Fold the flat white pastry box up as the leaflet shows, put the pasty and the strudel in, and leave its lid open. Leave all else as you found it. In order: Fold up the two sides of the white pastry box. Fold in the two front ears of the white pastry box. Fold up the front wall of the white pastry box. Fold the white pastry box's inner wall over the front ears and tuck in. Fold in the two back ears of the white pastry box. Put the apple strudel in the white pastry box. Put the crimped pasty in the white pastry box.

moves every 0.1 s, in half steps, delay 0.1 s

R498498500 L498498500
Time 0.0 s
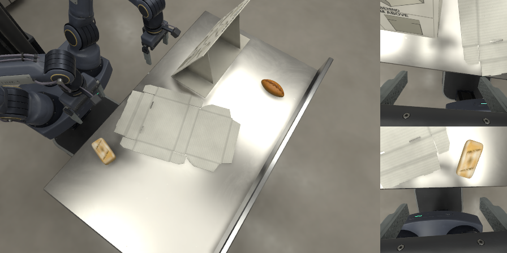C568 R424693346500600500449500414110e347630333 L476703414500600500449500414110e416632463

B502499506
B508496521
B515492539
R500502498 B520489552
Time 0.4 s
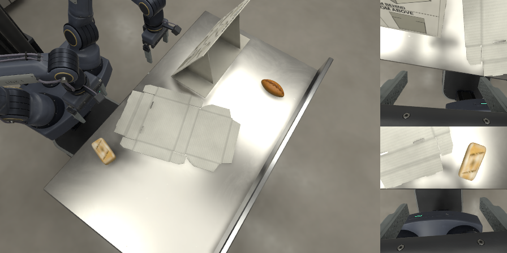C568 R429693347500600500454500411110e353630330 L478703418500600500454500411110e415632463

B522488558
B521489554
B516491542
B509495525
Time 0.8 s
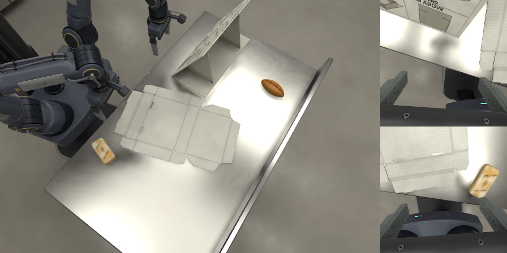C568 R444694351500600500468500405110e370630323 L480703429500600500468500405110e411632464

hold
L495498503
R498498501
hold
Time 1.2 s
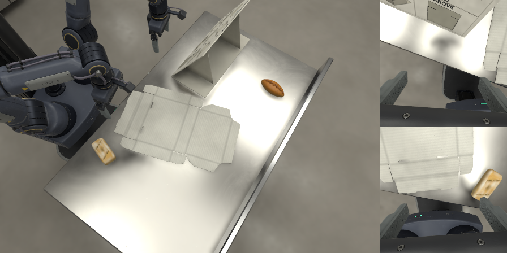C568 R444693352500600500470500405110e372630322 L480703430500600500470500405110e410632464

hold
hold
R498500500500498500500 L498498500500504500500
R501504496500488500500 L497500495500518500500
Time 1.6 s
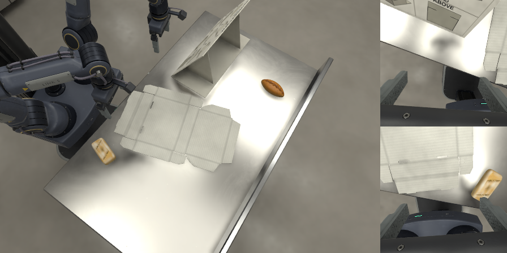C568 R444693352500600500470500405110e372630322 L480703430500600500469500405110e411632464

R506508493500476500500 L496500491500536500500
R511512490500462498500 L495502486498550500500
R513516489502454499500 L494504484498560500500
R516518486502446500500 L492506482498570500500
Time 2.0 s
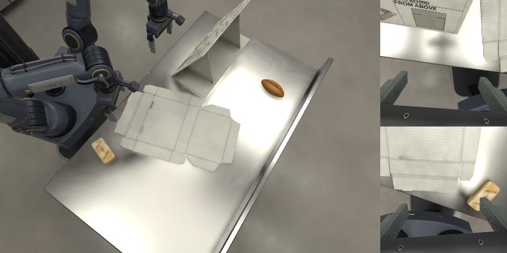C568 R447696350500600501495501400110e373631322 L480704428500600499439499421110e411632464

R519522482500438500500 L493506478498576500500
R521524481500430498500 L494508474498580500500
R521526481502426499496 L494508474498582500500
R524528479503422497500 L495510472497588497500
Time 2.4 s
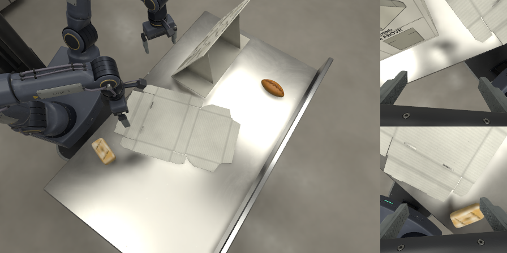C568 R452701346500600502543502410110e378632320 L479706423499600498405499468110e413633463

R526528478501418496500 L495512470497590497493
R526528478501414496506 L493512469499590498500
R526530478501412496500 L494514467499592498500
R529532476501410496500 L495514464497594497500
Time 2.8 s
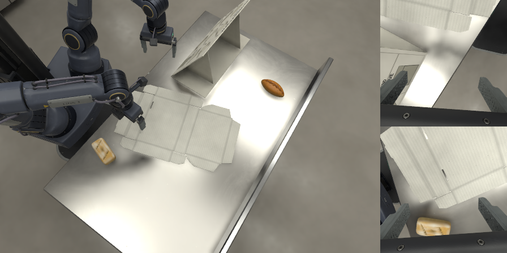C568 R458708341501600503588501453106e383634317 L478709416499600497406500535103e416633462

R527530476501412496500 L497516464497590497500
R527532476501410496500 L497516464497588497500
R527530476501412494494 L497516464497584497500
R528530478501414494500 L497518462497580497500
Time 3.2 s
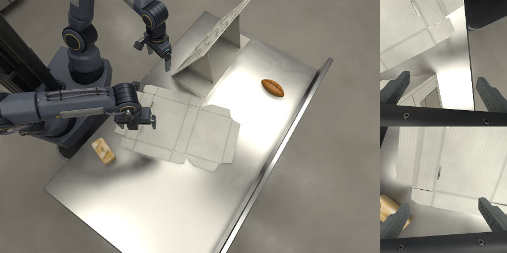C568 R464715336501600505599498516106e390638313 L478712408499600496446503584103e421635461

R526528480500418494500 L497518462497574497500
R524526479499422496500 L499518463497566497500
R521526481499424496500 L499520463497560497500
R521524483501432496500 L501520463497550497500
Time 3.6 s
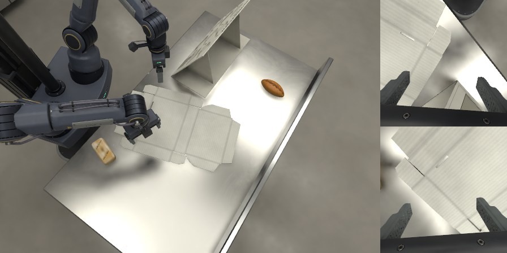C568 R470721331501600505573496568100e395643309 L478717400498600494494505600103e427637458

R518520484501438494500 L505520462497542497500
R516518486501446494500 L526526455499534498500
R513514489501456496500 L546532448499528498500
R511512490499464498500 L559534445499522498500
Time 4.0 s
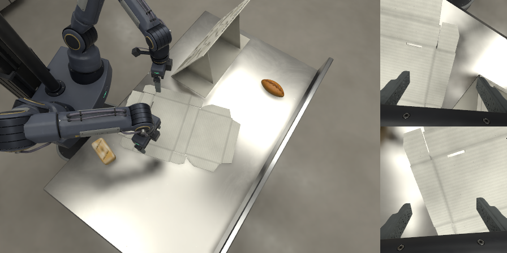C568 R473725329502600507543493590100e398646306 L482722392498600494519506598103e434639455

R506508493499474498500 L557528455499516498500
R502504499500486498500 L536516472
hold
R498498501500500500500
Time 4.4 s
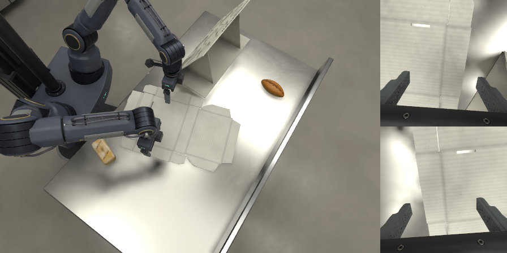C568 R475727327502600507528493596100e400648304 L491727384498600494528507596103e446647447

hold
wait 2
R498498501 L498498501
R496496501 L498496501
hold
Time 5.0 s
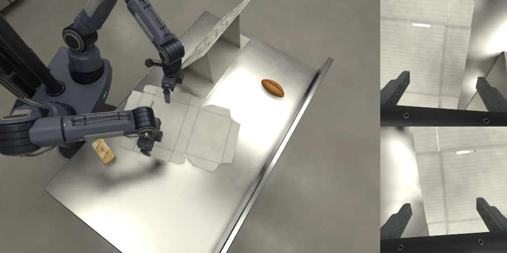C568 R475726327502600507528493596100e400648304 L491726384498600493528507596103e445646447

L498498501
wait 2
R500524502 L498524500
R499550504 L499550498500502500500
R498564501 L499564498
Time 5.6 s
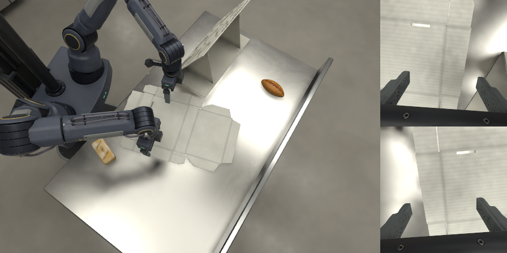C568 R475730328502600507528493596100e401649304 L491730384498600493528507596103e447648446

R498562501 L499560498
R497550503 L498548500
R498534501 L498534501
R498520500 L498522501
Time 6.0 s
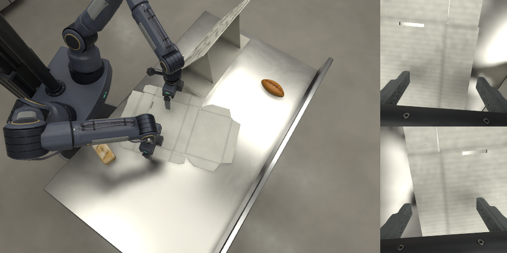C568 R474742328502600507528493596100e405652302 L491741383498600494529507595103e450651445

R500514502 L498514501
hold
R500510502 L498510500
hold
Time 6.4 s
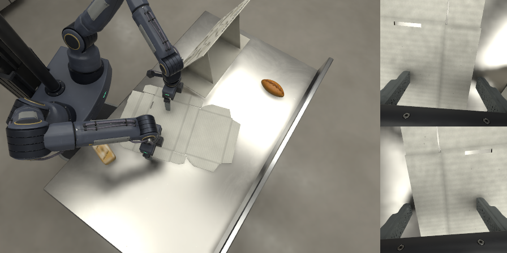C568 R474743328502600505528494596100e405653303 L491743383499600495529505596103e451651444

hold
R502504507502500499500 L498504493
R505500514 L497502487498500501500
R508500518 L496500483
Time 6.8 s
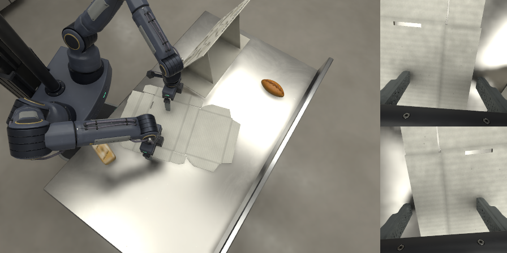C568 R475743328501600504529496596101e406653304 L491743383499600496529504596104e451651443

R507498520504500499495 L493500478496502501492
R504498517502500499500 L494500484
R502498515502500499490 L493498486496502501487
R501496513500498500500 L493498488498502500500
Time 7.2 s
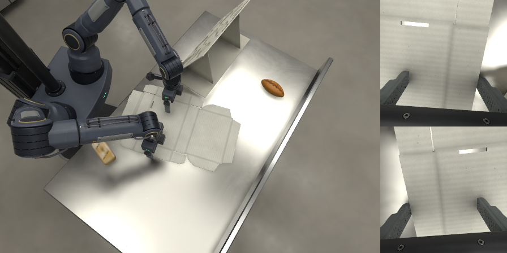C568 R476743330501600503529496596103e407653305 L491743381499600497529503596105e451652442

R501494511498498500485 L495496488500502498482
R502492517496498499500 L492492483502502499500
R503492521496498501492 L491492479504502499491
R502492523493498502500 L491492479507502498500
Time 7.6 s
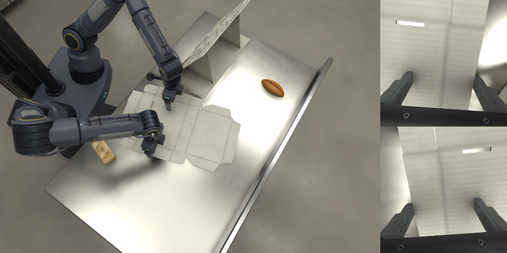C568 R475743328499600497529503596090e408652307 L492743383501600502528498596090e451651439

R504492526493500502491 L489492477507502498491
R504492526493498502500 L489492479507502498500
R505494528491498502500 L487494476507502498500
R504494526491498502500 L489494477509502496500
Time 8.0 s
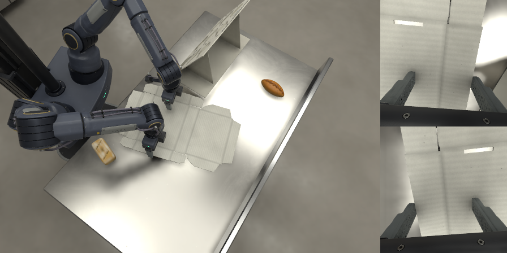C568 R475742328496599489529512595086e410652310 L492742383503599511528488595086e451651436

R504494524491498502500 L489494479509502496500
R502496517496498501505 L491496485504502499505
R500500508502498499500 L493500494
R496502493520498493500 L498502510480502507500
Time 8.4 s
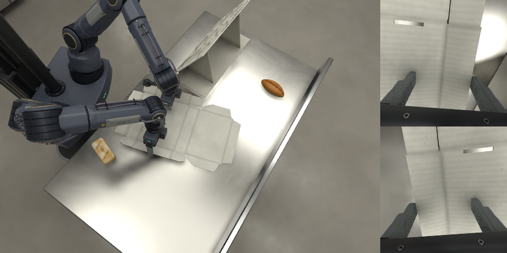C568 R475740328494598479529522593083e412652313 L492740382506598520528479594084e450651431

R492504483536498488500 L501504521464500512500
R493506486538500489500 L502506515462500511500
R497510497527500492500 L499510504473500508500
R501508511 L497508489
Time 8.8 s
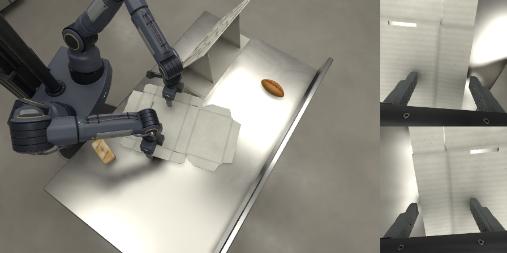C568 R474742326500600501529499596080e405652303 L492742385500600499529501596080e450651444

R505502522 L492502482
R505498520496500501500 L492496482505500497500
R503494519491500502493 L492494482507500496493
R505488522494500500500 L491490479505500497500
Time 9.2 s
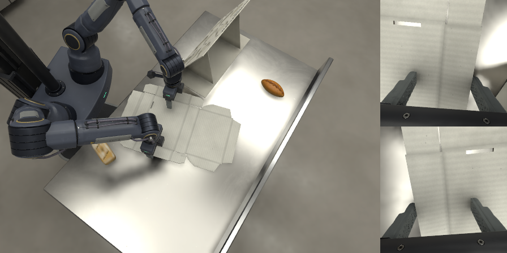C568 R475743328500600502529498596083e406652304 L492743383499600498529502596083e451651443

R504486524498500500485 L489486477500502500484
R506482526509498496500 L488480474491502502500
R505480528520498495478 L487478470480502505489
R508480535527498490500 L487478470473502508500
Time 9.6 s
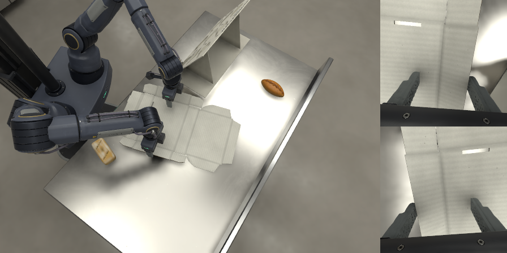C568 R475739327499600498529502596070e406651306 L492739383500600502528498596069e450650442

R507486537530498489500 L487486470471502509500
R506492533531500491500 L488492472471502509500
R505490522529500493490 L491490479473500508491
R504492524525500492500 L489490477473500508500
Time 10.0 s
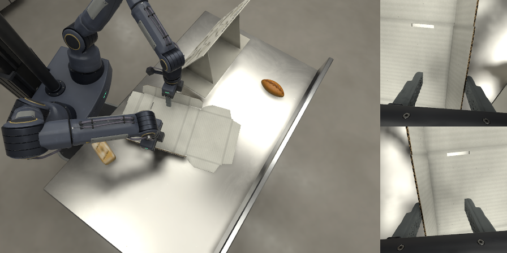C568 R476735332505599516529483594057e402652301 L490736379495599484529517594057e449650448

R506496526522500493490 L490494475478500507490
R504498524518500494500 L490498481482500506500
R503498519514500495490 L492500483487500503490
R502500517 L493502488493500502500
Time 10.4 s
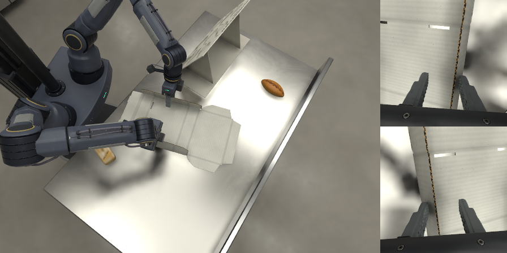C568 R478735336509595529527470591039e401653298 L489735375491595471527530591040e450651451

R502502517 L491504485
R502508515500500500500 L493510488500502500500
R501512513498500500500 L492514490502502499500
R501516513496500501500 L494516490504500499500
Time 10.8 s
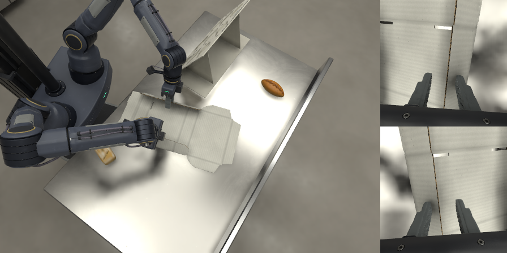C568 R478736338509595530528469591037e402654299 L488736373491595470528531591036e451652450

R502520515493500502500 L494518490506500500500
R502524515495500503500 L494520490506500500500
R502526517498498501500 L494522490506500500500
hold
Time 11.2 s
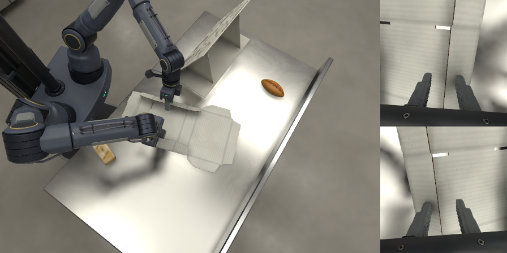C568 R478737339508597524528475592038e404653301 L488737371493597475528526592037e452652446

hold
R500524515
hold
hold
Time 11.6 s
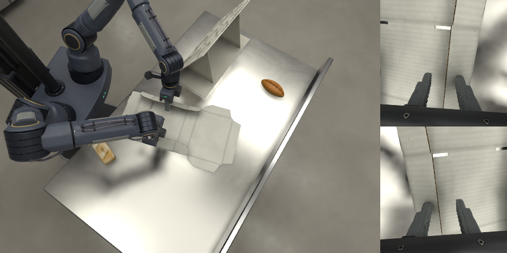C568 R478737339508597522528476593038e405653302 L488737371494597477528524593037e452652445

hold
L495518495
hold
L495518495
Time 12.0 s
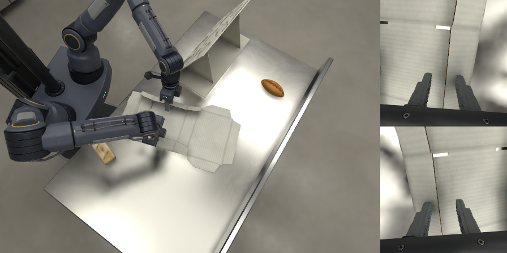C568 R478737339508597523528476593037e405653302 L488737371494597477528524593037e452652445

hold
hold
hold
hold
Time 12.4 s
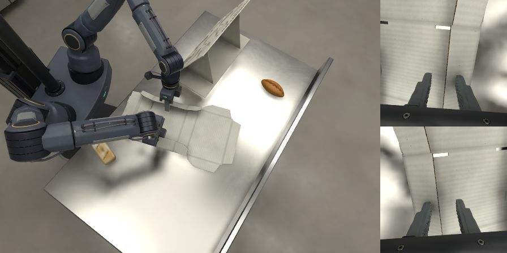C568 R478737339508597523528476593037e405653302 L488737371494597476528524593037e452652445

hold
hold
hold
hold
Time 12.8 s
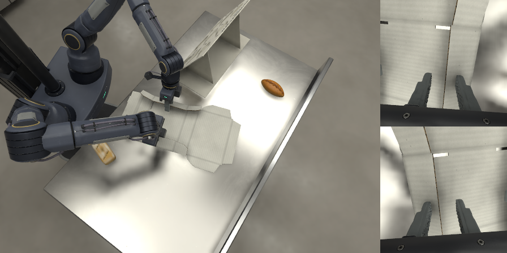C568 R479737339508597523528476593037e405653302 L488737371494597476528525593037e452652445

hold
hold
hold
hold
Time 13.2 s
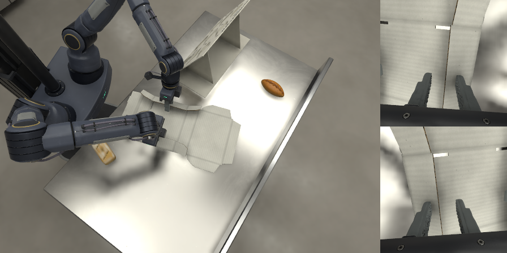C568 R479737339508597523528476593037e405653302 L488738371493597476528525593037e452652445

hold
hold
hold
hold
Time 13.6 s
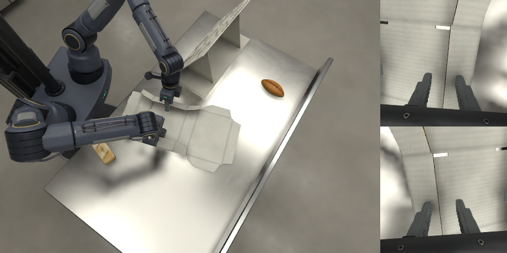C568 R479737339508597523528476593037e405653302 L488738371493597476528525593037e452652445

hold
hold
hold
hold
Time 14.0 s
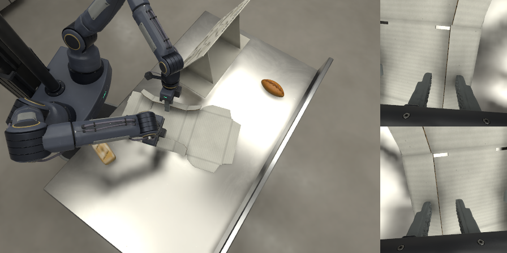C568 R479738339508597523528476593037e405653302 L488738371493597476528525593037e452652445

hold
hold
hold
hold
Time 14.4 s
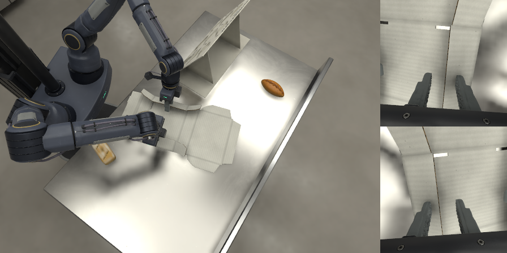C568 R479738339508597523528475593037e405654301 L488738371493597476528525593036e452652446

hold
hold
R500514508504500501509 L497512497498500501510
R502508507 L496506493
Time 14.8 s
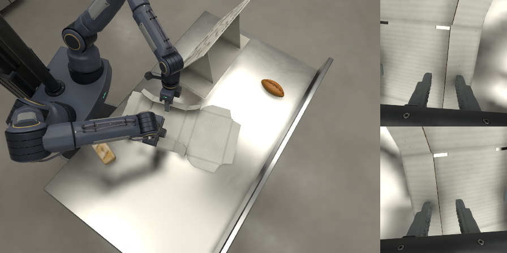C568 R479738339508597523528475593037e405654301 L488738371493597476528525593036e452652446

R503498505502500500525 L497496489498500501526
R501488502 L498486493500500502500
R496484491498500500500 L500480502502500500500
R491492479491500502500 L504488517509500496500
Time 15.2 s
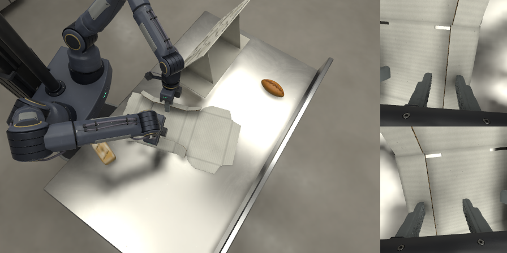C568 R479736340507597523528476593062e404653302 L488736370493597476528525593036e451652445

R486502467484500504500 L506498533516500494500
R471510451480500507500 L502510556520500493500
R456512446476500506496 L492514572524500494508
R439510470480500505500 L466510560520500495500
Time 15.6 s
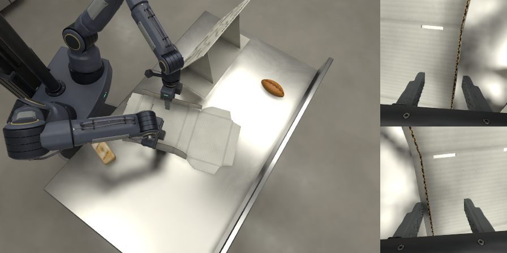C568 R475736331503599512529488595062e402650303 L489736379497599488529512595063e448649446

R427508504487500503492 L439506538514500495492
R414504522491500502500 L416504530509500496500
R404504527491500502488 L403504531507500498496
R413502525 L413504527504500499500
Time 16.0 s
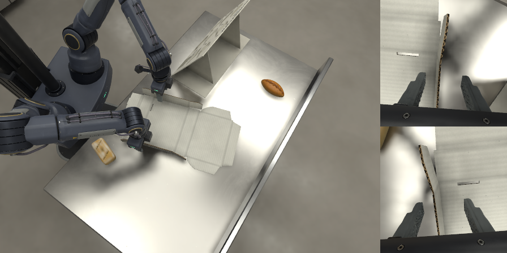C568 R459738332501600502529498596062e391643306 L475738387500600498529502596050e439642449

R426502523498500501460 L429502521504500501465
R452502517500500502460 L452500511
R474500512500500502460 L470500503500500500472
R489500510500500502471 L486500498500500500500
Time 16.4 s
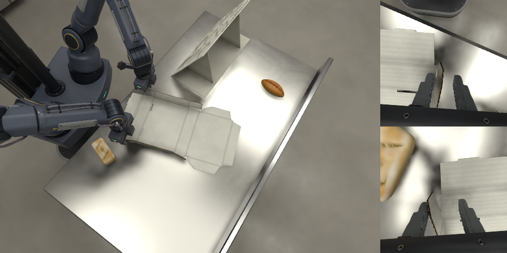C568 R446738336501600500529500596038e385640307 L463738391500600500529500596022e434639451

L494500499
hold
L498500500
R500500502500500500492 L498500500500500500493
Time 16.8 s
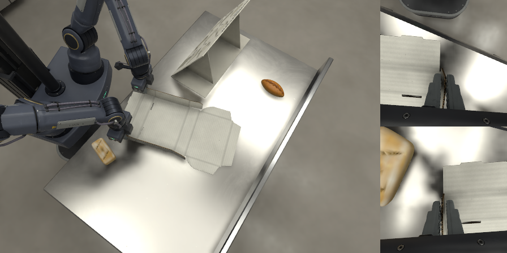C568 R445738337500600500529500596008e385639307 L461738391500600500529500596008e434639451

hold
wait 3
R498500501
hold
hold
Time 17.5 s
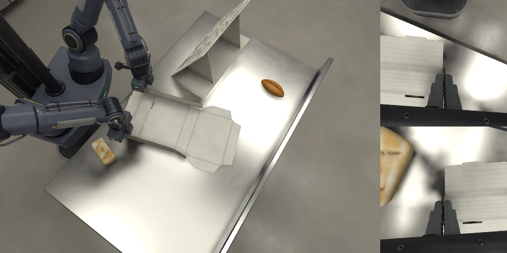C568 R445738337500600500529500596002e385639308 L461738390500600500529500596002e434639451

R499502504500510500500 L499500498500490500500
R502502509500520500500 L498502491500480500500
R505502514500536500500 L498502485502464500500
R508502518500548500500 L497502481502452500500
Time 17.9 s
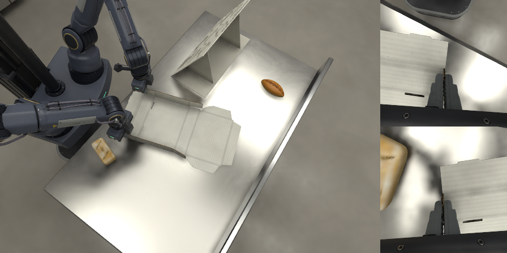C568 R446738339500600500542500591002e386639309 L461738389500600500515500599002e434638450

R513502522500562500500 L500502475500438500500
R518502525500572498500 L503502472500428500500
R523502524502580499500 L508502469500420500500
R528500521502584499500 L512502468500416500500
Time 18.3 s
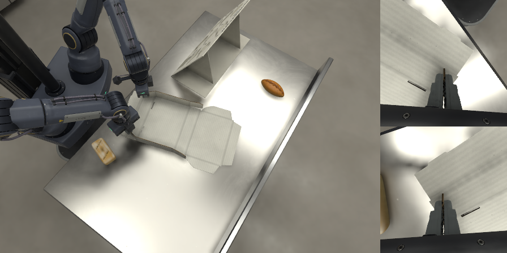C568 R450738343500600499580500560002e390639312 L462738383500600501466499594002e434638443

R533500517502588500500 L516500469498412500500
R536500511500590500500 L521500472498410500500
R538500505500592498500 L527500476498406500500
R535500501500590498500 L530500481498408500500
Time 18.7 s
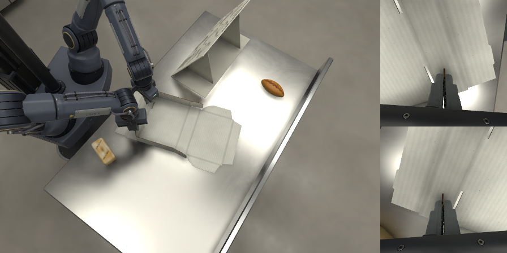C568 R456738345499600499600501507002e395639316 L466738378500600501421500561002e435639438

R534500494500592498500 L534500486498408500500
R534500488500590498500 L535502492500412500500
R531500483500588498500 L533502498500414500500
R526500478500586500500 L532500504500414500500
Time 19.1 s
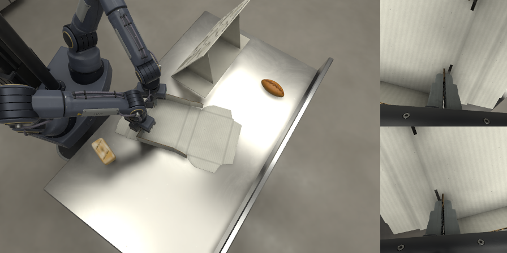C568 R464738343500600500577500437002e400640321 L474738375500600501400500490002e435640430

R520500476500578500500 L529500509498420500500e495500480
R517500475500576500500 L528500513500422500500
R510500476500570500500 L523502516500430500500
R506500477500562500500 L518502517500438500500
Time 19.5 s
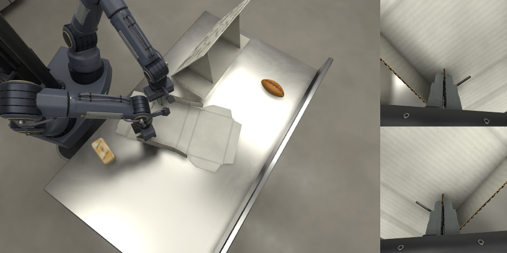C568 R468738338500600500538500407002e401640323 L480738377500600500418500443002e434639427

R502502482500548500500 L513502514500452500500
R502502486500534500500 L508502510500466502500
R500502494500518502500 L502502507500482502500
L500502502
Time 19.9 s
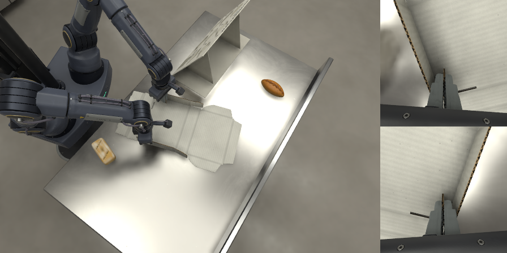C568 R469738334501600500506500400002e402640325 L483738380501600500440500420002e434639426

R498502501502500500500
R498502501502496500500 L496502499501504502500
R498502510501480502500 L491502494501520502500
R496502517500460502500 L485502488500542502500
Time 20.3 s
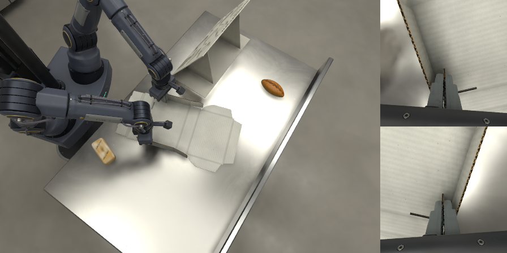C568 R469738335501600500510500401002e402640324 L482738379501600500437501423002e434639426

R489502526500438502500 L477502484500562502500
R484502531502422500514 L471502482500578502515
R477500533502410500510 L463502484500590502510
R473500532502406500528 L459502490500594502528
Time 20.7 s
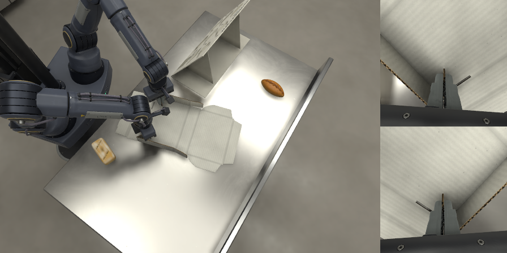C568 R467738340500600500552499415002e401640323 L478738376501600500409501458002e434640427

R468500527502408500500 L460502496500592502500
R470500521502416500534 L463500501500584502531
R474500514500430500500 L470496503498570500500
R477500509500448500500 L478498505498552500500
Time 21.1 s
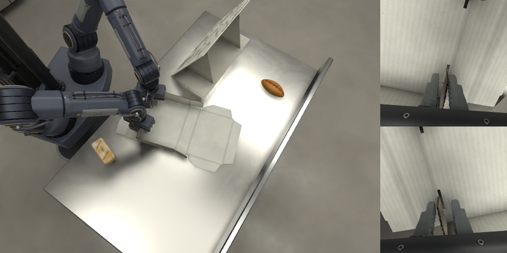C568 R461739345500600500595500468036e398640319 L470738375500600500403500525029e435639433

R486498505500472500500 L486500505500528500500
L495498503500510500500
L498498501
hold
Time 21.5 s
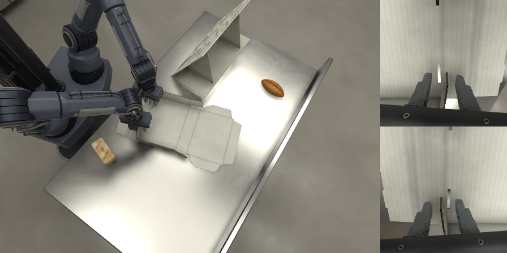C568 R459739345500600500598500480036e397640318 L468738376500600500407500537036e435639434

L498500500
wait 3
R497468497 L500470502500496500500
R496438493 L499442504500490500500
R495428495 L498432508500482500500
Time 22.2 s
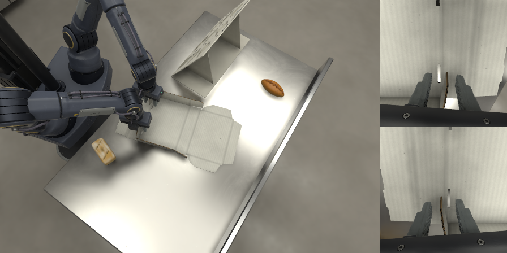C568 R459734345500600500598500480036e394638318 L469735376500600500406500535036e433638436

R494440499500500500491 L501444511500474500500
R489468510499502496500 L514468512498464500500
R479490526497504489482 L524488510496452499505
R463504548494506482500 L538500512494434499500
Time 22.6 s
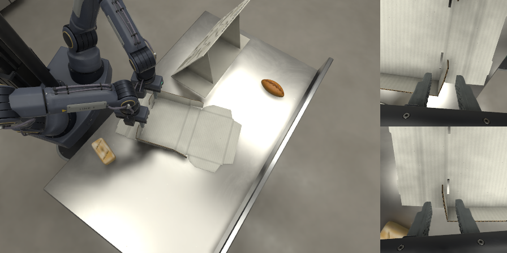C568 R457725346503600500598497479029e388635319 L471725378500600499401501514036e430636438

R451508564494506476487 L552500515492420498500
R443510570492508473500 L560502515490412499500
R441512572493508471492 L566502515487406501509
R450514560495506472500 L565504512485408500500
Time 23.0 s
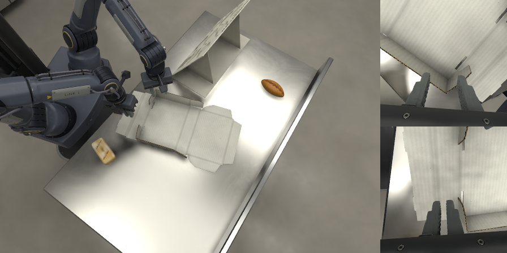C568 R447727359520598494594479474002e378631323 L482726381503600494410500456048e431637437

R460514544496504476500 L559504511487414503500
R472514528495504480500 L546504507489428503500
R480518515496502484500 L530508505493442504496
R483520510496500484500 L512524501495458503500
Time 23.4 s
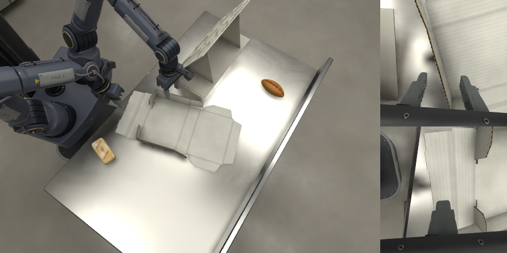C568 R440730367536593489589462473000e376630327 L494727383506599488450492414050e434638435

R485522509496500484500 L501544496498470501492
R488522507495500486500 L495556495500480502500
R488524505497500489500 L497554495500486502466
R490522506497500489500 L499536498
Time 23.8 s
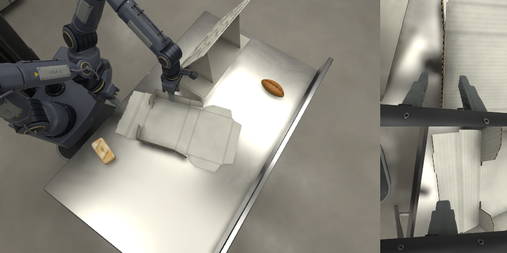C568 R437735369545588486584453475000e378629331 L494736382506599487469490406036e437640431

R491520504498500491500 L496516499498498500472
R493514502498500493500 L496504499
R495510503499500496500
R497506503
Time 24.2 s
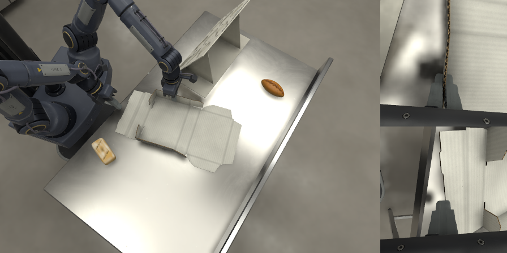C568 R436739370550585485581447475000e380629335 L494740382506599487471489405003e437641430

hold
hold
hold
R499498498 L498486500501502502500
R500498498 L498472500502502507500
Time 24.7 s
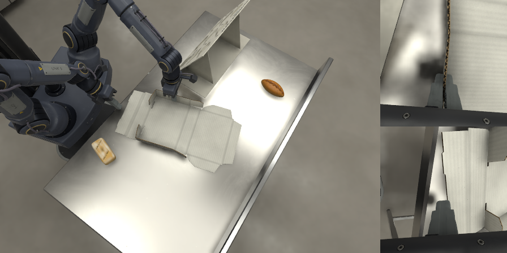C568 R436739370551585485581447475000e381629335 L494740382506599487471489405002e437641430

R503498497 L498464500504500509500
R509498498 L498466501502500509500
R518498494 L498478500501500504500
R522498493
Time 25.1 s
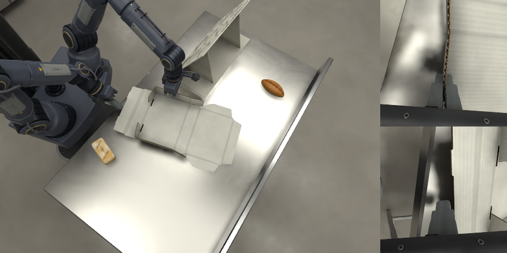C568 R437739369550585485581447475000e381630335 L494733382500599488471489405002e437641431

R516486494 L500512500501500496500
R509474498499500498517 L498526500500500494500
R511468497 L494532500498500493500
R520470495 L496530501496502493500
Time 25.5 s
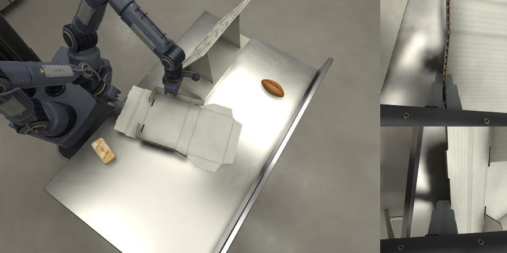C568 R441736368551585484581447475000e379629333 L494737381504599489471490405002e437641430

R522466493 L496522501497502495500
R522464495500500500500
R511476497
L498502500500502498500
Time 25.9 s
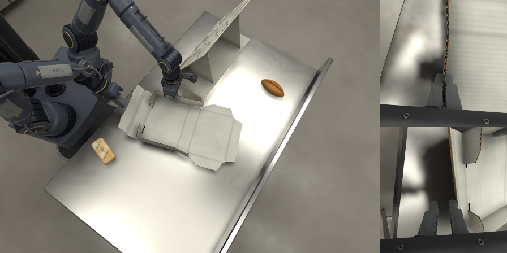C568 R445729367551585484581447476017e377629330 L494740382506599487471489405002e438641430

hold
hold
R509488496500500498533 L498502501503502497500
R520480493 L498502501507502496500
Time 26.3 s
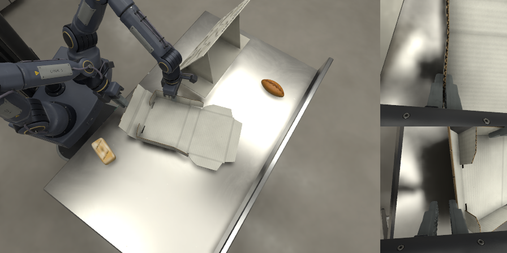C568 R445729367551585484581447476017e376629329 L494740381506599487472489405002e437641430

R527480492 L498502500511502497500
R531486491500500500500 L498502500512502495500
R536488488 L498502500509502496500
R540490488 L498502500507502498500
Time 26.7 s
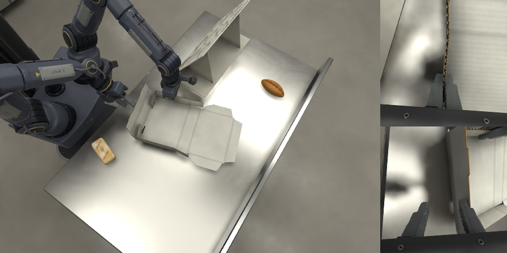C568 R452726365551585485581447475049e378630328 L494740381509599494472497404002e436641426

R538494487 L498502501505500497500
R536498488
R534504490
R533508492
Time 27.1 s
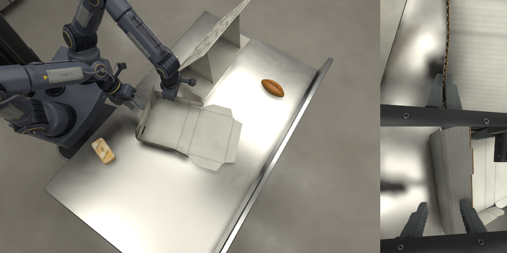C568 R460725362551585485581447475049e382631329 L494740381509600497472500404002e436641425

R531508491
R531508493 L496502499
R529512493
R524516494
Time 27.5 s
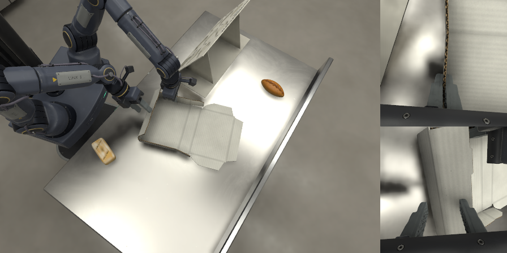C568 R466727360551585485581447475049e387632330 L495740381510599497473500404003e436641425

R517516496
R511516499
R506510500
hold
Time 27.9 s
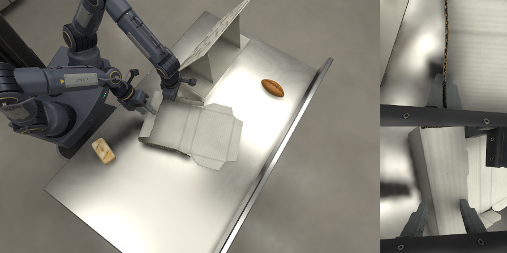C568 R470730359551585485581447476049e390633331 L495740381510599498473500404003e436641424

hold
hold
R494512500
R489522503500498502500
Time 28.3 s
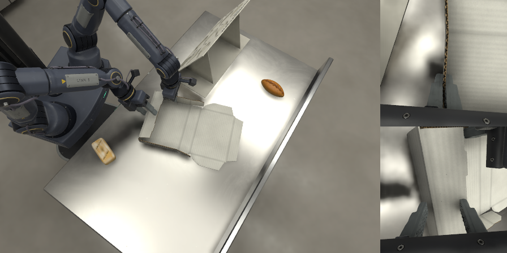C568 R470730359551584485581447476049e390633331 L495740381510599497473500404003e436641424

R487528503502498509500
R489526501504500517500
R491522502506500524500 L498502501500502500500
R489520501508500527500
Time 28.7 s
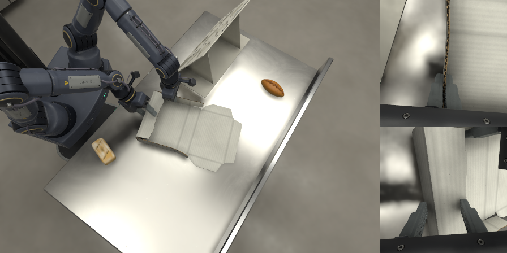C568 R469735360545588486585453475050e394635330 L494740381510599497472500404002e436641425

R491514502506500518500
hold
R494504500
hold
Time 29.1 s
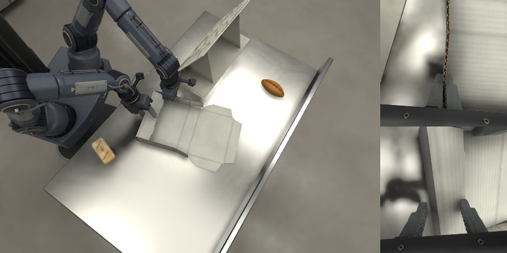C568 R468736360537592489589461474050e396636328 L494740381510599497472500404002e436641425

R494504500501500504486
R498502500503500511500
R500502498505500520481
R500506500506500524500
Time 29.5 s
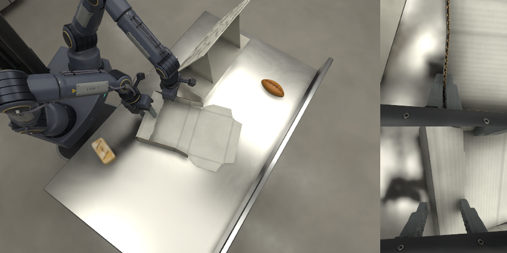C568 R469736360531595491591468474048e397637327 L494740381510599497472500404002e436641425

R496510501506500526477
R494510500508500527500
R496510501508500525500
R496516501508500525500
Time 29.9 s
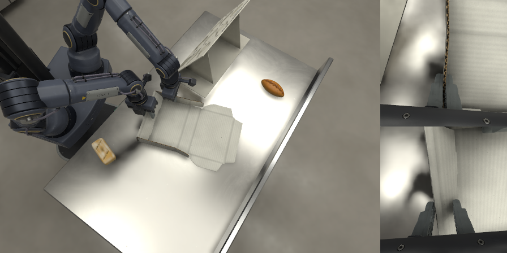C568 R468737360513599496595487473027e403641324 L494740381510599497472500404002e436641425

R496522501507500522500
R498524501504502516500
R498524500502502509500
hold
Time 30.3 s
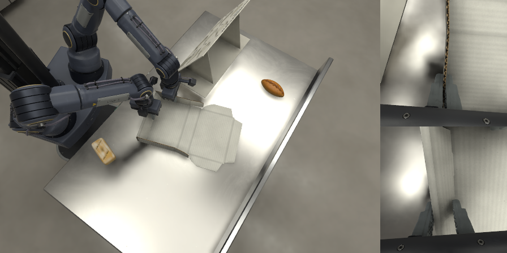C568 R468740360501600500596499472027e408645323 L494740381510599497472500404002e436641425

R499512498500500502500
hold
R498508500
R498506500500502500490
R498502500498502500490
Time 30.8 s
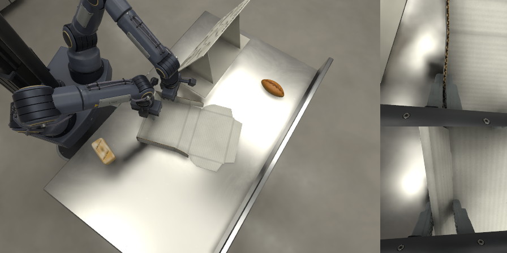C568 R468740360501600500596499473027e409645323 L494740381510599497472500404002e436641425

R496498501499500496490
R494496500497500489490
R491496502494500482490
R491496502493500480490
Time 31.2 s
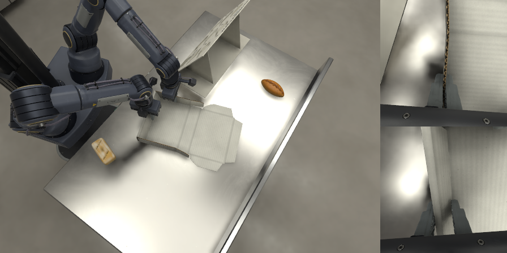C568 R467740360506600498596494472022e406643324 L494740381510599497472500404002e436641425

R493498502494500482490
R494498500497500489490
R496498501499500496507
R498498500502500509500
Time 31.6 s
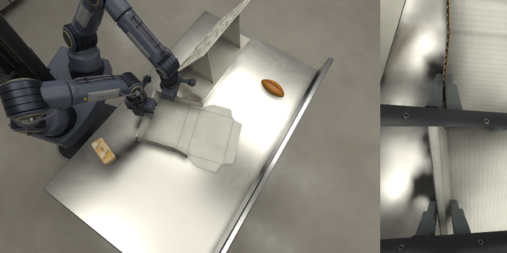C568 R467740360517598495595483473020e402640325 L494740381510599497471500404002e436641425

R500500500506500518500
R500500500507500522500 L500502502
R500502500505500520490
R498502501
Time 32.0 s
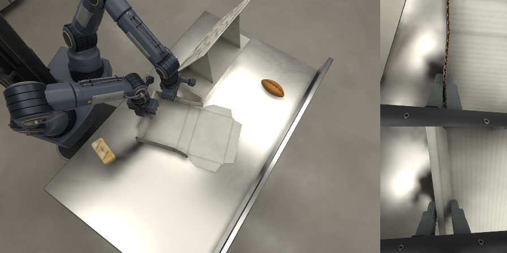C568 R467740360504600499596495472021e407644323 L494740381510599497472500404002e436641425

R494502500
R491502502499500496500
R491502502498500491500
R492502500500500502491
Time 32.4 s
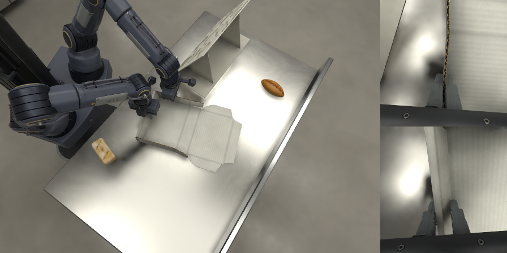C568 R466740360505600499596495472018e406643324 L494740381510599497471500404002e436641425

R494502500503500513491
R496504501503500511491
hold
R494504500
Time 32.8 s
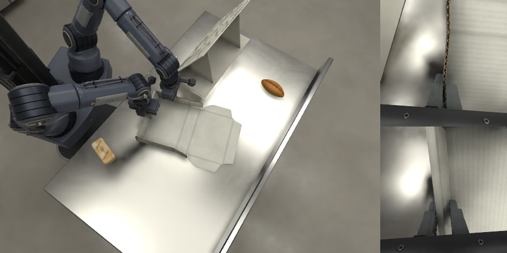C568 R466740360502600499596498472017e407643323 L494740381510599497471500404002e436641425

hold
hold
R498500500
R500498498500500500500
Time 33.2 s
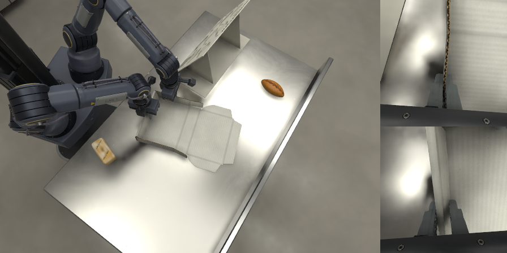C568 R466740360503600499596497472017e407643323 L494740381510599497471500404002e436641425

R500498498498500493500
R498498500495500486500
R498496500494500484492
R498498500496500484493
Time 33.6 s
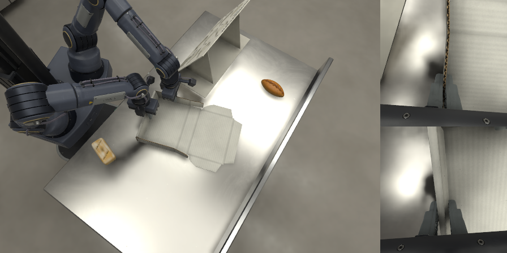C568 R466740360509600497596491472014e404641324 L494740381510599497472499404002e436641425

R500498500499500489493
R500498500499500498503
R500498500500500506500
R502498499503500513500
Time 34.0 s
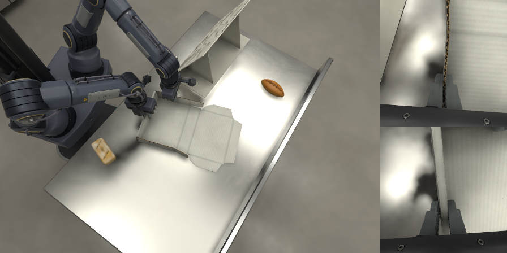C568 R466739360513599496595486473013e403641325 L494740381510599496472499404002e436641425

R500500500506500518500
R500500500506500518491
R498500501502500509491
R495500503500500498491
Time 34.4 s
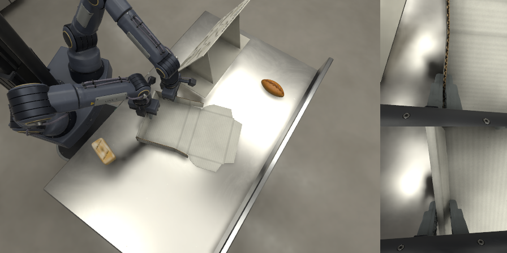C568 R467739360501600500596499472017e407644323 L494740381510599497472500404002e436641425

R493500502498500491500
R494500500498500491500
R496500501500500502493
R496500501503500511493
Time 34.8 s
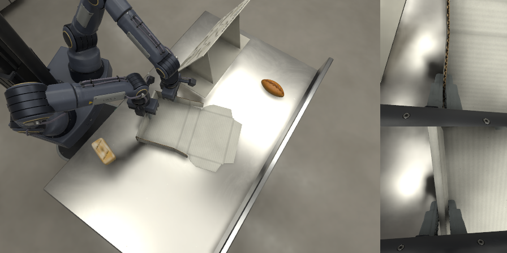C568 R466739360506600499596494472013e406643324 L494740381510599497471500404002e436641425

R498500500503500511493
R498500500501500504493
hold
hold
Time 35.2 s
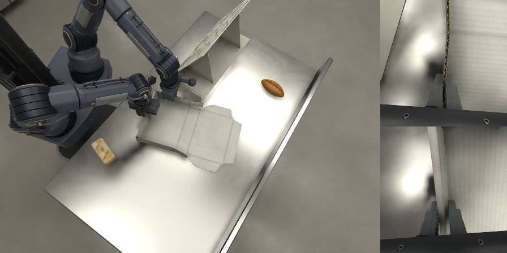C568 R466739360502600500596498472013e407643323 L494740381510599497471500404002e436641425

hold
hold
hold
R502500499501500504515
R505500497501500504506
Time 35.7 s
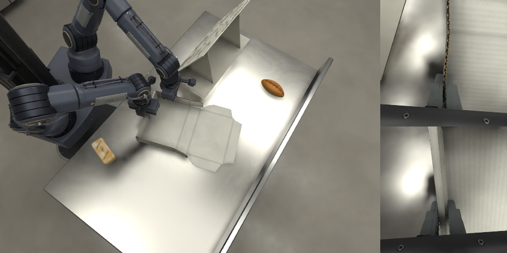C568 R466739360501600500596499472026e407644323 L494740381510599497471500404002e436641425

R504504499
R500508502500500500473
R495508503
hold
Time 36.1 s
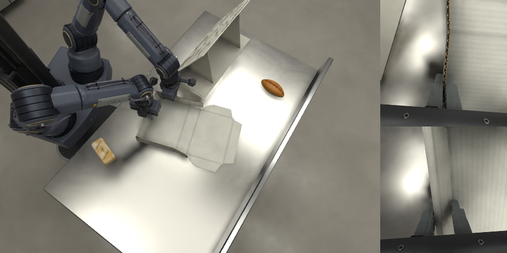C568 R466740360500600500596500472017e408644323 L494740381510599497472500404002e436641425

R496502501499500496500
R493502502498500493500
R495502503500500498500
R496504501502500507500
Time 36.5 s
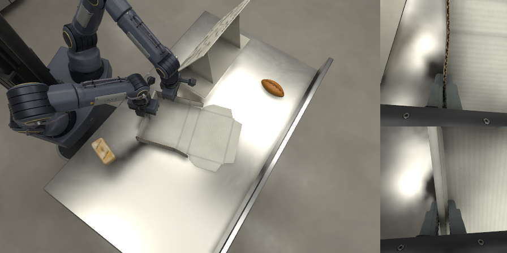C568 R466740360504600499596496472012e406643324 L494740381510599497472500404002e436641425

hold
R498504501503500505500
R498504501501500504500
hold
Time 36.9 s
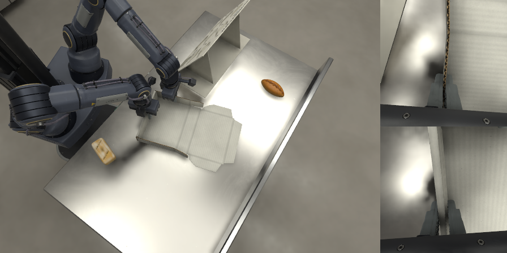C568 R466740360501600500596499472012e407644323 L494740381510599497472500404002e436641425

hold
R500500500501500502514
R504498499501500502506
R504500499
R504502499500500500494
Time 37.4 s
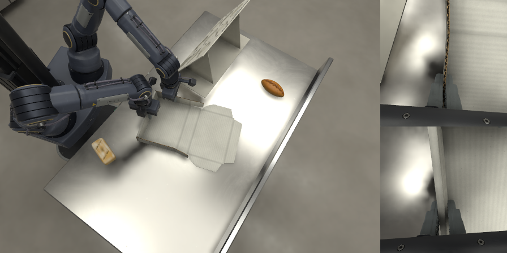C568 R467740360501600500596499472018e408644323 L494740381510599497472500404002e436641425

R500504500500500502491
R495502503500500500477
R495500503499500496500
R493500502500500494500
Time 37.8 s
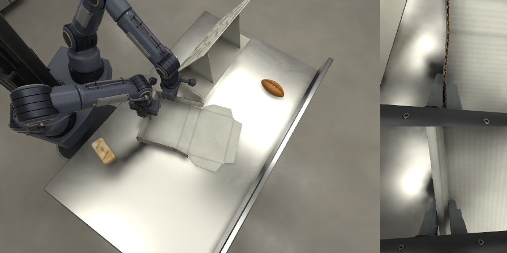C568 R466740360502600499596498473014e407644324 L494740381510599497472500404002e436641425

R493500502500500500500
R495500503502500507500
R498500501502500507500
hold
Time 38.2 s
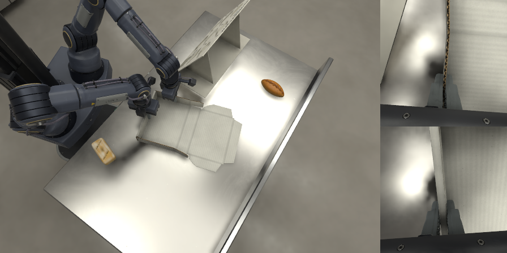C568 R466740360501600500596499472009e407644323 L494740381510599497472500404002e436641425

hold
R502500500500500502506
R504498499
R504500499
R500502500500500500492
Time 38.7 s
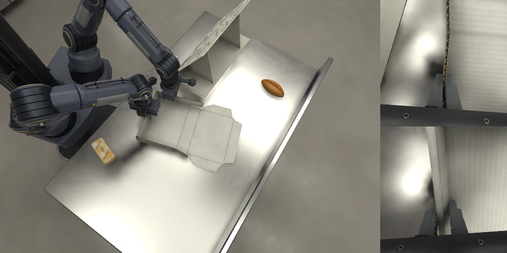C568 R466740360500600500596500472016e408644323 L494740381510599497472500404002e436641425

R498502500500500500492
R498500501500500500492
R496500501499500496500
R496500501500500494493
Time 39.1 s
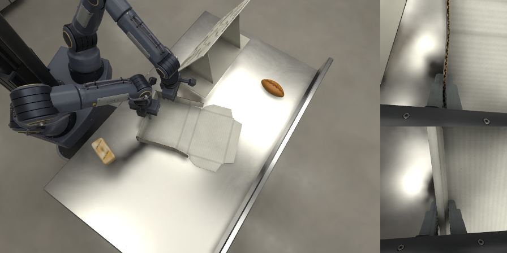C568 R466740360502600499596498472013e407644324 L494740381510599497472500404002e436641425

R496500501500500500494
R498500501502500507495
R498500501502500507495
R498500501501500502495
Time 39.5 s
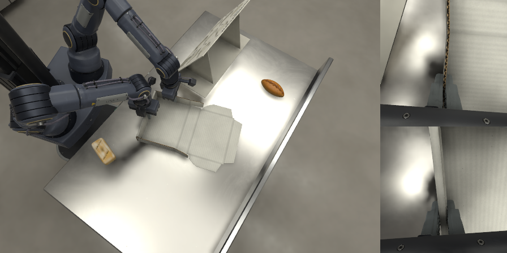C568 R466740360500600500596499472010e408644323 L494740381510599497472500404002e436641425

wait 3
R500500500
hold
hold
R500508500500500500505
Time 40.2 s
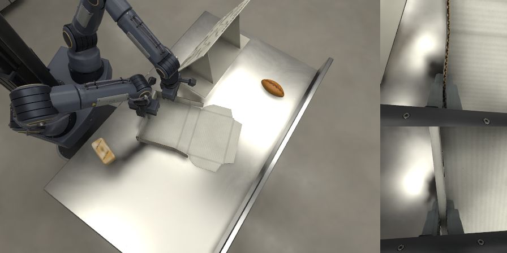C568 R466741360500600500596500472009e408644323 L494740381510599497472500404002e436641425

R500514500
R498522500
R498526500
R498526500
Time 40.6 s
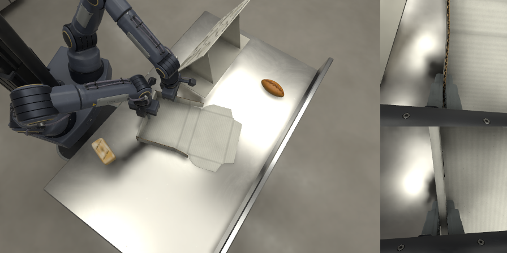C568 R466742360500600500596500472010e408644323 L494740381510599497472500404002e436641425

R498520500500500500515
R499508498500500500513
R502484500
R500480500
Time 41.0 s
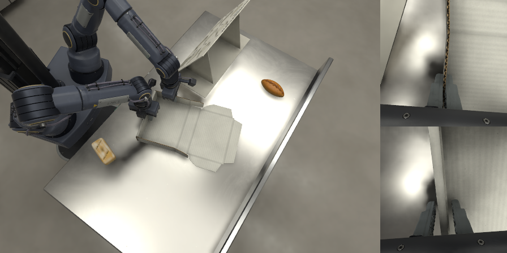C568 R466742360500600500596500472022e408645323 L494740381510599497472500404002e436641425

R498478501 L498502501500502500538
R498468501
R498456501 L498500500
R498450501 L505496497500500500500
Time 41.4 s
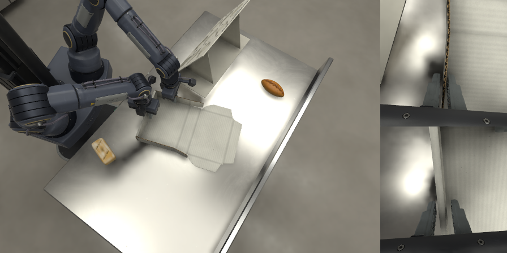C568 R466736360500600500596500472023e405643323 L494740381509600497471500404025e436641425

R498452500500500500478 L514494495
R498468500 L527496492501500502500
R500484500 L540496489501500504500
R498498501 L550496488501498504500
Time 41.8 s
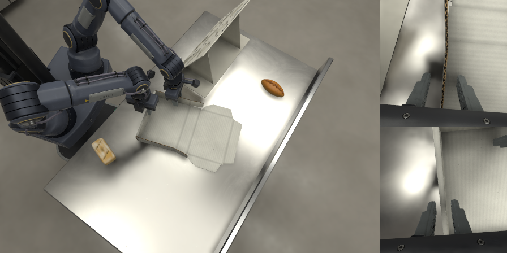C568 R466729360500600500596500472014e403641323 L500740380508600498471500404040e440644423

R498506501 L555496485501498504500
R498514501 L558496484502500507500
R498518500 L560496482502500507500
R498522500 L555498485501500504500
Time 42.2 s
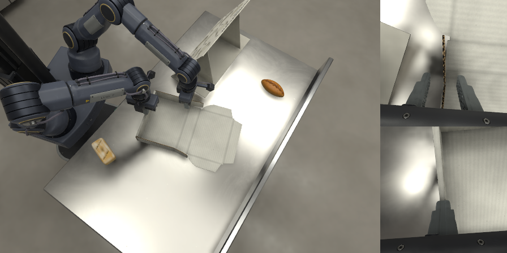C568 R466731360500600500596500472000e403641323 L511739377503600499472500404040e446651419

R498524500 L551498486501500504500
R498532500 L542498488
R498536500 L533500492501500502500
R496536501 L517500496
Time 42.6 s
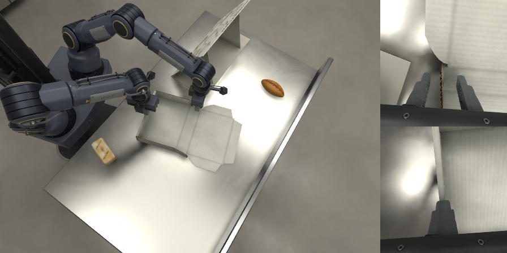C568 R466731360501600500596499472000e404641323 L522738374500600500472500404040e456664413

hold
hold
hold
R496516499500504502500 L500498500
R498496500500508502500
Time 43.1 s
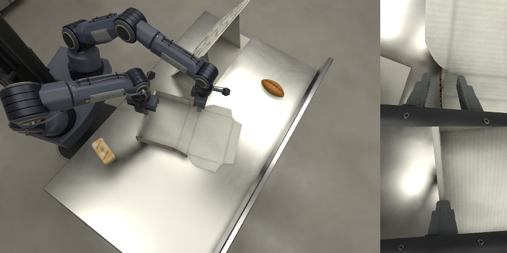C568 R466731360501600500596499472000e404642323 L522739373500600500472500404040e456665412

R500476498500514502500 L500496500
R505464497500520500514
R516470486500532498510
R534488465500544498520 L496498499
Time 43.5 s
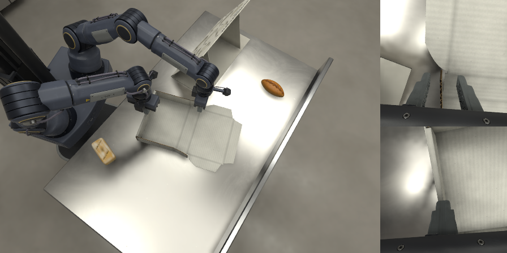C568 R467727360500600500592500461000e402641324 L523738373500600500472500404040e456665412

R555500438500562500500
R571502417500576500518
R585502402500586500500
R591502395500590500510
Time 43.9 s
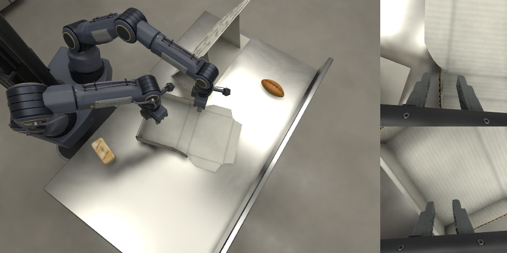C568 R478726348500600500569500428030e407643323 L523738373500600500472500404040e456665412

R591502395498590500500 L498498500
R583502408499582498510
R570504427499572498500 L498498500498498500500
R552508451500556498495
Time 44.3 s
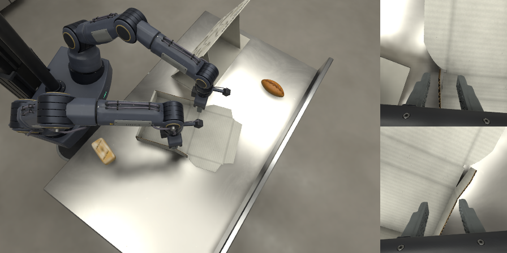C568 R499727324500600500505500400050e422657323 L523738373500600500472500404040e456665412

R535520474500542500500
R523534491498528500490
R515544500498520500500
R508542500500514498478 L498498500500502500478
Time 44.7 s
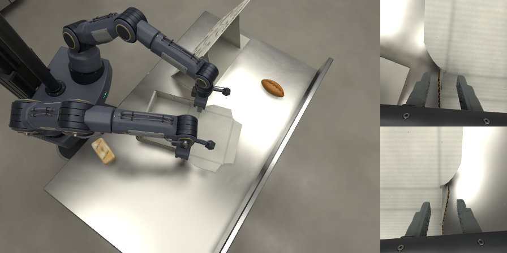C568 R506732319500600500476500403040e428665324 L523738373500600500473500404040e456665412

R502530500500508498500
R500516500500502500474 L498500501500500500460
hold
R498502501
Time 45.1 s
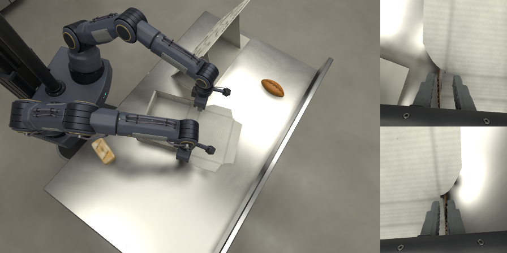C568 R507738319500600500471500404003e430666324 L523738373500600500472500404014e456665412

hold
L498498500
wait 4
L496498499
hold
hold
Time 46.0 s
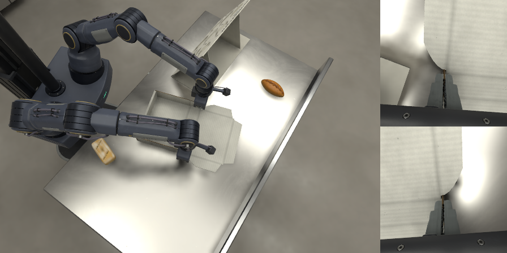C568 R507738319500600500472500404002e429666324 L523738373500600500472500404002e456665412

hold
R499502506499490498500 L497498497500508500500
R499504512499480498500 L494500492500520500500
R500504516498464500500 L489500487500536500500
R498506522498450500500 L488500482502548500500
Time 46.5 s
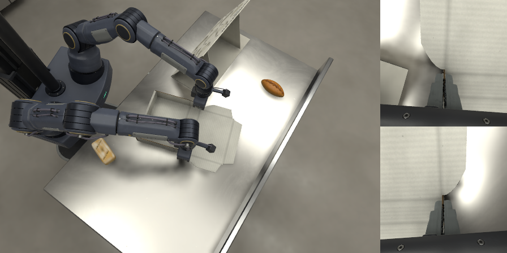C568 R507738320500600500481500402002e430666324 L522738372500600500462500407002e456665412

R497504528500438500500 L485498478500560500500
R492506531500428500500 L479498476500570502500
R487506534500420500500 L472498479500578502500
R483506533500416500500 L468498481500584500500
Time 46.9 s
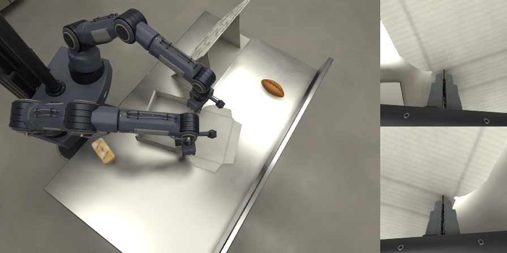C568 R507738326500600499528499404002e429665325 L519738367500600500424500435002e456664412

R478504531500412500500 L466498487500586500500
R472504528502408500500 L463498491500590500500
R467506523502408500500 L461500498500590500500
R465506518500406500500 L462500505500592500500
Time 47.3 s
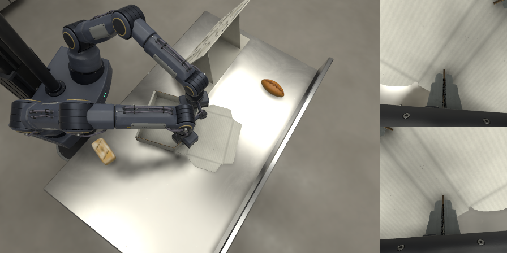C568 R502738332500600499580499440002e425661323 L511738364500600500400500494002e454660415

R462506511500406500500 L464500512501590502500
R460506504501408502500 L467500516501590502500
R461506498501412502500 L469500523502588500500
R463506493500414500500 L473500526500584500500
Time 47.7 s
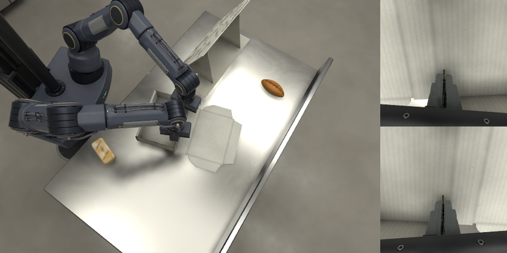C568 R495738335501600499600500503002e420657318 L504738366500600500418500557002e453656422

R466506487500416500500 L476500529500580500500
R467506483500420502500 L482500531500576500500e497488530
R473506483500430502500 L487500528500568500500e497492526
R478506482500436500500 L491500527502560500500
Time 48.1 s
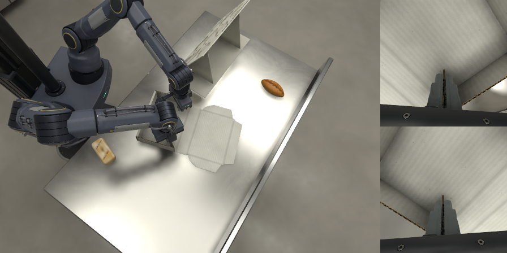C568 R488738333501600499582500557002e416656311 L500738371500600499463500593002e452654429

R484506483500448500500 L495500521502550500500
R488506489500464500500 L496498516500534500500
R493506494500480500500 L498498508500518500500
R497506497
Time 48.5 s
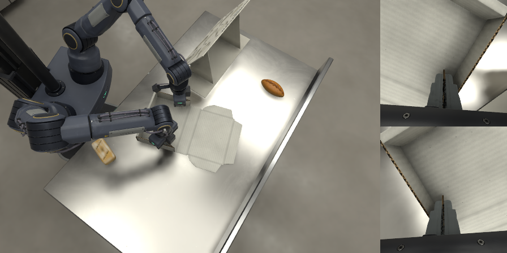C568 R485738330500600499559500581002e413656308 L499738375500600500495500600002e453653433

hold
hold
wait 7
R500506502500502500500 L498500500500498500500
R502506507500518500500 L500500494500482500500
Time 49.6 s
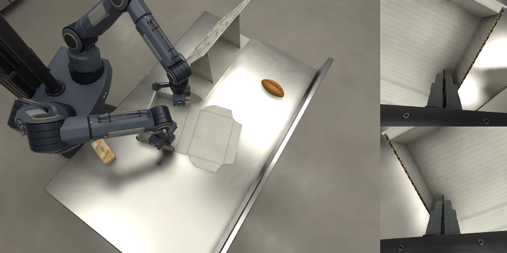C568 R485738330500600499558500582002e413656308 L499738375500600500495500600002e453653433

R509506513500538498500 L502500484500462500500
R516506517502560499500 L506500477500440500500
R524506519502578499515e526512521 L511500472500422500514
R531506516500590500510 L518500469500410500510
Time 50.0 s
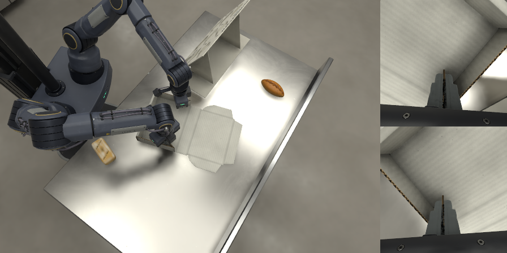C568 R488738333501600499582500558002e417656312 L500738371500600500462500593002e452654427

R534506511500594500528 L524500471500408500528
R535504507502590499500 L525498475500410500500
R534496503502584499524 L525498482500416498520
R525496498500568498500 L521498489500432498500
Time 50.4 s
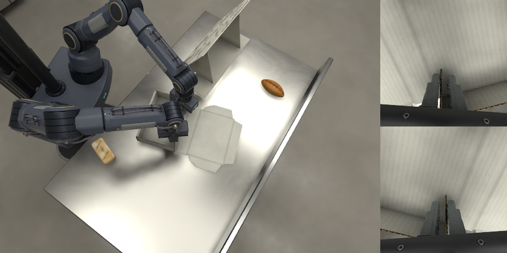C568 R496739334500600500600500495020e422659319 L505738366500600500413500550020e453657419

R519498497500552498500 L518500492500448500500
R508498500500528500500 L509498498500472500500
R502498500
hold
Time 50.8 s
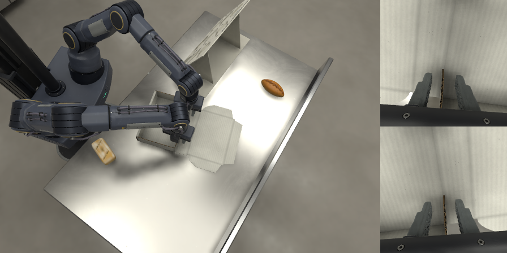C568 R500739334500600500593500464036e424661321 L508738364500600500402500520036e453659416

hold
R496480499 L497480497
R494458500 L496458493
R489436501 L495436488
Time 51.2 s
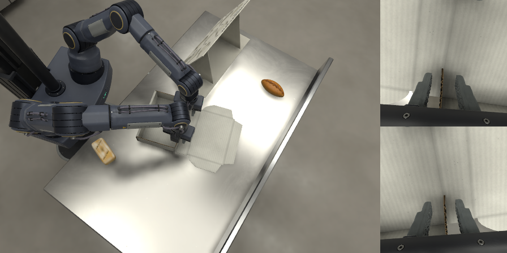C568 R499736334500600500593500464036e423659321 L508736364500600500402500520036e452658416

R485432500500502500507 L490430489500498500508
R478454498500508500500 L477436502500488500500
R464480497500518500514 L459446514500474500516
R443494496500536500500 L437454529500454500500
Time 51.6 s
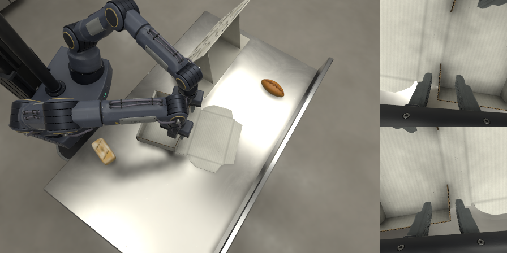C568 R496725334500600500592500461036e418654321 L505722363500600500401500515036e447652418

R425498493500552500520 L419458541500440500521
R407498491500568500500 L412460548500432500500
R395498490500578500507 L413462550502430500507
R386498487500588500500 L418464556501430502500
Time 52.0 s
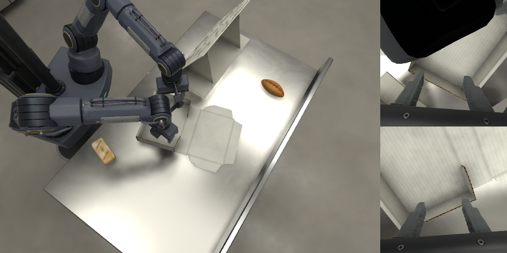C568 R479725332500600500568500427062e402642319 L489714371501600500404501471066e433639428

R381498488500592500507 L427464562500434502508
R379498490500596500500 L434464574500432500500
R377498489500598500507 L436462583502428500507
R379498488502598500500 L439464586501430502500
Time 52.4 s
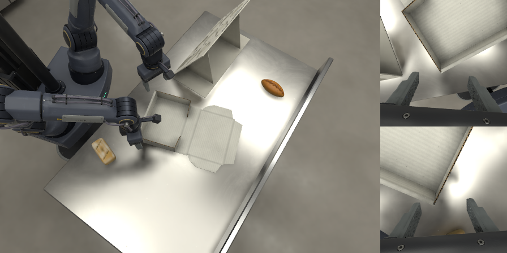C568 R454725329501600499506499400076e380633319 L474706385501600500431500428081e418631443

R383498489502594500506 L446468583500436502508
R395500490500586502500 L458476570500448500500
R405500490500576502507 L468482552502462500500
R426500492500562502500 L485490527502482500500
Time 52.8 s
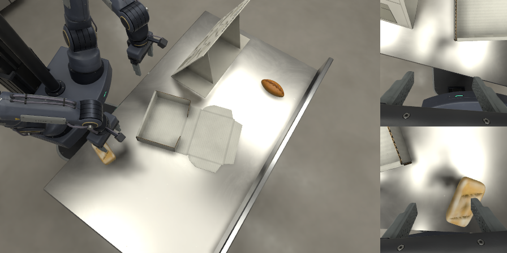C568 R431725327501600499444500417089e359631318 L463701401501600499467500406090e408630457

R440498493502550500500 L493496511
R468498498500526500500
R486500498500510500500 L498500500500500500500
L500500500
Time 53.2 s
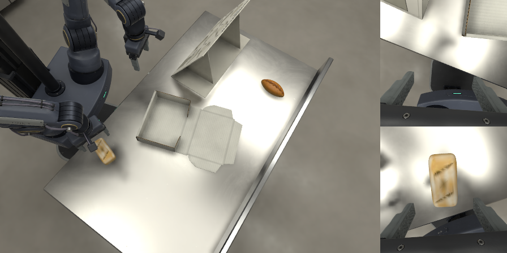C568 R421725326501600500422501437090e350632317 L462700403500600500472500404090e407630458

hold
R500498502
hold
R503504497500500500494
R510514486500502502500
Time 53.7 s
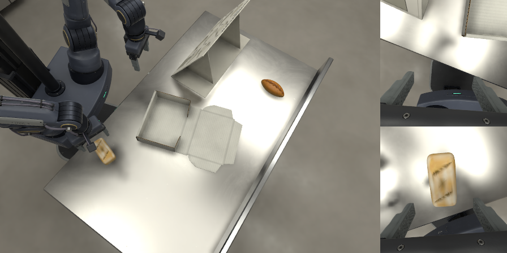C568 R421725326501600500422501437090e351632317 L462700403500600500472500404090e407630458

R515526481500502502489
R515538481500502500500
R510548486500502500474
R503554495
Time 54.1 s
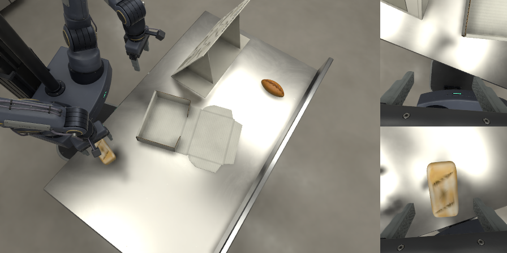C568 R424732322500600500421500439090e359631317 L462700403500600500472500404090e407630458

R500552500
R498542501
R498526501
R498510501
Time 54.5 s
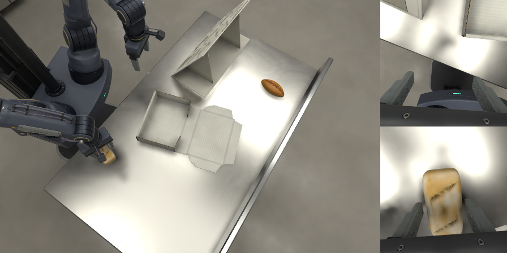C568 R424741322499600500421499439064e365631317 L462700403500600500472500404090e407630458

hold
hold
R498500500500500500496
hold
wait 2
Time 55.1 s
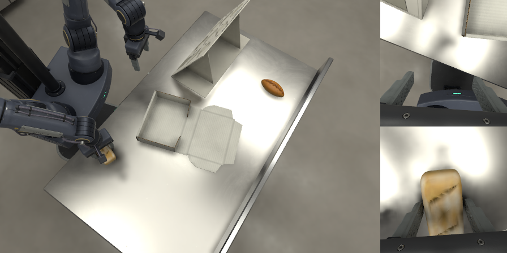C568 R424743322500600500421500439060e367631317 L462700403500600500472500404090e407630458

R498498501500500498496
hold
R500498502500500500496
hold
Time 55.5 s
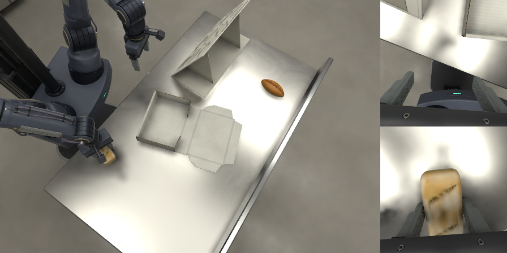C568 R424743322500600500421500439053e366631317 L462700403500600500472500404090e407630458

R500498500500500500496
hold
hold
hold
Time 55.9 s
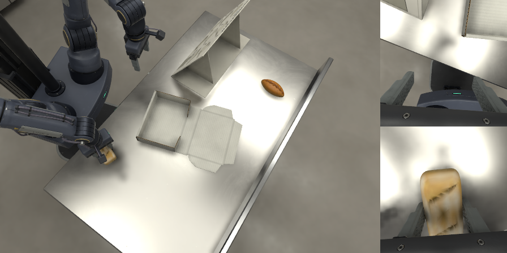C568 R424743322500600500421500439053e366631317 L462700403500600500472500404090e407630458

R500486502
R500472502
R501456502
R505446505
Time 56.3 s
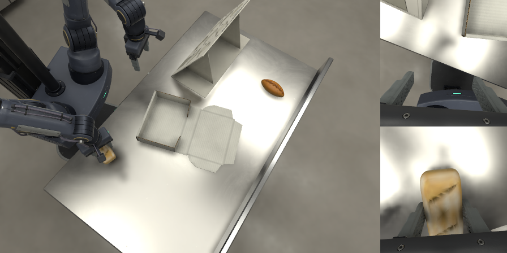C568 R425738322500600500421500439053e362631317 L462700403500600500472500404090e407630458

R507444506
R505452505
R503470503
hold
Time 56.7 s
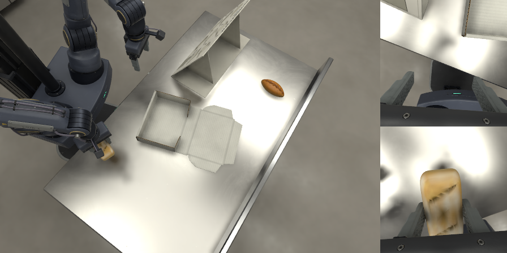C568 R426728323500600500421500439053e358631317 L462700403500600500472500404090e407630458

R498498501
hold
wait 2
R528498511500490500500
R560496523500480500500
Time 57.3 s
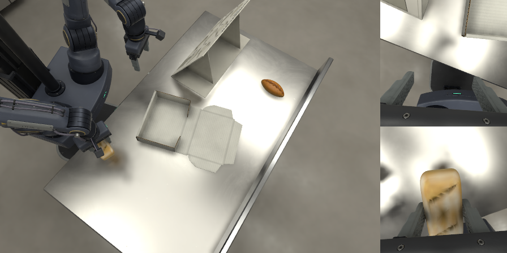C568 R426728323500600500421500438053e360631318 L462700403500600500472500404090e407630458

R594496536498470500500
R613496543498462500500
R628496549500458498500
R635496553500456498500
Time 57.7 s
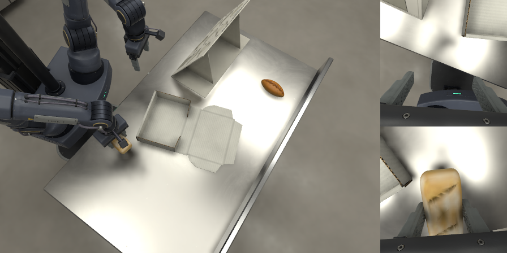C568 R444728329499600499435499424053e376632320 L462700403500600500472500404090e407630458

R631496552500456498500
R620496547500460498500
R598496537500468498500
R568496525500476498500
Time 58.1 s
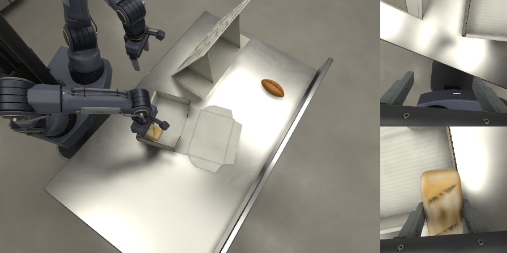C568 R475727341499600500465500407053e405642326 L462700403500600500472500404090e407630458

R534496513
R511496505
hold
R498498500
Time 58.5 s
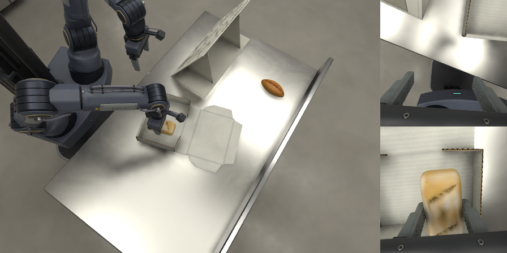C568 R482727343500600500472500404053e409644327 L462700403500600500472500404090e407630458

R498502500
R498520500
R496540499
R497552497
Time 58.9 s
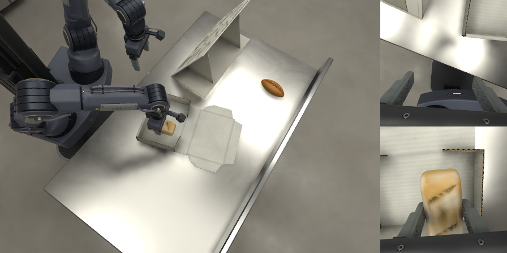C568 R482730344500600500472500404053e410645327 L462700403500600500472500404090e407630458

R499552498
R498542500
R498530500500498500516
R498516500
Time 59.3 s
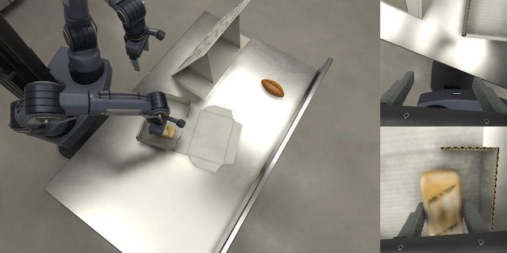C568 R482740343500600500472500404053e413647327 L462700403500600500472500404090e407630458

R498508500500500500500
hold
hold
hold
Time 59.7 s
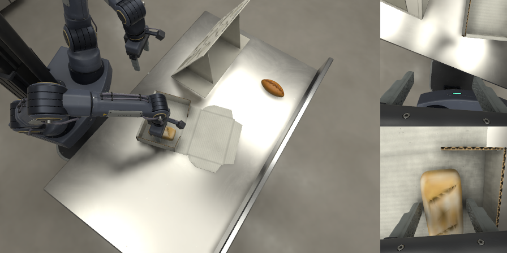C568 R481742343500600500472500404069e414647327 L462700403500600500472500404090e407630458

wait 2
R496474499
R494446499
R495422497
R491412494
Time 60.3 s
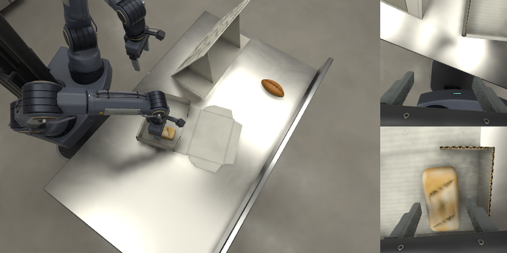C568 R481733343500600500472500404069e410645327 L462700403500600500472500404090e407630458

R480430482
R465456468
R443474448
R425476431
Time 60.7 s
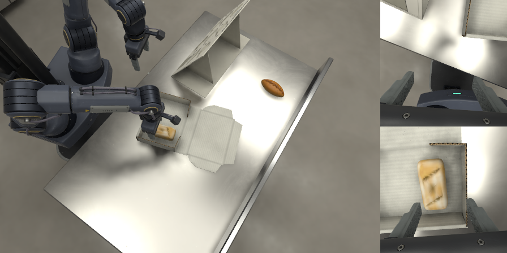C568 R474722336500600500472500404069e400639323 L462700403500600500472500404090e407630458

R408480415
R397482404
R393484401
R393486401
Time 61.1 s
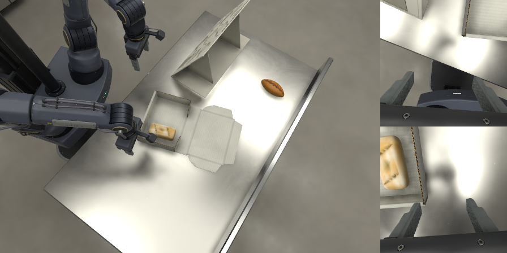C568 R454718317500600500472500404069e379634316 L462700403500600500472500404090e407630458

R400490407
R406492414
R425494431
R440496445
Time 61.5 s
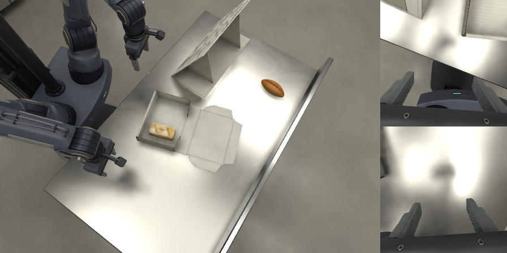C568 R434716299500600500472500404069e362632315 L462700403500600500472500404090e407630458

R468498471
R490498491
R498498500
hold
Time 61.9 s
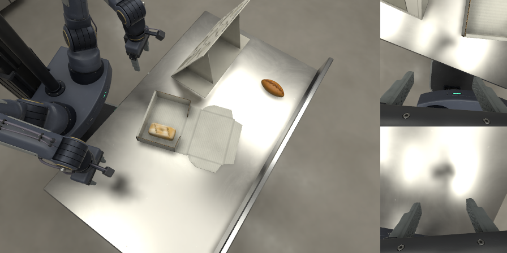C568 R430716295500600500472500404069e359632316 L462700403500600500472500404090e407630458

L498498501
R498492501e500494500 L498492501e500492498
R500480502e500482500 L498480501e500480498
R500466502e500468500 L498468501e500468498
R498458501e500462500 L498458501e500460498
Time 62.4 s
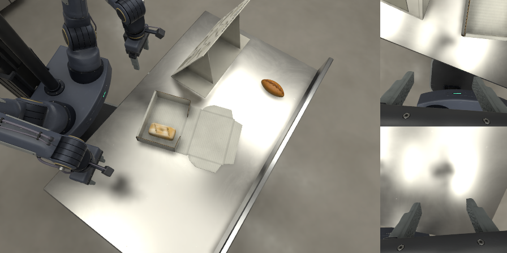C568 R430712295500600500472500404069e359628316 L462696403500600500472500404090e407626458

R498448501e498458501 L498446500e500458498
R498448501e498458501 L498448500e502458500
R500452502e500458500 L498454501e502458500
R500458500e500458498 L499458504e500458498
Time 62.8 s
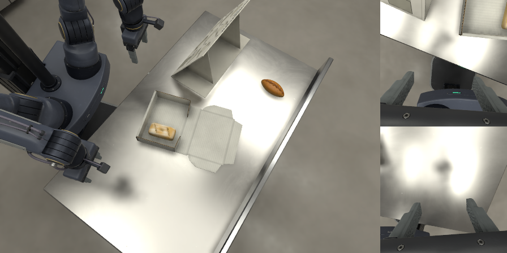C568 R430702295500600500472500404069e358619316 L462686403500600500472500404090e407617458

R498460500e500458498 L498458501e500458498
R498456501e500456500 L498456501e500456498
R498456501e500456500 L498458501e502458499
R500456502e500458500 L498458501e502458499
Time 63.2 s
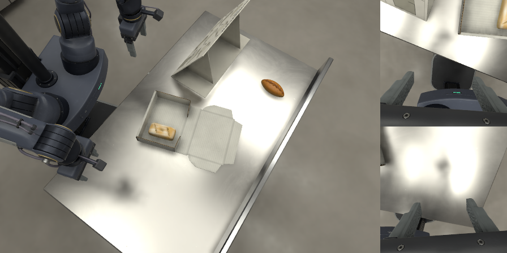C568 R430693295500600500472500404069e358610316 L462676403500600500472500404090e407608458

R500456502e500458500 L498458501e500458498
R498456501e500458500 L498456501e500458498
R498458501e500456500 L498456501e502456499
R498458501e502456500 L500458502e502458499
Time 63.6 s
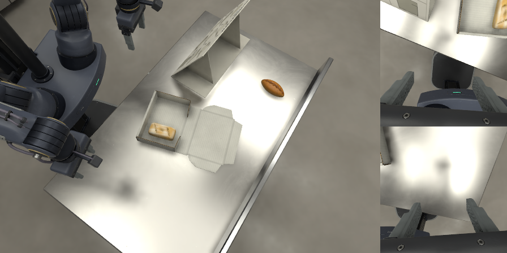C568 R430684295500600500472500404069e358601316 L462668403500600500472500404090e407599458

R498460501e502456500 L500460502e502456499
R498466501e504458499 L498466501e503456497
R498480501e504470499 L498480501e501470496
Le500486498
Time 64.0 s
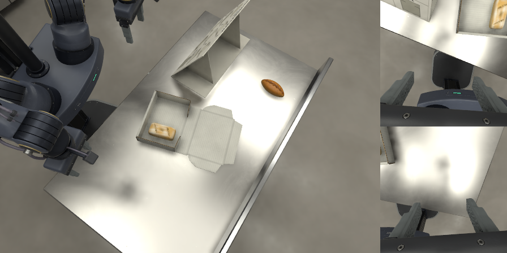C568 R430677295500600500472500404069e359593316 L462661403500600500472500404090e407591458

hold
R498496500 L498496501
hold
hold
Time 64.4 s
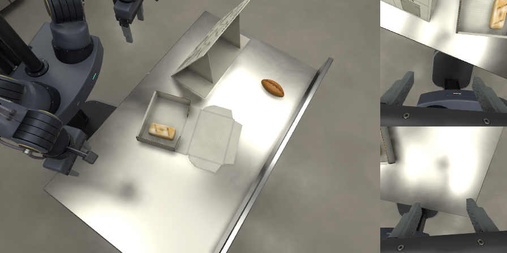C568 R430677295500600500472500404069e359593316 L462661403500600500472500404090e407590458

B500501499
B502507495
B505516488
B507526479
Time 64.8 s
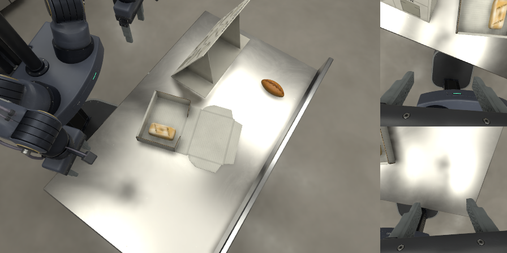C568 R430677295500600500471500404069e359593317 L463661403500600500471500404090e408590459

B510536471
B513544465
B516551459
B518557454
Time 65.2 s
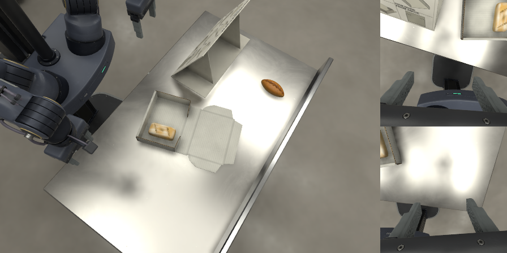C568 R430677305500600500461500408069e362593334 L475661409500600500461500408090e427590470

B519563450
B519564449
B521567446
B521565447
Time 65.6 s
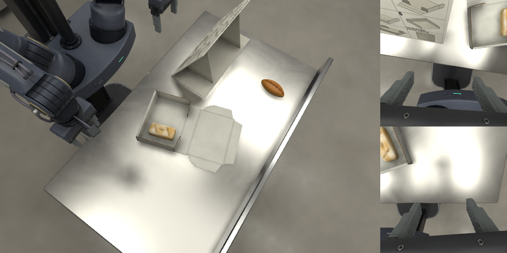C568 R432677319500600500448500415069e370593358 L492661415500600500447500415090e454590482

B520563449
B518560452
B517555456
B515549461
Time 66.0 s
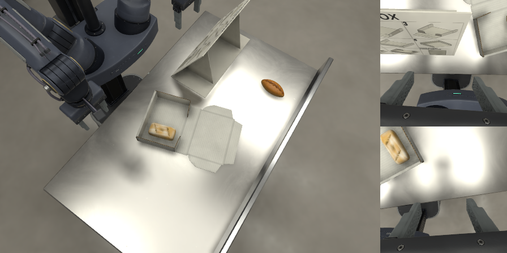C568 R437677331500600500436500423069e380593379 L509661418500600500436500423090e481590490

B512541467
B509533473
B506522482
B504512490
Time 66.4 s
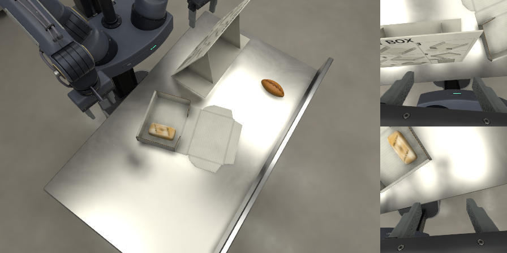C568 R440677337500600500430500428069e386593388 L519661418500600500430500429090e494590492

hold
hold
hold
hold
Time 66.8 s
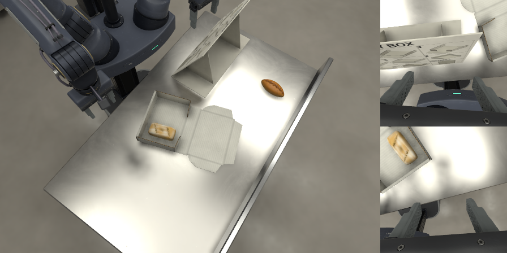C568 R439677338500600500430500429069e387593390 L519661417500600500429500429090e497590492

hold
hold
hold
L523502498
L553508495499500498500
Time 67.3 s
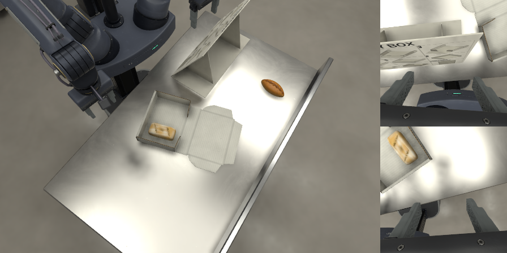C568 R440677338500600500430500429069e387593390 L520661417500600500429500429090e498590491

L579516489497498497500
L594522487495498495500
L607528486493500494500
L613532485493500494500
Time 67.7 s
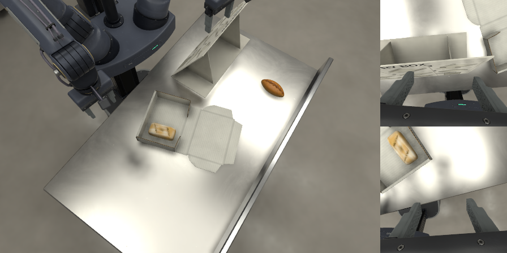C568 R440677338500600500430500429069e387593390 L537665415503600498430500429090e501591483

L611536485495498495500
L603540485495498495500
L599554486495500495500
L596570489496500493500
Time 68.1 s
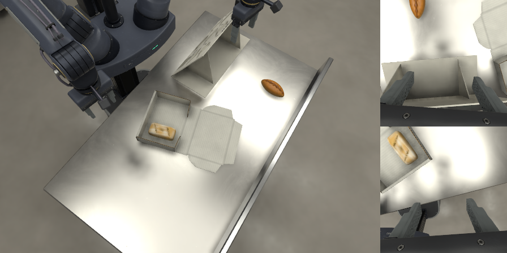C568 R440677338500600500430500429069e387593390 L558672411505600495430500428090e507594474

L594588489496498493500
L594604487495498495500
L595620485495500495500
L588624485493500494500
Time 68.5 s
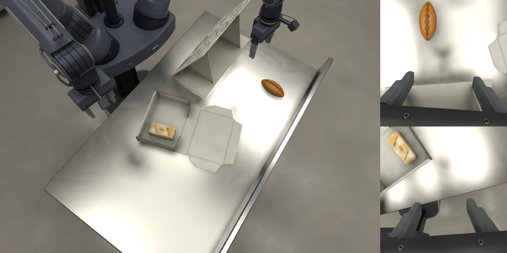C568 R440677338500600500430500429069e387593390 L581693408509599492431500428090e523607459

L579620489
L568610491495500497500
L554590491
L537568493497500497500
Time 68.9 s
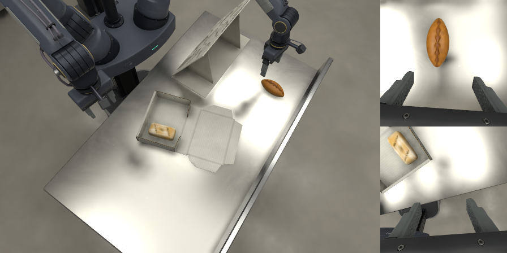C568 R440677338500600500430500429069e387593390 L597718406511599489431500428090e536623452

L517536496
L504510499
hold
hold
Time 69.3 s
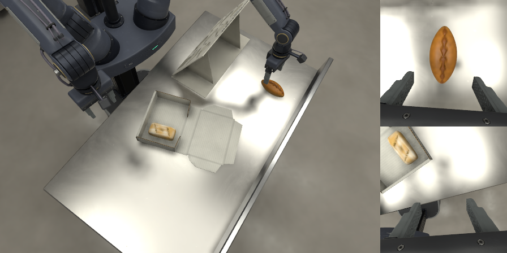C568 R440677338500600500430500429069e387593390 L601725405512599488431500428090e539627451

L508508494500498498496
L516520487500496498491
L519534482500494500500
L520544485498494500480
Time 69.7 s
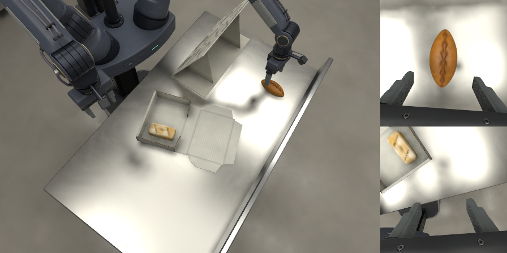C568 R440677338500600500430500429069e387593390 L603727403513598488432500427087e539630449

L515552489
L508554492
L505544495
L503534497
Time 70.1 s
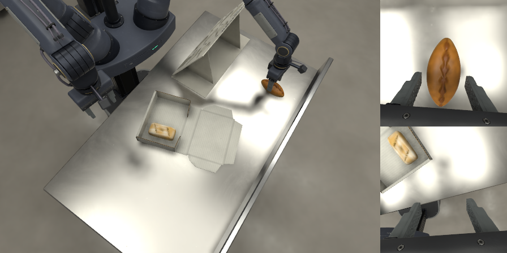C568 R440677338500600500430500429069e387593390 L607739400513598488434500425067e544641445

L500518498
hold
hold
hold
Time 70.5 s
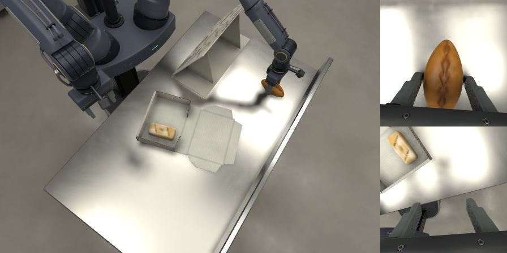C568 R440677338500600500430500429069e387593390 L607742400513598488434500425067e544643445

L500498502500500500496
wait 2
L498498501
hold
L498498501500500500496
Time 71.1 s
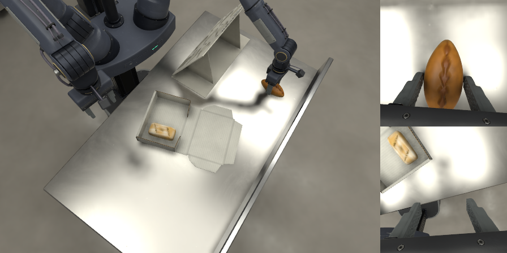C568 R440677338500600500430500429069e387593390 L607742400513598488434500425063e544643445

hold
L498498501500500500496
hold
L500498502500500500496
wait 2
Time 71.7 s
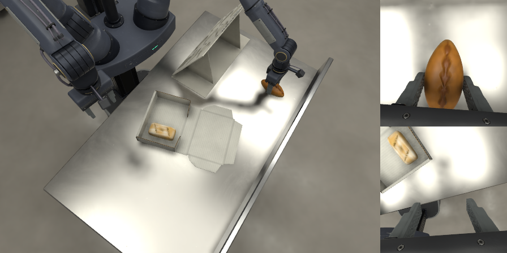C568 R440677338500600500430500429069e387593390 L607742400513598488434500425058e544643445

L498486500
L494472499
L488454497
L484442498
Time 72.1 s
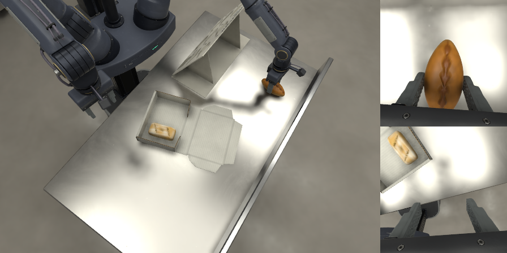C568 R440677338500600500430500429069e387593390 L606737399513598488434500425058e543639445

L484442496
L484450496
L488470497
hold
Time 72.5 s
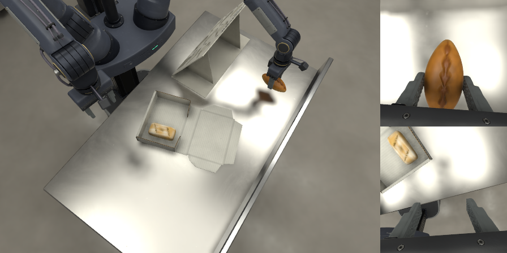C568 R440677338500600500430500429069e387593390 L603728399513598488434500425058e540632446

hold
L500498502
L496498499
L483496485500498500500
L467496467500496500500
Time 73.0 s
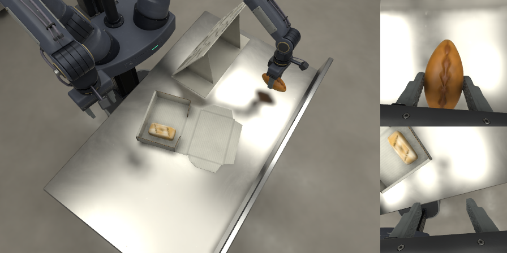C568 R440677338500600500430500429069e387593390 L602728397513598488434500425058e539632445

L450498452500494498500
L436498443500492498500
L422496435500492500500
L414496433500490500500
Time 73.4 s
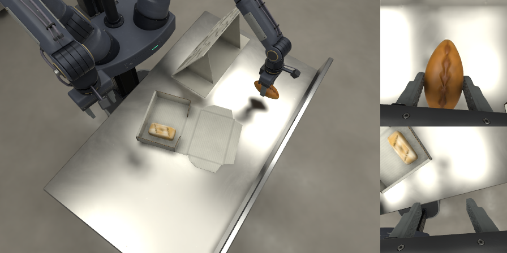C568 R440677338500600500430500429069e387593390 L590728385514598489438500421058e532630438

L408498431500488500500
L400498431500488502500
L400496440500490500500
L398496445500490500500
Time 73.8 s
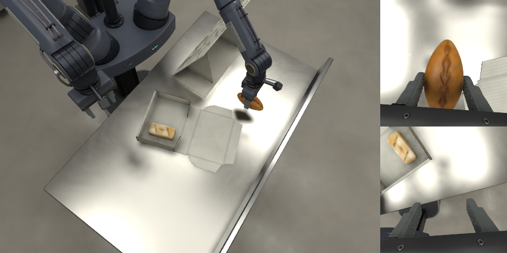C568 R440677338500600500430500429069e387593390 L569727371515598491445500416058e520627428

L398496456500488500500e431490462
L399498466500488500500e432488468
L394496479500488500500e429480478
L388496492500488502500
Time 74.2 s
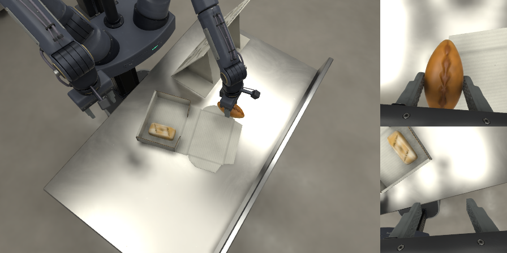C568 R440677338500600500430500429069e387593390 L548727363516598492453501412058e505624422

L374498499500486502500
L363498504500486500500
L353496508500486500500
L358496514500486500500
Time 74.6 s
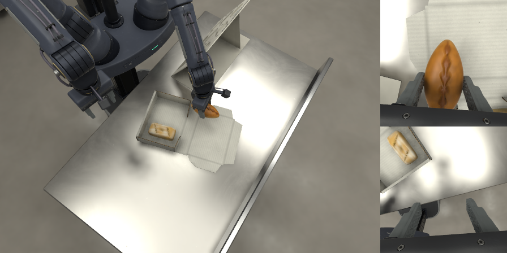C568 R439677338500600500430500429069e387593390 L519727363516598493462500408058e486617421

L362498515500486500500
L376498516500488500500
L401498514500490500500
L431498511500494500500
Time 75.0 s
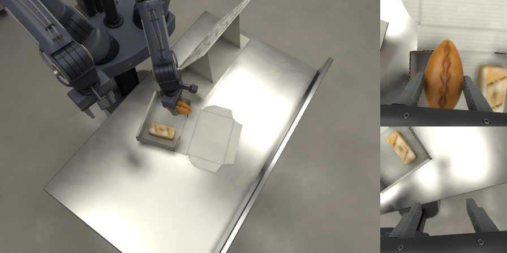C568 R439677338500600500430500429069e387593390 L495727365517598494469500405058e471615422

L463498509
L486498505
hold
hold
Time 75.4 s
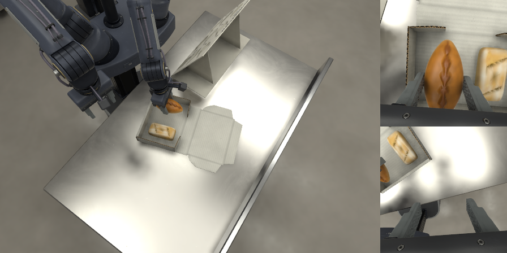C568 R440677338500600500430500429069e387593390 L488727366517598495471500404058e464615424

hold
hold
L501496502
L503496503
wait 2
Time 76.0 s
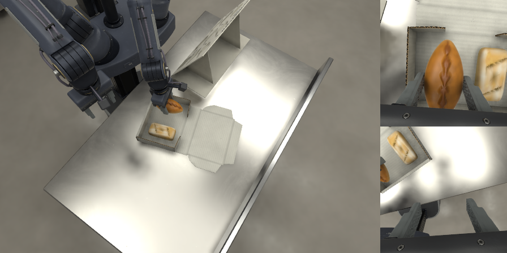C568 R440677338500600500430500429069e387593390 L489727366517598495471500404058e464614424

hold
L499520504500498500500
L499542504
L500552502
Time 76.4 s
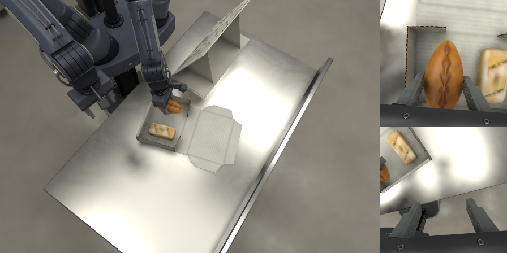C568 R439677338500600500430500429069e387593390 L489732366517598495472500404058e464617421

L500550502
L500540502
L500530502498500501516
L500516502
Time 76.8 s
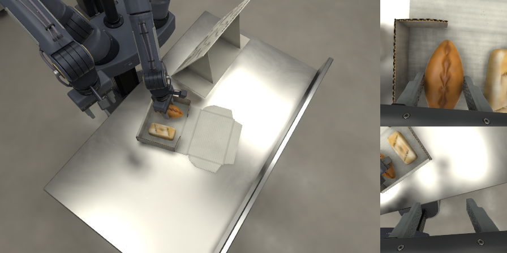C568 R440677337500600500430500429069e387593390 L489740366517598495472500404058e464622418

L500506502500500500500
hold
hold
hold
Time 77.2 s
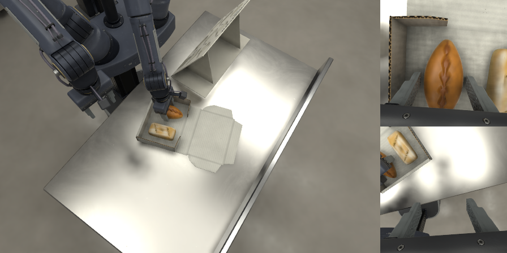C568 R440677338500600500430500429069e387593390 L489742366517598495472500404074e464623416

hold
L501498504
hold
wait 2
L495474503
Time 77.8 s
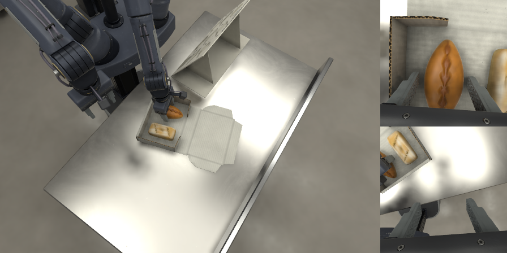C568 R440677338500600500430500429069e387593390 L489742366517598495472500404074e464623417

L490448506
L485422509
L484414513
L480404522501502502500
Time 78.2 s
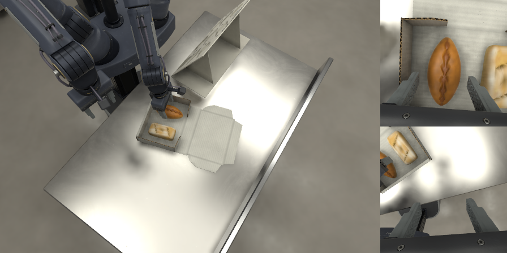C568 R440677338500600500430500429069e387593390 L486730367517598495472500404074e463614424

L477406535503506503500
L477408552503510505500
L475408566504512507500
L475414574504514507500
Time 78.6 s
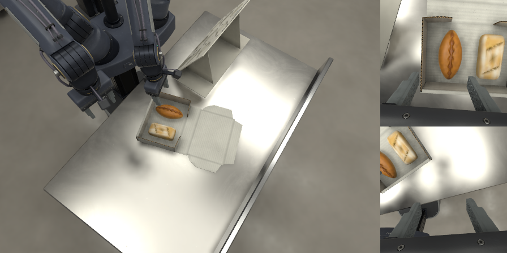C568 R439677337500600500430500429069e387593390 L482710375514599496467500406074e464601441

L477426573504516507500
L480440563504514507500
L486458548505510505500
L493478527503506503500
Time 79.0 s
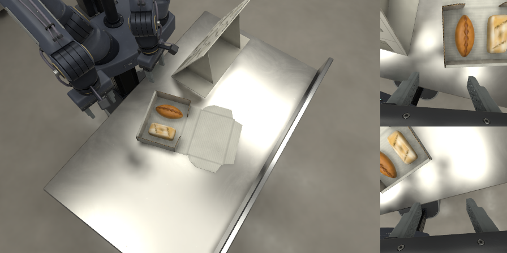C568 R440677338500600500430500429069e387593390 L477696389508600497458501409074e469592456

hold
hold
hold
hold
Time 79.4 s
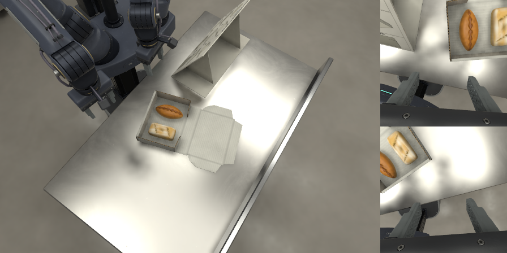C568 R440677337500600500430500429069e387593390 L477694391507600498456501410074e469592457

hold
hold
hold
hold
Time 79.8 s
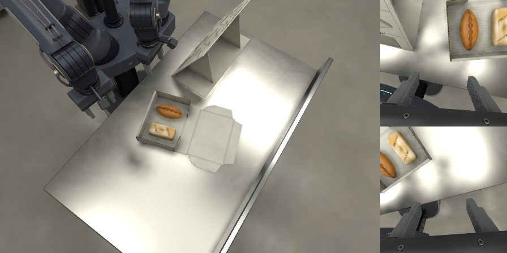C568 R440677338500600500430500429069e387593390 L477694391507600498456501410074e469592457

hold
hold
hold
hold
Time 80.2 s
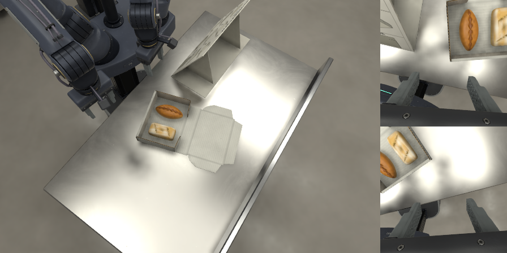C568 R440677338500600500430500429069e387593390 L477694391507600498456501410074e469592457

done
